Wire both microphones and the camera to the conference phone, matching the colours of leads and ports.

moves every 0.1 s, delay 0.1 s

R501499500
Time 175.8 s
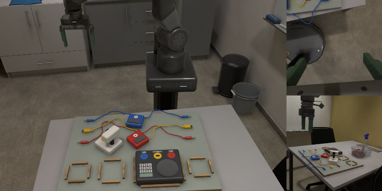C538 R427631514500600500400500499110e507533539

B499497500
B498490500
B495479500
B492468500
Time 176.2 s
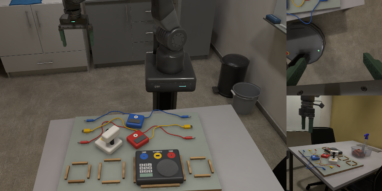C538 R425630514500600500400500499110e505533540

B490458500
B488451500
B487444500
B486439500
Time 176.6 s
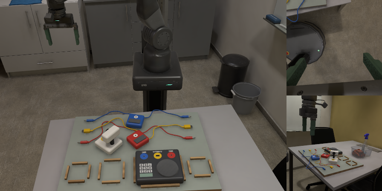C538 R406631519500600500400500499110e489533543

B485436500
B484434500
B484434500
B485435500
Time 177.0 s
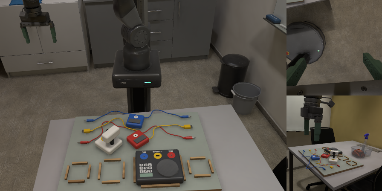C538 R378631525500600500400500499110e462533549

B485439500
B487444500
B488451499
B490459499
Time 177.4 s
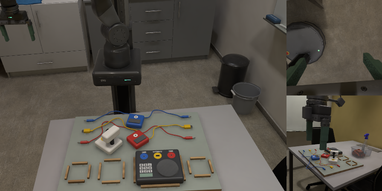C538 R352631531500600500400500499110e435533555

B492469500
B495479501
B498489500
hold
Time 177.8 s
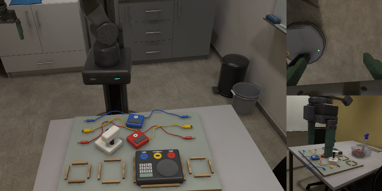C538 R340631534500600500400500499110e421533559

hold
hold
hold
hold
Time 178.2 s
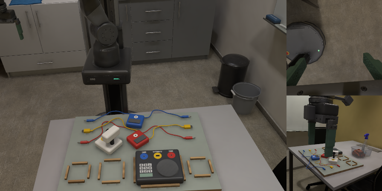C538 R340631533500600500400500499110e420533559

R501500500
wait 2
R503500499
R510500494500499500500
R520500486501498500500
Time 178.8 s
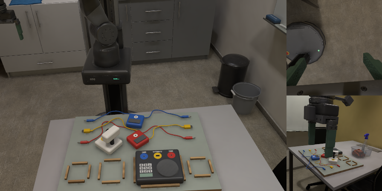C538 R340631533500600500400500499110e420533559

R531501477503494500500
R539504472506490501500
R540505472507486501500
R539506473508484501500
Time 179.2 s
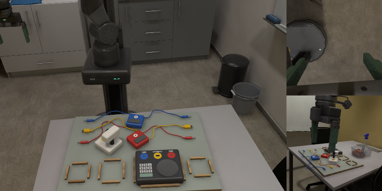C538 R351632525499600505400500490110e426532558

R537508474508483502500
R536509474508483502460
R536510474508484503500
R537511474508484503500
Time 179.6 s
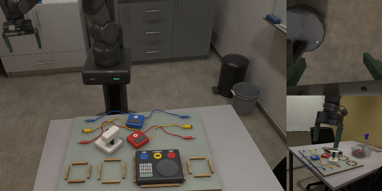C538 R367635513494598516406500466110e432532556

R537512473507483503500
R536513473507483504500
R536515474507484505500
R536516474506484505500
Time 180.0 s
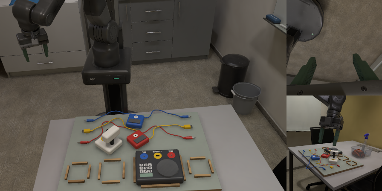C538 R383640502483595525417500444070e436532550

R536517474506483505500
R536517474506483506500
R535518474505484506500
R534519475505484506500
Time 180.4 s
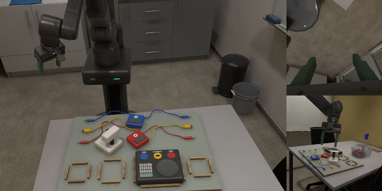C538 R398647490468590528433500426070e441535539

R533520476505484506500
R533520477504483507500
R531520477503483507500
R530521478503484507500
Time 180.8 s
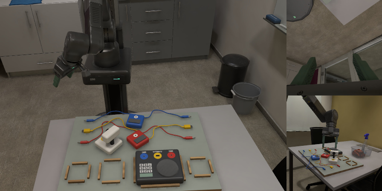C538 R412656480452584525453500412070e449540527

R529522478503484508500
R529522479502483508500
R527522480501483508500
R526523482501484508500
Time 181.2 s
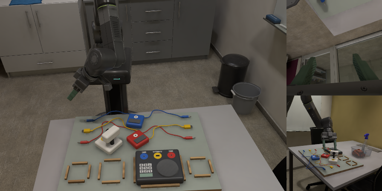C538 R425665470438577515476500403070e460547515

R526527481501484508500
R527530480500485507500
R523527483500490505500
R516521489500495502500
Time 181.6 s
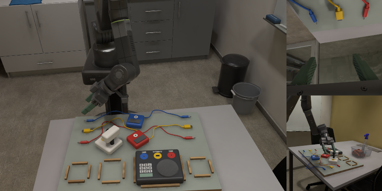C538 R437677461427568501500500400070e473558505

R508511495
R502503499
hold
hold
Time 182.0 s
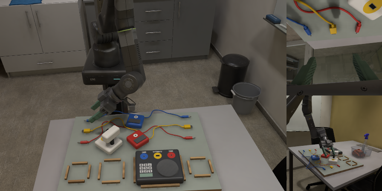C538 R442683458425567497504500400070e478563501

hold
hold
R499498501
hold
hold
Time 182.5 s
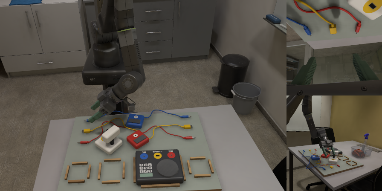C538 R441683458426567497504500400070e477563501

R499500501
hold
R498501501500500500462
R493507501
R487515500
R483528500500499500500
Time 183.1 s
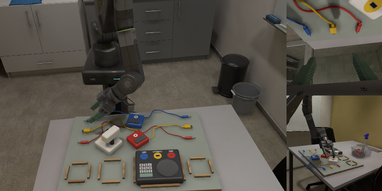C538 R440684458426567497504500400070e477564500

R483538500
R488539500
R494532500
R498522501
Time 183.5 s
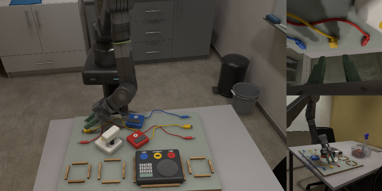C538 R434698457425567497505501400032e475574490

R499513501
R499506501
R499503501
hold
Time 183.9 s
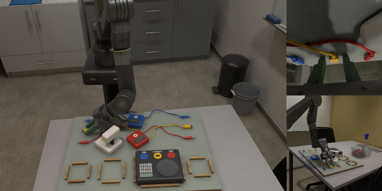C538 R433705457426567497505501400032e476579487

hold
R500501501500500500468
hold
hold
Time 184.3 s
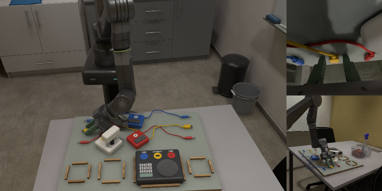C538 R433705457425566496505500400032e476580486

R499501501500500499500
hold
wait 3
R499493501
R500484500
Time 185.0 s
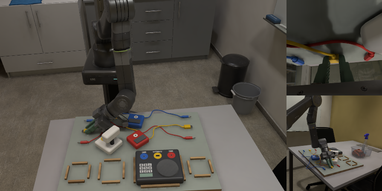C538 R433705457425566496505500400017e476580486

R501469499500502495500
R504460498500504491500
R504464498500506487500
R505474497500507484500
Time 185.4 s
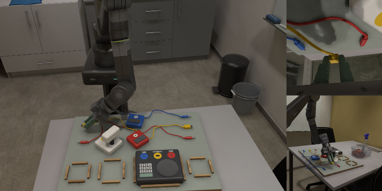C538 R434694457430572498502500400017e472569494

R505481496499508483500
R506483496499508483500
R506485496499508483500
R507486496498508483500
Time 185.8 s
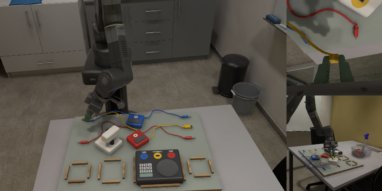C538 R437685455450586504491500400017e465558503

R507488496497508483500
R507489495497508483500
R508491495496508483500
R508493494496508483500
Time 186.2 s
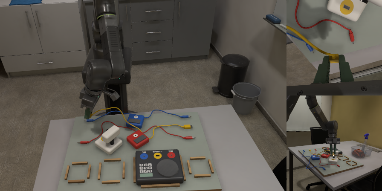C538 R440680453474596506479500402017e459552508

R508494495495508483500
R508495494495508483500
R509496494494508484500
R509498494494508484500
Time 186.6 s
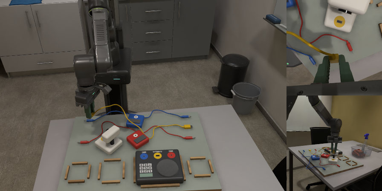C538 R443677450499600500468500405017e453549511

R509499495493508484500
R509500495493508484500
R509502494492508484500
R508503494492507485500
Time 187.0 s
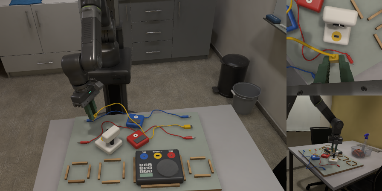C538 R447677447521597489457500410017e448548512

R508505495492507485500
R508506496491508485500
R508507496491508485500
R508509495491508485500
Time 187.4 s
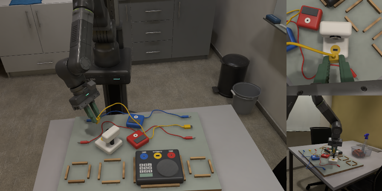C538 R451679445540588474447500415017e442550510

R509519493491507488500
R509527493493505491500
R507527496496503495500
R503519499
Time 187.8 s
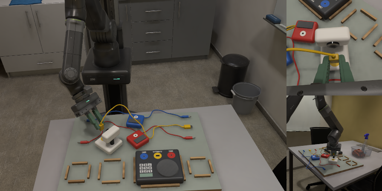C538 R454687442551576460438500421017e436556502

R501509501
hold
hold
hold
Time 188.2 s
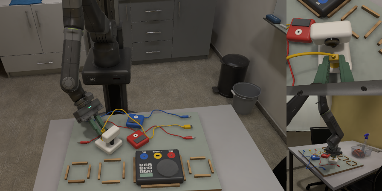C538 R455693441552575458438500422017e434560498

hold
hold
R501500500
hold
R501500501
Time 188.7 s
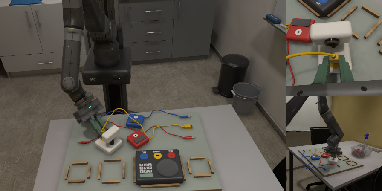C538 R455693441552575459438500422017e434560498

hold
hold
R500501501
R501504501501500500500
R501506501
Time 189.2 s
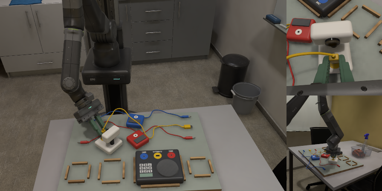C538 R455693441552575459438500422017e435561497

R500506501
R500507501
R500508501
R500510501
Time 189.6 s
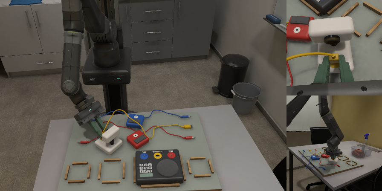C538 R456696441552575459438501422017e434562495

R500512501
R500512501
R501511501
hold
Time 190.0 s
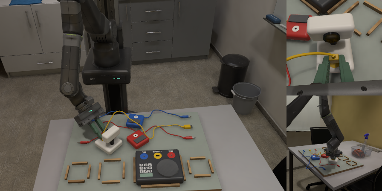C538 R456697441553574458438500422017e433564494

hold
R500504501
R500500501
hold
hold
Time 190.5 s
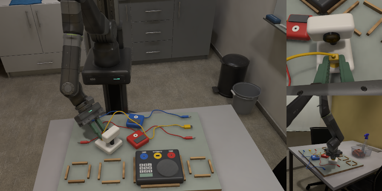C538 R456697441552574459438500422017e433564494

R500500501500500500513
hold
hold
hold
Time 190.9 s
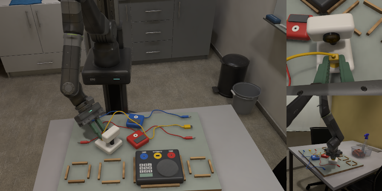C538 R455697441552575459438501422020e433564494

R501497502
R499488503
R497476504
R497462506
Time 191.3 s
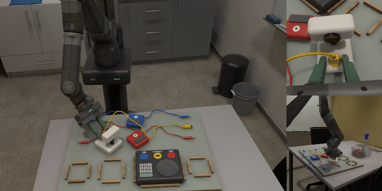C538 R455696441552575459438501422030e434562495

R498452508501501500500
R501447509501502501500
R504448509502504503500
R508452509504509504500
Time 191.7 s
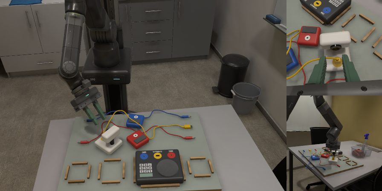C538 R454677444551575459436501423030e437549511

R511456509506513506500
R512464509507515507500
R512471507507516507500
R512476506508516506500
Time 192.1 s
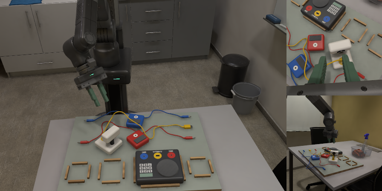C538 R458658448538582458425501434030e446538532

R513478505508516505520
R514480506509516505500
R516482506509516505500
R516483505509516504500
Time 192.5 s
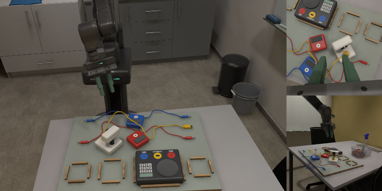C538 R464649450521590461412501453030e452534542

R517485505509516503500
R517486505510516503500
R518488506510516503500
R519490506510516502500
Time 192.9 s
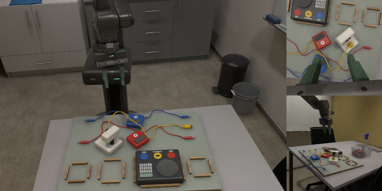C538 R471642452508595471403500475050e456534545

R521491506510516501500
R521492505510516500500
R521494505510516500500
R522495505510515499500
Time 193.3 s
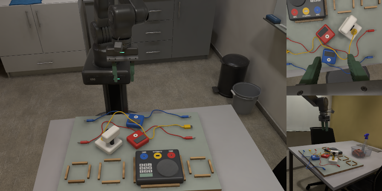C538 R480638454500599484400500499050e460535542

R522496505510515498500
R522498505510515498500
R522500505510516498500
R523501504509516497500
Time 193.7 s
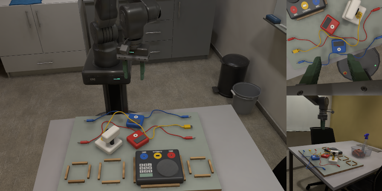C538 R490637456499600499402500521050e465538536

R523503504509515496500
R523504504509515495500
R523506504509515495500
R523507504509516495500
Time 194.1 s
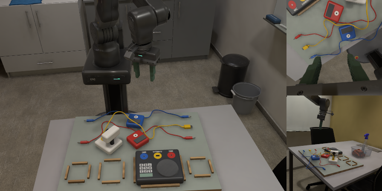C538 R500638458506599513410500543050e469541530

R522508504509516494500
R521510504508515493500
R521511504507515493500
R522513504507516493500
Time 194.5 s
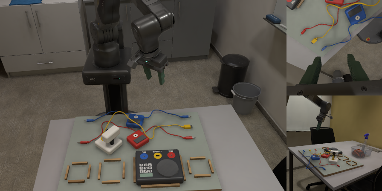C538 R510642459518596523422500563050e472544525

R521514503507516492500
R520516503506516492500
R519517503506515492500
R520518503505515491500
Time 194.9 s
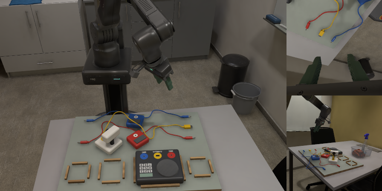C538 R519649460533591526439500579050e474547521

R519520503505516491500
R517522503504516491500
R516523502503515490500
R515525502503516490500
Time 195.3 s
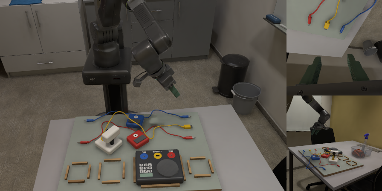C538 R528657461550583523459500591050e475550517

R515528502503516490500
R515532503502515490500
R516538503501515490500
R515544503501513492500
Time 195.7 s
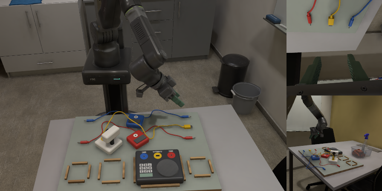C538 R535670462566574513481500598050e477554511

R512546503501509494500
R509540502500505496500
R505529502
R502514502
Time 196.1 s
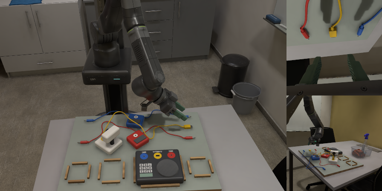C538 R541689462574567504495500600050e482565501

hold
R499499501
hold
hold
hold
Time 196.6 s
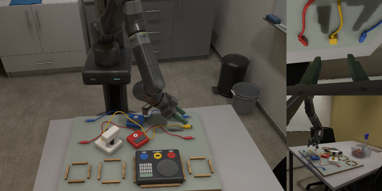C538 R541693462574567503495500600050e483568499

hold
R498498501
hold
R499499501
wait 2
R504507501500501500482
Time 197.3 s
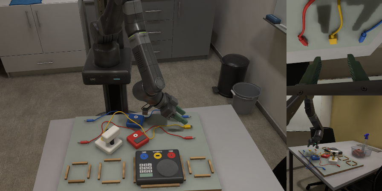C538 R541693462574567503495500600050e483568499

R508516501
R509523501
R506524501
R502519501
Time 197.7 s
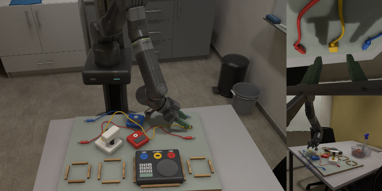C538 R544700463574567503496500600035e486573496

R500512501
R499505501
R499502501
hold
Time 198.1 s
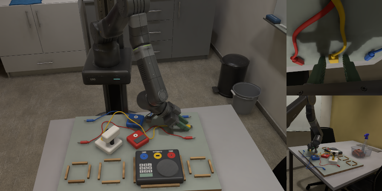C538 R545705463574567503496500600032e488578493

hold
R499501501500500500468
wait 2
R500501501500500500500
hold
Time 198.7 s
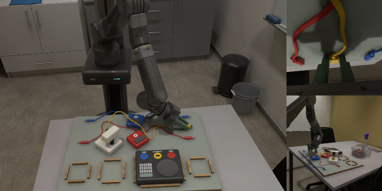C538 R545705463574567503496500600017e488578493

hold
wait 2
R499493500
R499484499
R497471497499497503500
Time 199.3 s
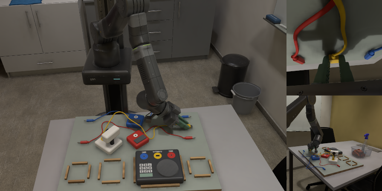C538 R545703462574567503496500600017e488577494

R494463494499493507500
R493467493499489510500
R493477493499488512500
R493484492498487513500
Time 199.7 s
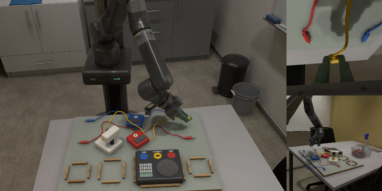C538 R543691460566575510484500599017e486568501

R493485492497487513500
R492487493496487513500
R491488492495487513500
R491489490495487512500
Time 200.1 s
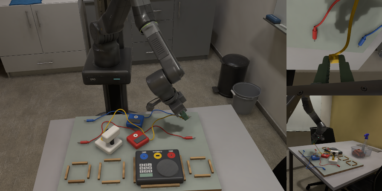C538 R540685456548586517466500594017e488565505

R491489490495487512500
R490490490494487512500
R490491489493487511500
R490492489493487510500
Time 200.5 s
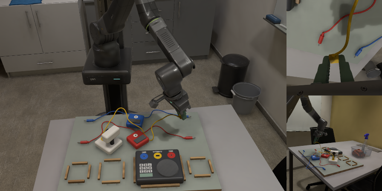C538 R536681451528594517448500586017e491565507

R489493488492487510500
R489494488492487510500
R489495488491487510500
R489496487490487510500
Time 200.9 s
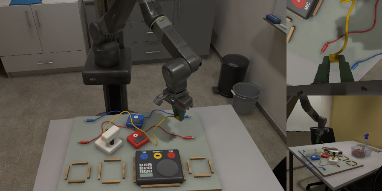C538 R532678446511599510433500574017e493565508

R488496487490487509500
R488496487490487508500
R488497488490487508500
R489498487489487508500
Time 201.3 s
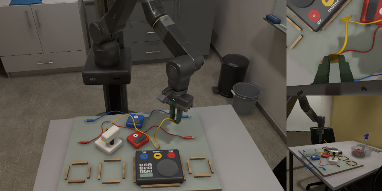C538 R527677440497600496420500560017e495565510

R488499487488487507500
R488500487488487506500
R488500487488487506500
R489501487488487506500
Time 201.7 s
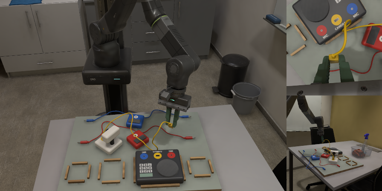C538 R522677434490597478410500543017e495564511

R489501487488487505500
R489502488487487504500
R489502488487487503500
R490503488487487502500
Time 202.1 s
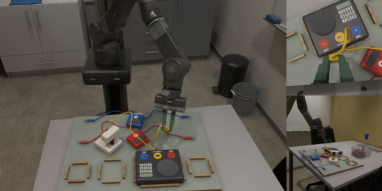C538 R518678428489591459403499525017e494563512

R490503488487487502500
R492504490488488501500
R493504491489489500500
R492508490490490500500
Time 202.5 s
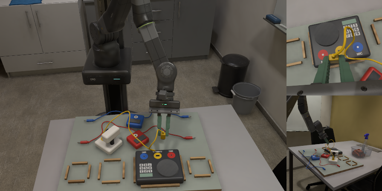C538 R515680423496582442400500507017e490563509

R490516487492491500500
R489521485493493500500
R491520490496496499500
R495516495
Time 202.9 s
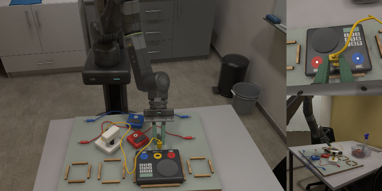C538 R511687418502575434400499496017e482567500

R498508499
hold
R499498500
hold
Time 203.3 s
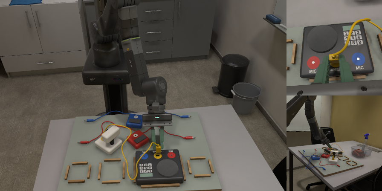C538 R510691417503575433400500495017e481570496

hold
hold
hold
hold
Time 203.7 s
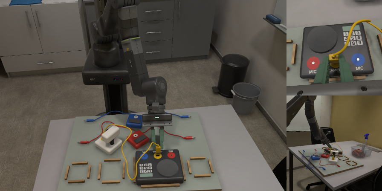C538 R510691417503575433400500495017e481570496

R499501500500500501500
R498504499
R499506499
R499506500
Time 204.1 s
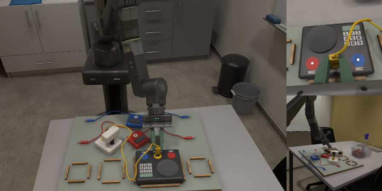C538 R510692416502575434400499495017e481571495

R499507501
R499508501
R499509501
R499512501
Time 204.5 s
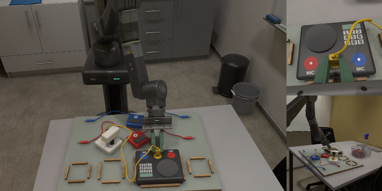C538 R510694416502574433400499496017e481573494

R499512501
R499512501
hold
hold
R499504501
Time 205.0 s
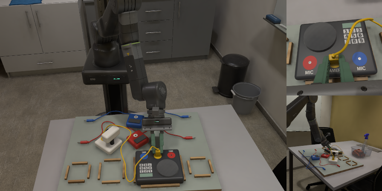C538 R510695416503574432400499496017e481574493

R499500501
R499499501
hold
hold
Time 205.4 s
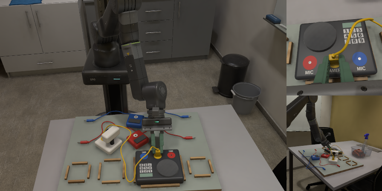C538 R510695416503575433400499495017e481574493

R499499501500500500513
hold
hold
hold
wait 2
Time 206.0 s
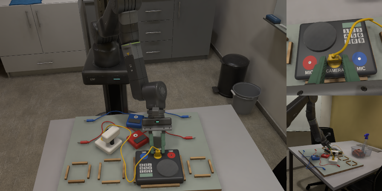C538 R510695416503575433400499495030e481574493

R500494504
R500484508
R501471514501501500500
R503460519503503500500
R505461519505506500500
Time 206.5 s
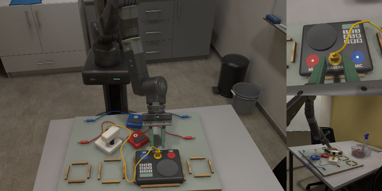C538 R510689419502575434400499496030e481568498

R504473515507508500500
R504484511509508500500
R504487510510509500500
R505486510511512499500
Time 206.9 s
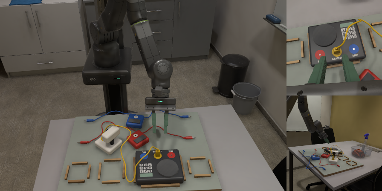C538 R512677425497581442400500505030e486559510

R506486511512513498520
R507487511513514498500
R508488511514514497500
R509489511514514496500
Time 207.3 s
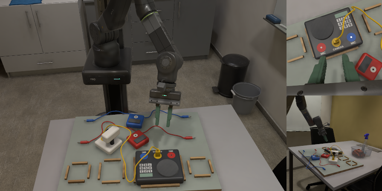C538 R515671429490590458403500523030e490558515

R509490510513514495500
R508492509512514495500
R508493508512513494500
R509494508512513493500
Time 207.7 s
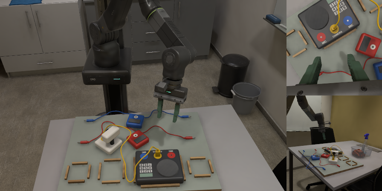C538 R519667433489597478410500543050e491559514

R509495508512514493500
R509497508511514493500
R509498507510514492500
R510500507510513491500
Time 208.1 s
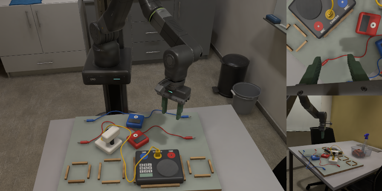C538 R523666436497600497420499560050e491561511

R510501507510513490500
R509502507509514490500
R509503506509514490500
R510504506509513489500
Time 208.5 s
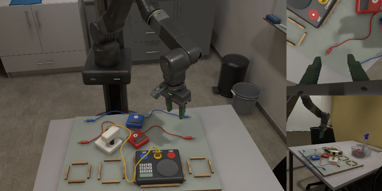C538 R528666439511599510434500575050e489563508

R509506505508513488500
R508507506507513488500
R508508506506514488500
R508510505506514488500
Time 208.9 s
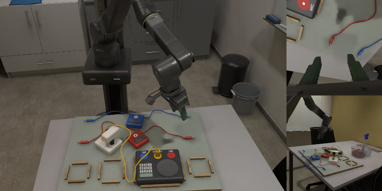C538 R532669441530594518449500586050e487564505

R508511504505513488500
R508512504505513487500
R507514505504514487500
R506516504503514487500
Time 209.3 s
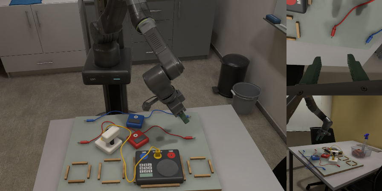C538 R536674443550585517468500595050e484565502

R506518504503513487500
R506523504502513486500
R506528504501512488500
R504528504501508492500
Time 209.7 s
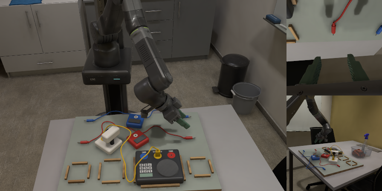C538 R539683444568573509487500599050e481568498

R503523504500504495500
R501512503
hold
R499499501
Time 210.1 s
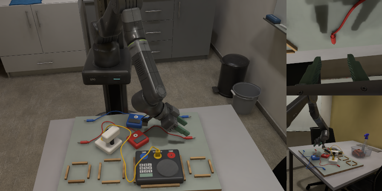C538 R541693445574567503495500600050e482574493

hold
R501502501500500500476
R505508501
R508516501
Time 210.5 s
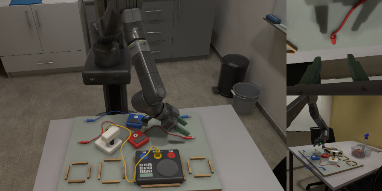C538 R541693445574567503495500600050e482574493

R507523501
R505524502
R502517502
R500509501
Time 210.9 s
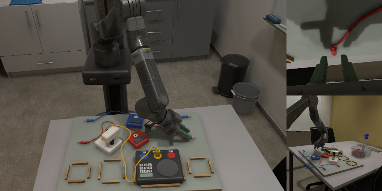C538 R544702446574567504495500600026e485581489

R499505501
hold
R499500501
R499500501500500500474
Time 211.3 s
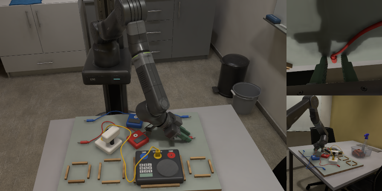C538 R544705446574567504495500600026e486583488

hold
hold
hold
hold
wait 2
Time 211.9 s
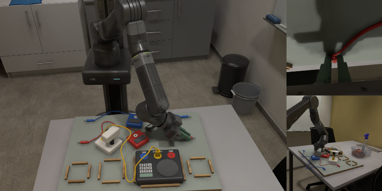C538 R544705446574567504495500600010e486584488

hold
R499493500
R499484500500500501500
R497469498500499504500
R496461496500497508500
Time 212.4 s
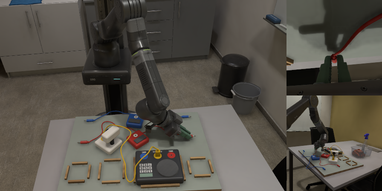C538 R544701445573568504495500600010e486581489

R495464494499495513500
R495474494498494516500
R495481494498495517500
R494483493498495517500
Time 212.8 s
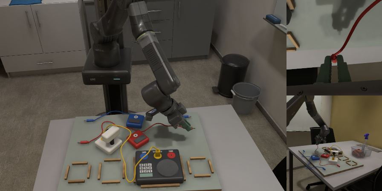C538 R542687443559581507488500599010e486571498

R493485492497494517500
R492486491496494517500
R492488491496494517500
R492489491496494517500
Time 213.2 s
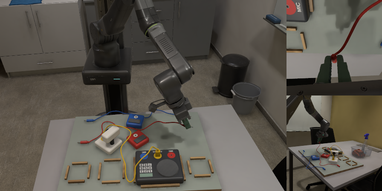C538 R540682439536593507480500598010e490569502

R491491490496495517500
R491492490496495517500
R491493490495494517500
R491494490494494517500
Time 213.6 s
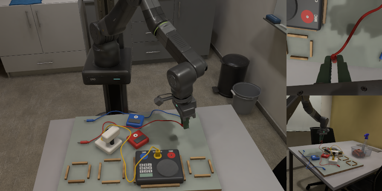C538 R536678434511599504472499596010e495571504

R491496490494494516500
R491497489494494516500
R491498489494494516500
R491499489493495516500
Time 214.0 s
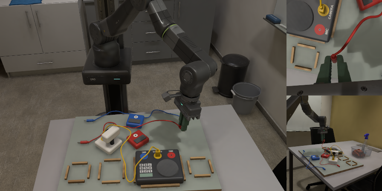C538 R533677429487599495463500593010e501575504

R490501490493495516500
R490502490493494516500
R491503490492494516500
R492504491492494515500
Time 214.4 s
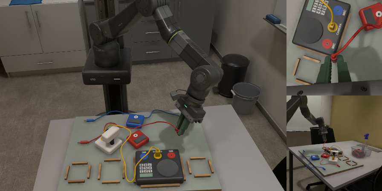C538 R529677424465592484456499590010e506580504

R492505492492494515500
R491507491491494515500
R491514489492495513500
R490521488494496510500
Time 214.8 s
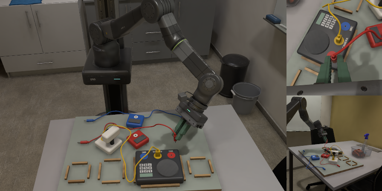C538 R526680420448580469449500586010e511586504

R492522491496498506500
R496517496498499502500
R498508500
hold
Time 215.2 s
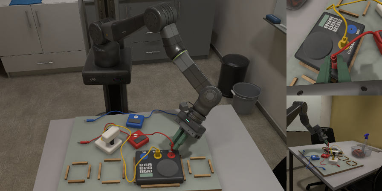C538 R524689417443574464446500584010e513595501

R499499501
hold
R500500501
R499502500501500499500
R498504500
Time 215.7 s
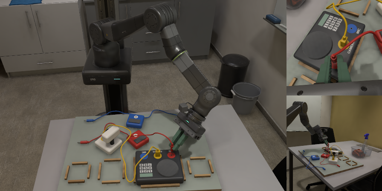C538 R523689417443574464446500584010e514595500

R498506500
R499506501
R499507501
R499508501
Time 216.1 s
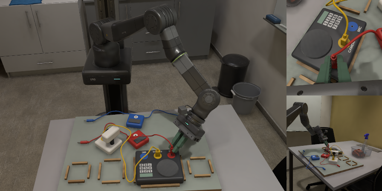C538 R523692416444575465446499584010e514597500

R500511501
R499513501
R499511501
R499512501
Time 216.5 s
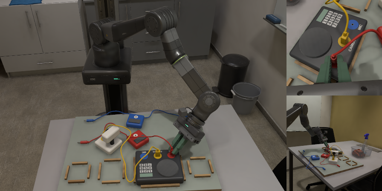C538 R523694416443574464446500584010e514599499

hold
hold
R499504501
R499501501
R499500501
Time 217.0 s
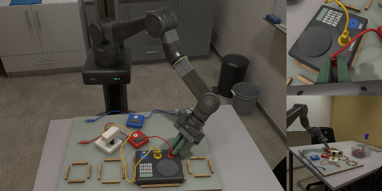C538 R523695416443574464446500584010e515600499

hold
hold
R499500501501500499513
hold
hold
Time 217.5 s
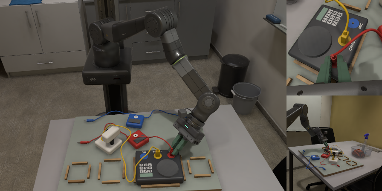C538 R523695416443575465446499584010e514599499

hold
hold
hold
R501493503
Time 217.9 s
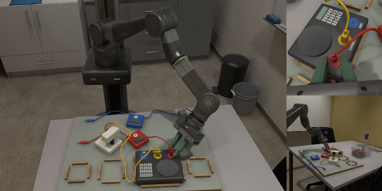C538 R523696416444575465446499584023e514599499

R504483505
R503471509500498499500
R497461512501494498500
R492460513502490497500
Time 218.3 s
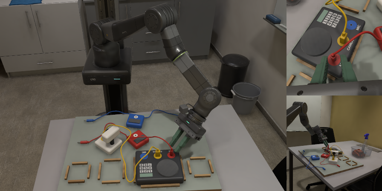C538 R524689418445575465445499584023e514594501

R488469512503486496500
R486480509504483496500
R486485507504482496500
R486487507505482496500
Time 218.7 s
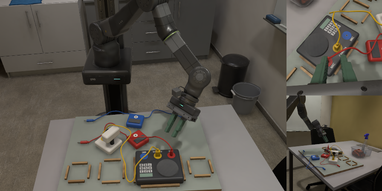C538 R520676423456580458430499571023e505575508

R484488507505482496500
R483489507505483496527
R481490507505483496500
R481491506505482497500
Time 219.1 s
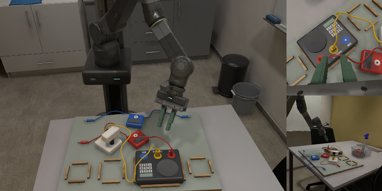C538 R514671425473585454414499550023e495563513

R479491506505482498500
R479493507506483498500
R478493507507483498500
R477494506506482499500
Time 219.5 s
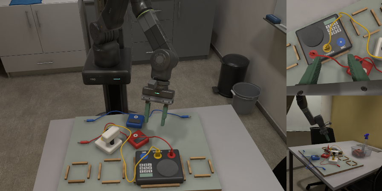C538 R506668428488589456403500526050e485555516

R475495507506482499500
R475496507506482500500
R475496506506482500500
R475498506507482501500
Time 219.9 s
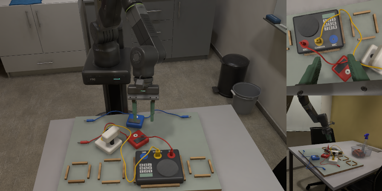C538 R496666430500593463400500500050e476550517

R474499506507482501500
R474499506506482501500
R473499507506482502500
R473501507506482503500
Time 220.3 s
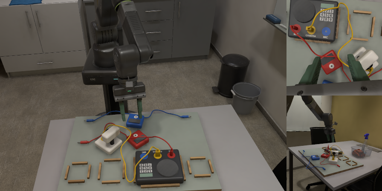C538 R485666432508596473403500474050e469548517

R474502506505482503500
R474503505505482503500
R473504505506482503500
R474505505505482504500
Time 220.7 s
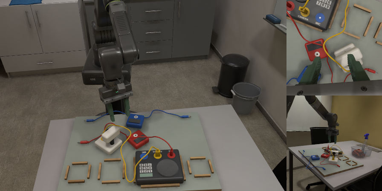C538 R474667435510598483414500449050e463548514

R474505505505482504500
R475506505505483504500
R475507505504483504500
R476508505503482505500
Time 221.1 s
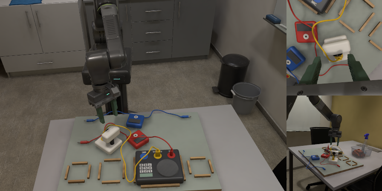C538 R463669436508599493430501429050e459550510

R476508504503482506500
R477510504503482506500
R478511504503483505500
R479511504503483506500
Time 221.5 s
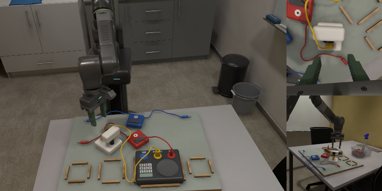C538 R453673438501600499452500413050e456552507

R480511503502482506500
R481513503502482506500
R481514503501483506500
R481518504501483506500
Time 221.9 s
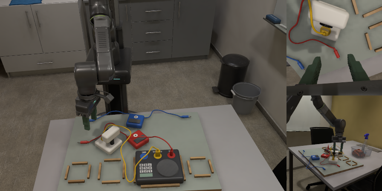C538 R444679439493600502476500403050e455555503

R480523504500482506500
R481527504500485505500
R485526503500491504500
R491519503500496502500
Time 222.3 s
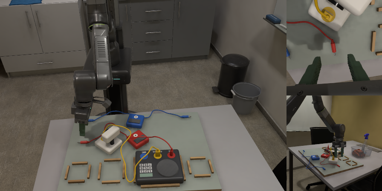C538 R436688440484599500501500400050e454560498

R496508502
hold
hold
hold
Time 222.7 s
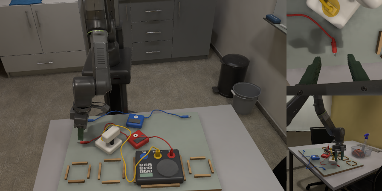C538 R433694441483598500504501400050e453562495

hold
hold
hold
R501500501
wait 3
R498508500500500500475
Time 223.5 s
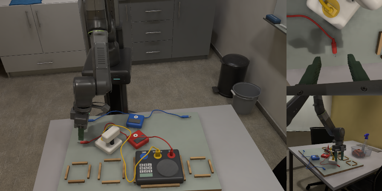C538 R434694441483598500504500400050e454562495

R496517500
R496524500
R498524500499499500500
R499519501
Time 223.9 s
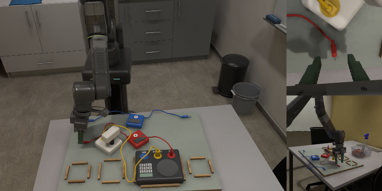C538 R432700440483598500504501400044e453566491

R500511502500500500488
R500505501
R500502500
R500501501499504500500
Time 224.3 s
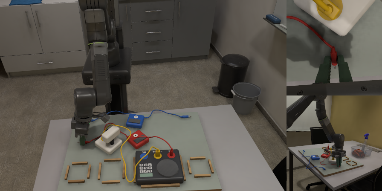C538 R432706440483598500505501400013e453570488

R500500502499508500500
R500500502500512500500
R500499502500516500500
R500499503500518500500
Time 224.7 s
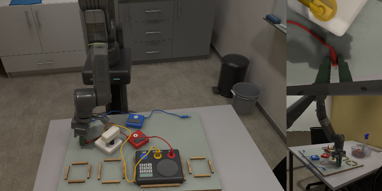C538 R432706441482598501494500400013e453571488

R500500503500518500500
R501500502500518500500
R501499502500518500500
R501499502500518501500
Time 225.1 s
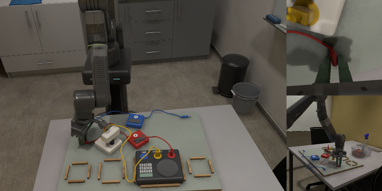C538 R432706441483598506468500405013e453571487

R500499503501518502500
R501499502501518502500
R501499502501518502500
R501499502502517503500
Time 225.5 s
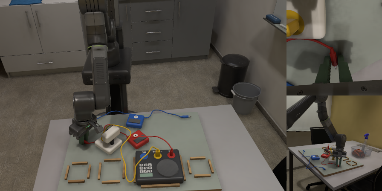C538 R433706442483598511444500417013e453573486

R501499502503517503500
R501499502504517504500
R501500502506517504500
R501499502507516505500
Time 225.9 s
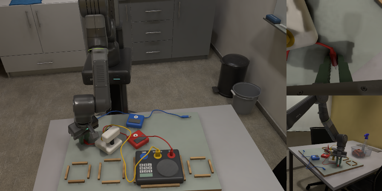C538 R433706443483597520425500434013e454575485

R501499502508515505500
R501499502509514505500
R501499501510514505500
R501499501511513505500
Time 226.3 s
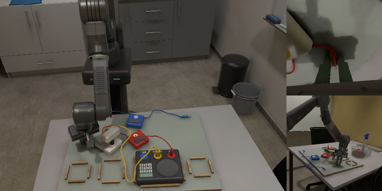C538 R434706443482592535412500453013e455581481

R501499501512512505500
R501499501512512504500
R501499501513511504500
R500499501514510504500
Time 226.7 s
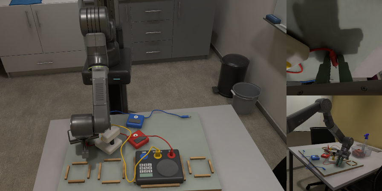C538 R434706443484583553404500471014e454590476

R500500501514510503500
R500499501512508502500
R499500501509505502500
R499500501504503501500
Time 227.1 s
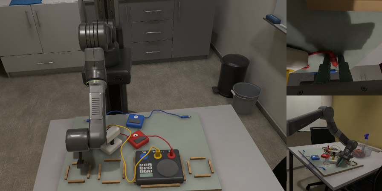C538 R435705443489570570401500484014e453602470

R499500501501501500500
R499500501500500500493
R499500501500500500493
R499500501500500500493
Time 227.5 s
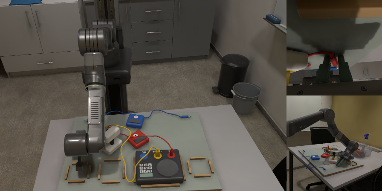C538 R435705443490567574401500487014e452605469

hold
R499500501499500500494
R500500501499500500495
R500500501500500500495
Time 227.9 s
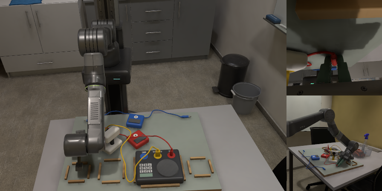C538 R435705443490567574401500487011e452605469

hold
hold
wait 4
R500494505
R501486511499500500500
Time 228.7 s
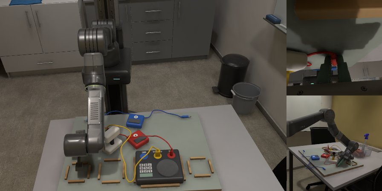C538 R435705443490567574401500487010e452605469

R503472519497501500500
R507462524495502499500
R510462523490505499500
R512469518486508499500
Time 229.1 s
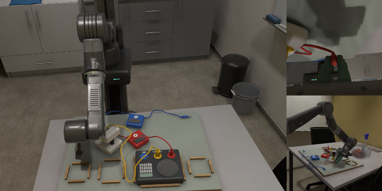C538 R436695450492570571401500488010e452590475

R513476512484509499500
R514480509484509499500
R516483507484510500500
R516484505483510501500
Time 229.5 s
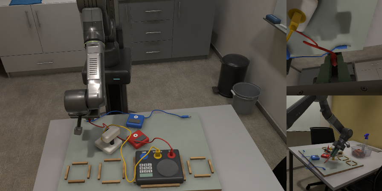C538 R442684456500584555400500501010e452569489

R517486503483509502500
R518487502483509502500
R519489501484509502500
R520491500484509503500
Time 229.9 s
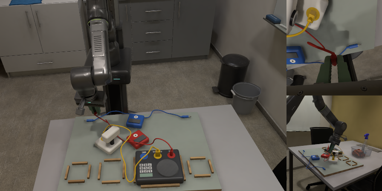C538 R449678457504595532401499515010e454556503

R520492499484509504500
R521493498484509504500
R521495496484509504500
R521497496484509505500
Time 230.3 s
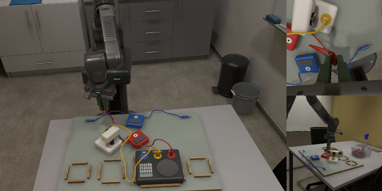C538 R458675457502600508404499528010e459548514

R520498495484509506500
R520499495484509506500
R520500494485509507500
R519501494485509507500
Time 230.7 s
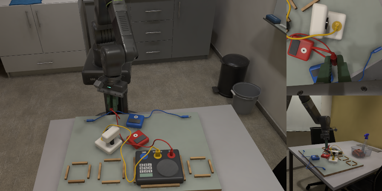C538 R466674454493599486409499541010e465545521

R519503494485510508500
R519504494485510508500
R518506493486509508500
R517507492486509508500
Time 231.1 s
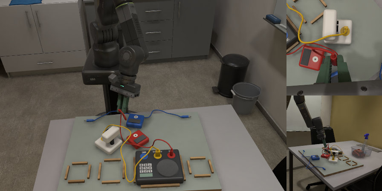C538 R475676452478592467415499553010e474547521

R516509492486509509500
R517512492486509510500
R519521491489507508500
R520530491493505505500
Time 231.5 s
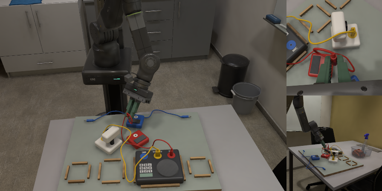C538 R482680448461580454423499564010e485555516

R513529494
R505520498499501501500
R500509500499500500500
hold
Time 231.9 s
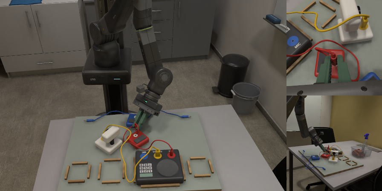C538 R488691445454574451426499568010e495566508

hold
R499499501
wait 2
R498499501
hold
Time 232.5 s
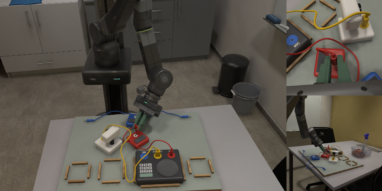C538 R489692445455574451426500567010e495567508

hold
hold
R499499501500504500500
R498499501499508501500
R498499500498513502500
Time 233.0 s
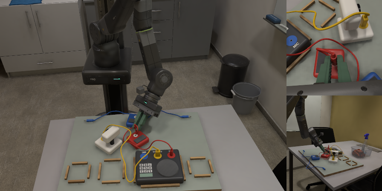C538 R488692445454574452428500569010e495567508

R498499501498517502500
R499499501498519503500
R498499501498519503500
R498500501498519503500
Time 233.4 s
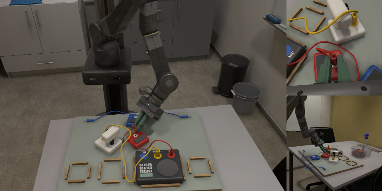C538 R488692445441571462445500584010e500571507

R498499500498519503500
R498499500499519503500
R498499501499519503500
R498499501499519504500
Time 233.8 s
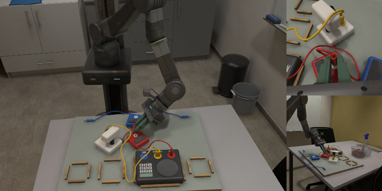C538 R487692445430568479471500596010e503578504

R498499500499519504500
R499499500499519503500
R498499501500518503500
R498499501500515503500
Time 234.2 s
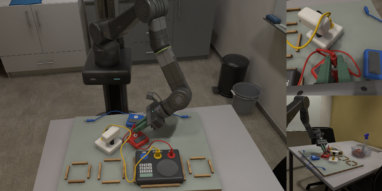C538 R487692445423564499499501600010e505585499

R499499500500511502500
R499499501500506501500
R499499501
hold
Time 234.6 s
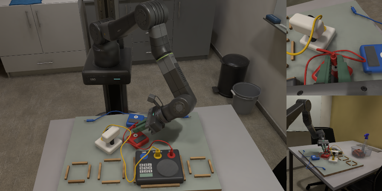C538 R487692445422562512516500599010e505590496

hold
R499503501
R499506501
R499507501
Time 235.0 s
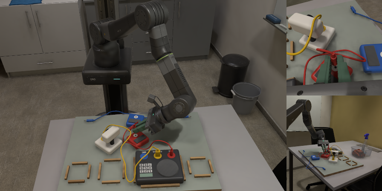C538 R487693445422561512516500599010e505591495

R500507500
R500507500
R500508501
R501511500
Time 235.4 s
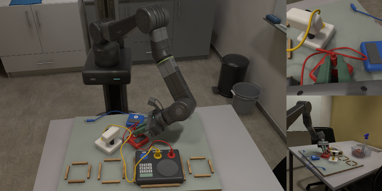C538 R487696445422561513516500599010e506593495

R500512500
R500511500
R500509500
hold
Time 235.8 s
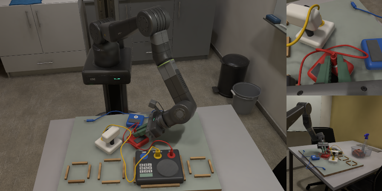C538 R487698445421560513516501599010e507596494

hold
R499505500
R499501500
hold
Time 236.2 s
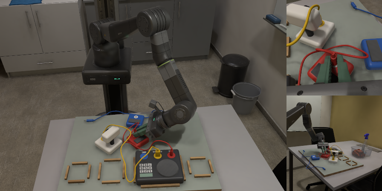C538 R487698445421560513516501599010e507597494

hold
R500500500499500498513
hold
hold
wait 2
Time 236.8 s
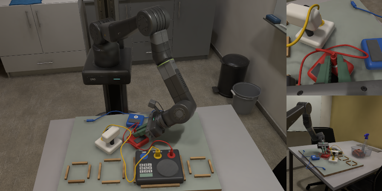C538 R487698445422561513516501599012e506596494

R499500501
R500498501
R503489501
R506477501500499499500
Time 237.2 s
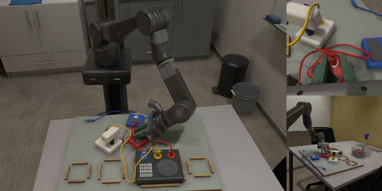C538 R487698445422562512516501599023e506595494

R506465503500498496500
R504458505499497493500
R499463506498495488500
R495474506498494485500
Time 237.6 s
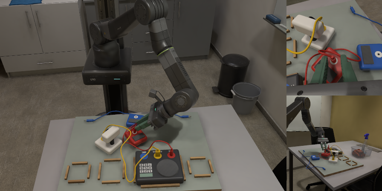C538 R490685446425566510514500599023e504583499

R492482507499493483500
R492486508499493483500
R490488509499493482500
R488489509500493482500
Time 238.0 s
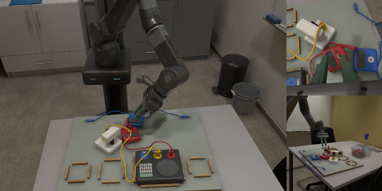C538 R487677448443582502504500600023e493565508

R486491510501493483500
R485493511501494483526
R484494512501494482500
R483494512502493482500
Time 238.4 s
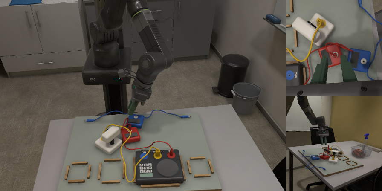C538 R482673452465594498494500600023e481553515

R483496513503493483500
R483498513503493484500
R485499511502494487500
R489499508502493490500
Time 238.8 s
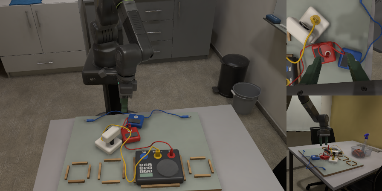C538 R475672457490600499483500599049e469546520

R495499505501479495500
R498499502501463498500
R500499501500456500500
R500500501500457500500
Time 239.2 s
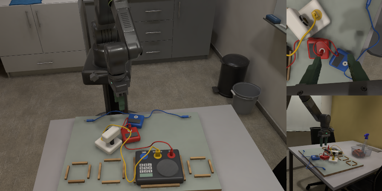C538 R472671459500600500454500589049e465544521

R500500501500458500500
R499500501500458500500
R499499501500455500500
R500499501500453500500
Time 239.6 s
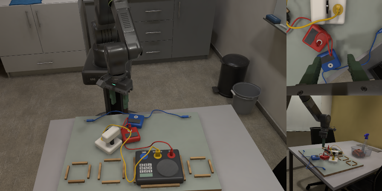C538 R472672459500600500410500545049e465545521

R500499501500453500500
R500499501500453500500
R499499501500455500500
R499500501500457500500
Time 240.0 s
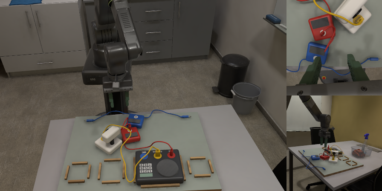C538 R472672459500600500403500477049e465544521

R499500501500458500500
R500499501500458500500
R500499501500456500500
R499499501500456501500
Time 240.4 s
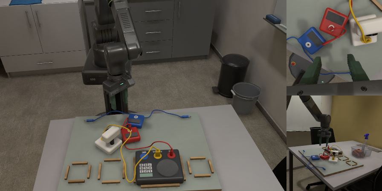C538 R472672459500600500435500424049e465545521

R494500504501470503500
R488501507502487507500
R481502510503494511500
R476503512504494515500
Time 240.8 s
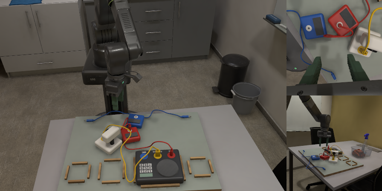C538 R470672460495600502474500404049e466545521

R474504513503494516500
R473505513503494517500
R474507513503493517500
R475508512502493517500
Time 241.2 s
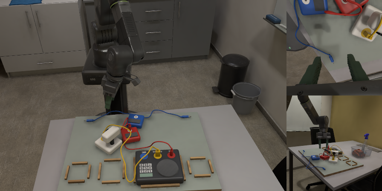C538 R459674465472596505482500402049e468546520

R476509511502493517500
R477510510502493517500
R478513510501493517500
R479514509500493517500
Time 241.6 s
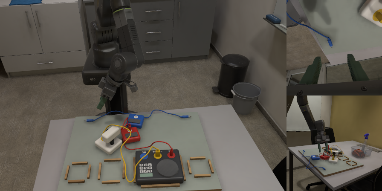C538 R449678470449586504493501400049e472550515

R480519509500493516500
R480523508500494515500
R484525507499496511500
R489522506499498506500
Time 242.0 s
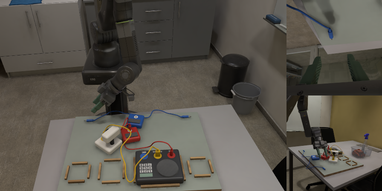C538 R440686473430571498503501400049e478559505

R495513504500499502500
R498504502
hold
hold
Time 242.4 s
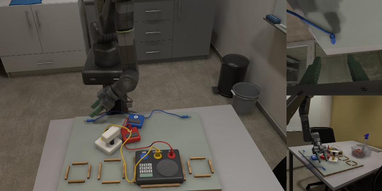C538 R438692474426567497505500400049e480565500

R494508501500500500476
R489517500
R489523500
R493525500
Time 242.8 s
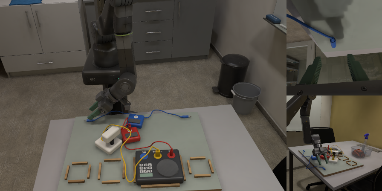C538 R435697474426567497505500400041e479568497

R496520501
R498513501
R500506501
R500503501
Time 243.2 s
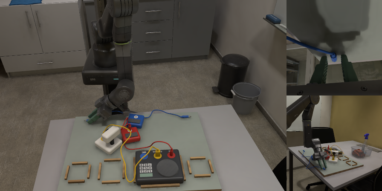C538 R433705474426567497505500400025e479576490

hold
hold
R499501501500500500474
hold
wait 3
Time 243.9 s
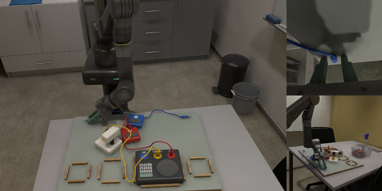C538 R433705474425566496505500400022e479577490

hold
hold
hold
R500493500
R501483500
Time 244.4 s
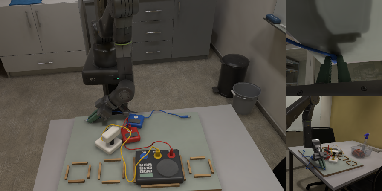C538 R434705474425567497505500400010e479577490

R502468498500500499500
R505456496500499497500
R509451492500499493500
R512453488501498489500
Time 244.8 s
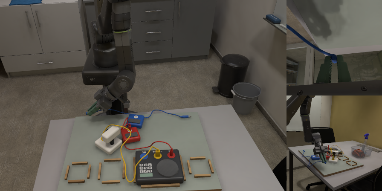C538 R435690473428569496506500400010e477565498

R515461485501498485500
R516467484501497483500
R517472483501497482500
R519475482502497482500
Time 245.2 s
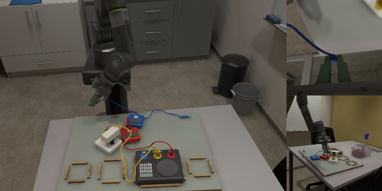C538 R442674466446584495509500400010e469549515

R521478480502497482500
R522480479502497482500
R523483478502497482500
R524486477503497482500
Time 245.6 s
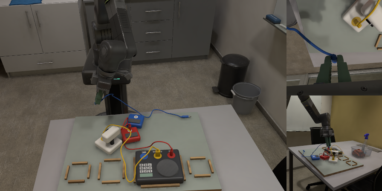C538 R451665457470595496514500401010e463543523

R525489477503497482500
R526491476503497482500
R526493476503497482500
R525496476503497482500
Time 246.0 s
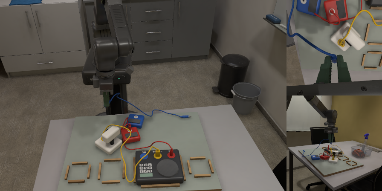C538 R462661447496600499518500402010e461544520

R525499476504497482500
R526501477504497482500
R526503477504497482500
R525505478504497482500
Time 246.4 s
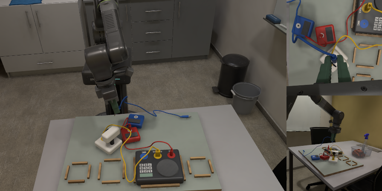C538 R473661436522597506523501403010e459550511

R524508478504497482500
R523510479504498482500
R522513481504498482500
R521516482505497482500
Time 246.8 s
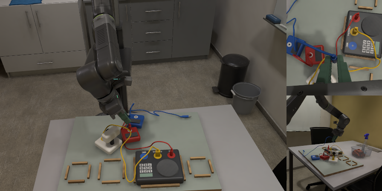C538 R484665427546588513527500404010e458560499

R522523480505497484500
R522531479504498487500
R519539483502499492500
R514542488
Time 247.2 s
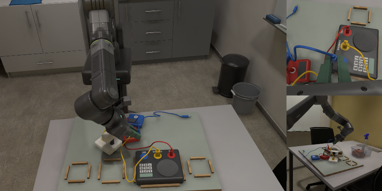C538 R493676418562575521531501405010e458576485

R508534494
R502521498
R499509500
R499502501
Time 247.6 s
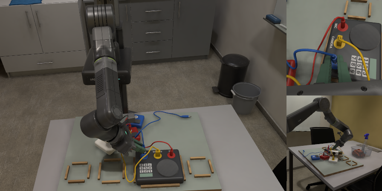C538 R496689415563575521531500405010e460587478

hold
hold
hold
R501502501500500499500
R501505501
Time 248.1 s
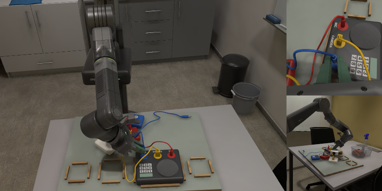C538 R496689415563575521531500405010e460588478

R501507500
R500506500
R500507501
R499508501
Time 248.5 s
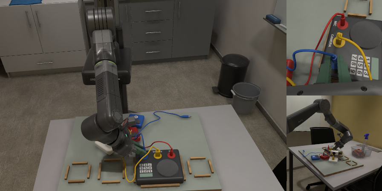C538 R497692415564574521531500405010e460590477

R500510501
R500512501
R500511501
R500510501
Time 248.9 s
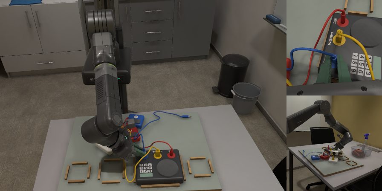C538 R497695415564574521531500405010e460592475

hold
hold
R500504501
R500500501
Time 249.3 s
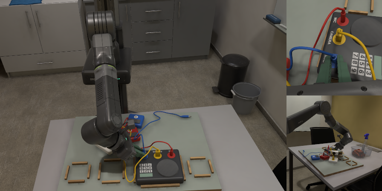C538 R497696415565573521531500405010e460593475

hold
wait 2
R500500501500500500513
hold
hold
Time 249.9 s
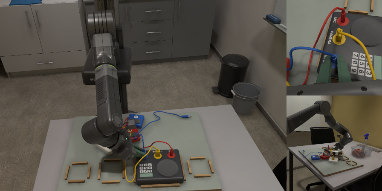C538 R497696415564574521531500405010e460592475

hold
R499497501
R497489501
R494478500
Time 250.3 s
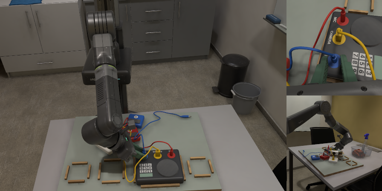C538 R497696415564574521531500405023e460592475

R492465502500501501500
R492456505499501502500
R496455509498502506500
R500459512497504510500
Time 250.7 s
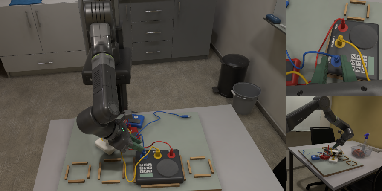C538 R494682416563575520530500405023e458583480

R503467515497506513500
R504475516497507515500
R506481516497507515500
R508482517497507515500
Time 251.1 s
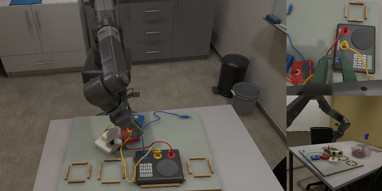C538 R494668421550586512522501402023e462566493

R509485520497507516500
R510487521498506516527
R512489522498506515500
R513491523498507515500
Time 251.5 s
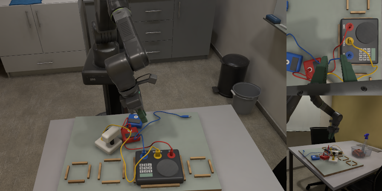C538 R498662429530595504512500401023e469556505

R513493525499507516500
R513495525500507515500
R511497520500505512500
R508499515500507509500
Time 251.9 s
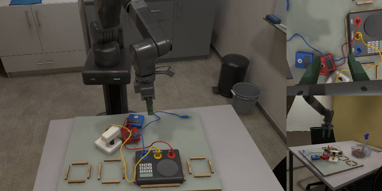C538 R504659439508600500501500400050e476552515

R504499509501522505500
R501499504500539502500
R499500501500546500500
R499500501500545500500
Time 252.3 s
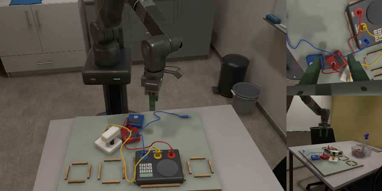C538 R507659443499600500470500405050e480551517

R498499501500544500500
R499499501500544500500
R499499501500546499500
R499499501500548500500
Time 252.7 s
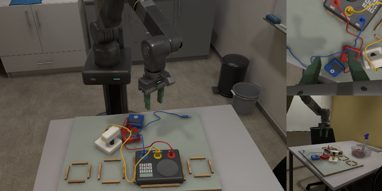C538 R507659443499600500418500443050e480552517

R499499501500549500500
R499499501500549500500
R499499501499547500500
R499499501499545500500
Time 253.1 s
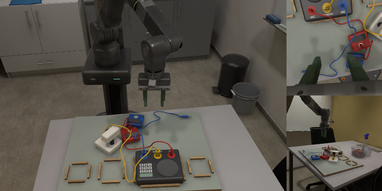C538 R507659443500600501401500511050e480552517

R499499501500544500500
R499499501500544500500
R499499501500546500500
R500499502500545499500
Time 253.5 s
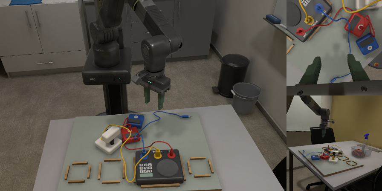C538 R507659443499600500428499570050e480552517

R504500507501530497500
R509500513502514494500
R516501520503507490500
R521502525504506486500
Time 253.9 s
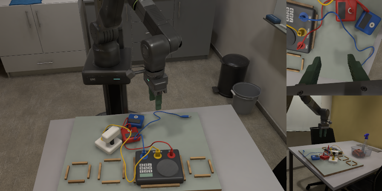C538 R509659445504600502466500594050e479551518

R523505527505506485500
R523507527504506485500
R523510526504507485500
R523511526504507484500
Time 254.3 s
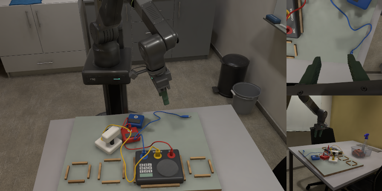C538 R518661456525597506475500597050e478548522

R522513525503507484500
R521515524502507484500
R520518522502507485500
R519520521502506485500
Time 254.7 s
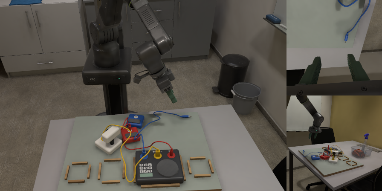C538 R528667466547588507486500599050e478547522

R518523520502506484500
R517526519501507484500
R515532517500506486500
R513536515500505488500
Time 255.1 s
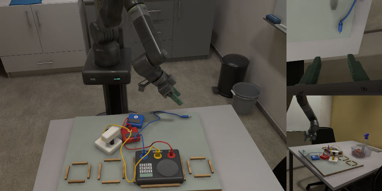C538 R537678475566575503496500600050e480552517

R509533512500503492500
R504526508
R501514505
hold
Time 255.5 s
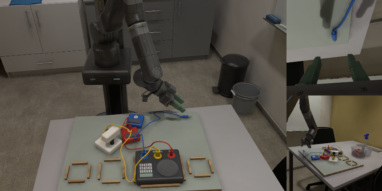C538 R541691479574567499501500600050e484562506

hold
hold
R504507500500500499475
R509516501
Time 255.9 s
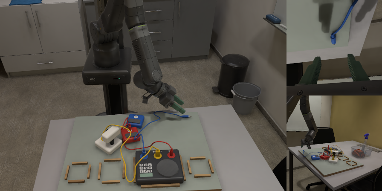C538 R541693480574567500500500600050e485563505

R509523501
R506524501
R502518501
R500511501
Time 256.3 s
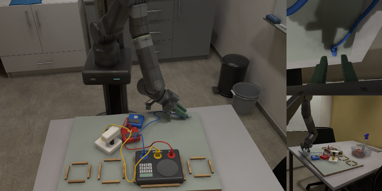C538 R545703480574567500500500600025e489570500

R499505501
R499502501
hold
R499500501
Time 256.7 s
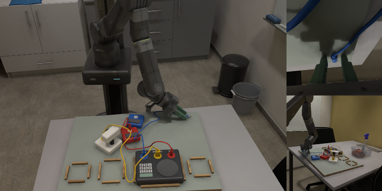C538 R545705480574567500500500600025e490573498

R500500501500500500474
hold
hold
R499499500
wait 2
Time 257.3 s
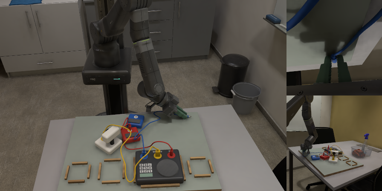C538 R545705480574567500500500600011e490574498

hold
R499499501
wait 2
R499492501
R497482501
R493467501500499504500
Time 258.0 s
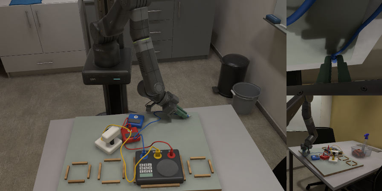C538 R545703480574567500501500600010e490573499

R489459500500497508500
R487462500500495513500
R486471500500494516500
R485477499499494518500
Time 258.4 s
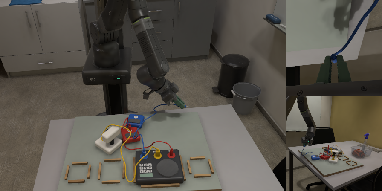C538 R540688480565576504495499600010e486559511

R483480499498494518500
R482483499497493518500
R481485499497493518500
R479487498497494518500
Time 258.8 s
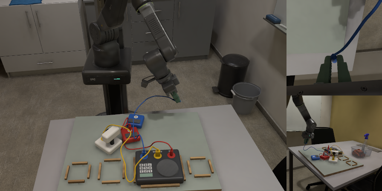C538 R533680479543590507486500599010e485551522

R478488499497494518500
R477490499496493518500
R476492499495493518500
R476494499495494518500
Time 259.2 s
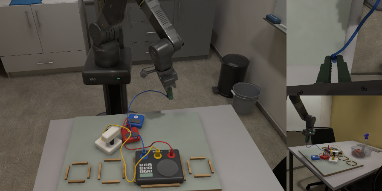C538 R524676478517598505476500597010e486548529

R476495498495494517500
R476496498495493517500
R475498499494493517500
R476500499494494517500
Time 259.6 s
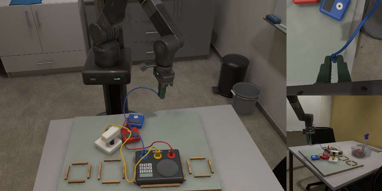C538 R514674477492600498467500594010e487547531

R476501498493494516500
R476502498493493516500
R477503499493493516500
R478505499492494516500
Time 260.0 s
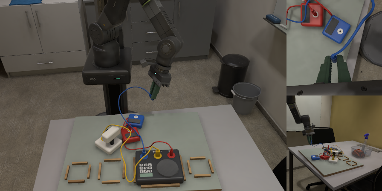C538 R504675476469594486458500591010e490548532

R479507498492494516500
R479509498492494516500
R478512498492494515500
R477521498493494512500
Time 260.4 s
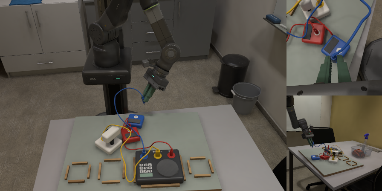C538 R496678475450582472450499587010e496552531

R477529498494496508500
R483528499497498504500
R492521500
R497510501
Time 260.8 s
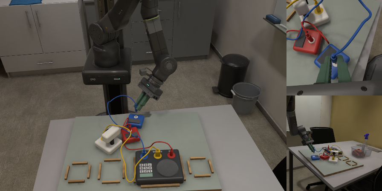C538 R488689474443574464446499584010e503561523

R499503501
hold
hold
hold
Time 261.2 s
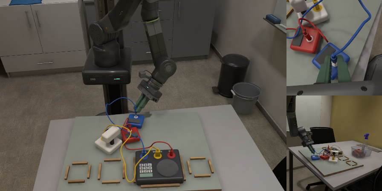C538 R488691474443574464446499584010e504563522

hold
hold
R499502501499500500500
R499505501
R499507501
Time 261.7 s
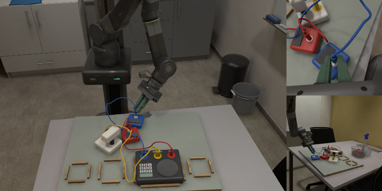C538 R488692474443574464446500584010e504563522

R499507501
R499507500
R499508500
R499510501
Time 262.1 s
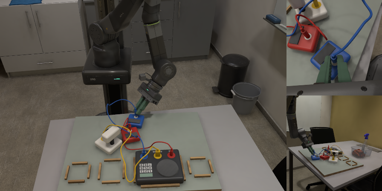C538 R488695474443574464446500584010e506565520

R499512501
R499511500
R499511500
hold
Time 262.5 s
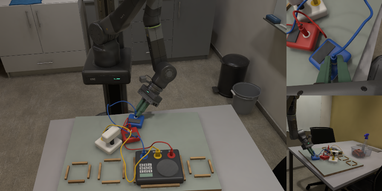C538 R488697474442573463446500584010e508568518

hold
R499503500
R499500501
hold
R499499501
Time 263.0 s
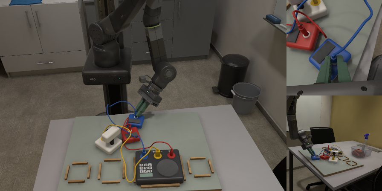C538 R488697474443573463446500584010e508568519

hold
hold
R499499501500500500515
hold
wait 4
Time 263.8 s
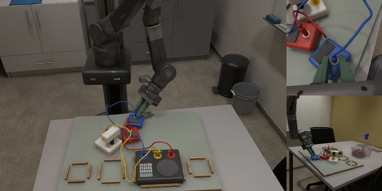C538 R488697474443574463446500584026e507567519

R502495502
R506486504
R510475507501500498500
R513464510503500495500
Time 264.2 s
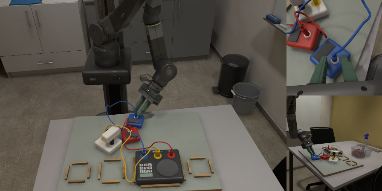C538 R489695475443574463446500584025e507566521

R514459511506500491540
R512459509508500488540
R510460507509500486540
R509458507510500485540
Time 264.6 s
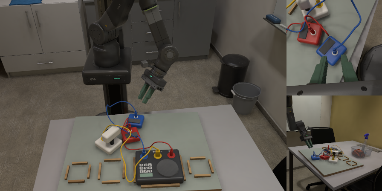C538 R495679479453583469446500584025e496551533

R508461506508501488528
R506469504505501492500
R503480502503500496500
R500491501
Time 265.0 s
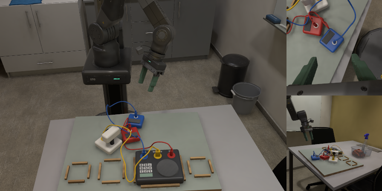C538 R498663481468592479446500584065e481540542

R499498501
hold
hold
hold
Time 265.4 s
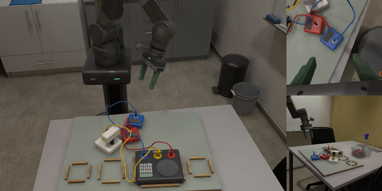C538 R499661482469593480446500584070e479539544

hold
hold
hold
R499500499
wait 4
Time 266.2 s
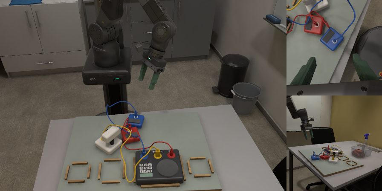C538 R499661481469593480446500584070e480540543

hold
hold
hold
hold
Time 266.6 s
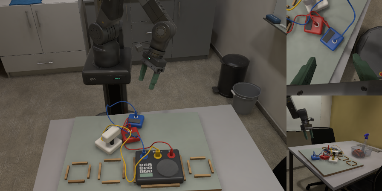C538 R499661481469593480446500584070e480540543

hold
hold
hold
hold
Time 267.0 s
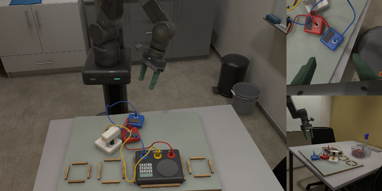C538 R499661481469593480446500584070e480540543

done
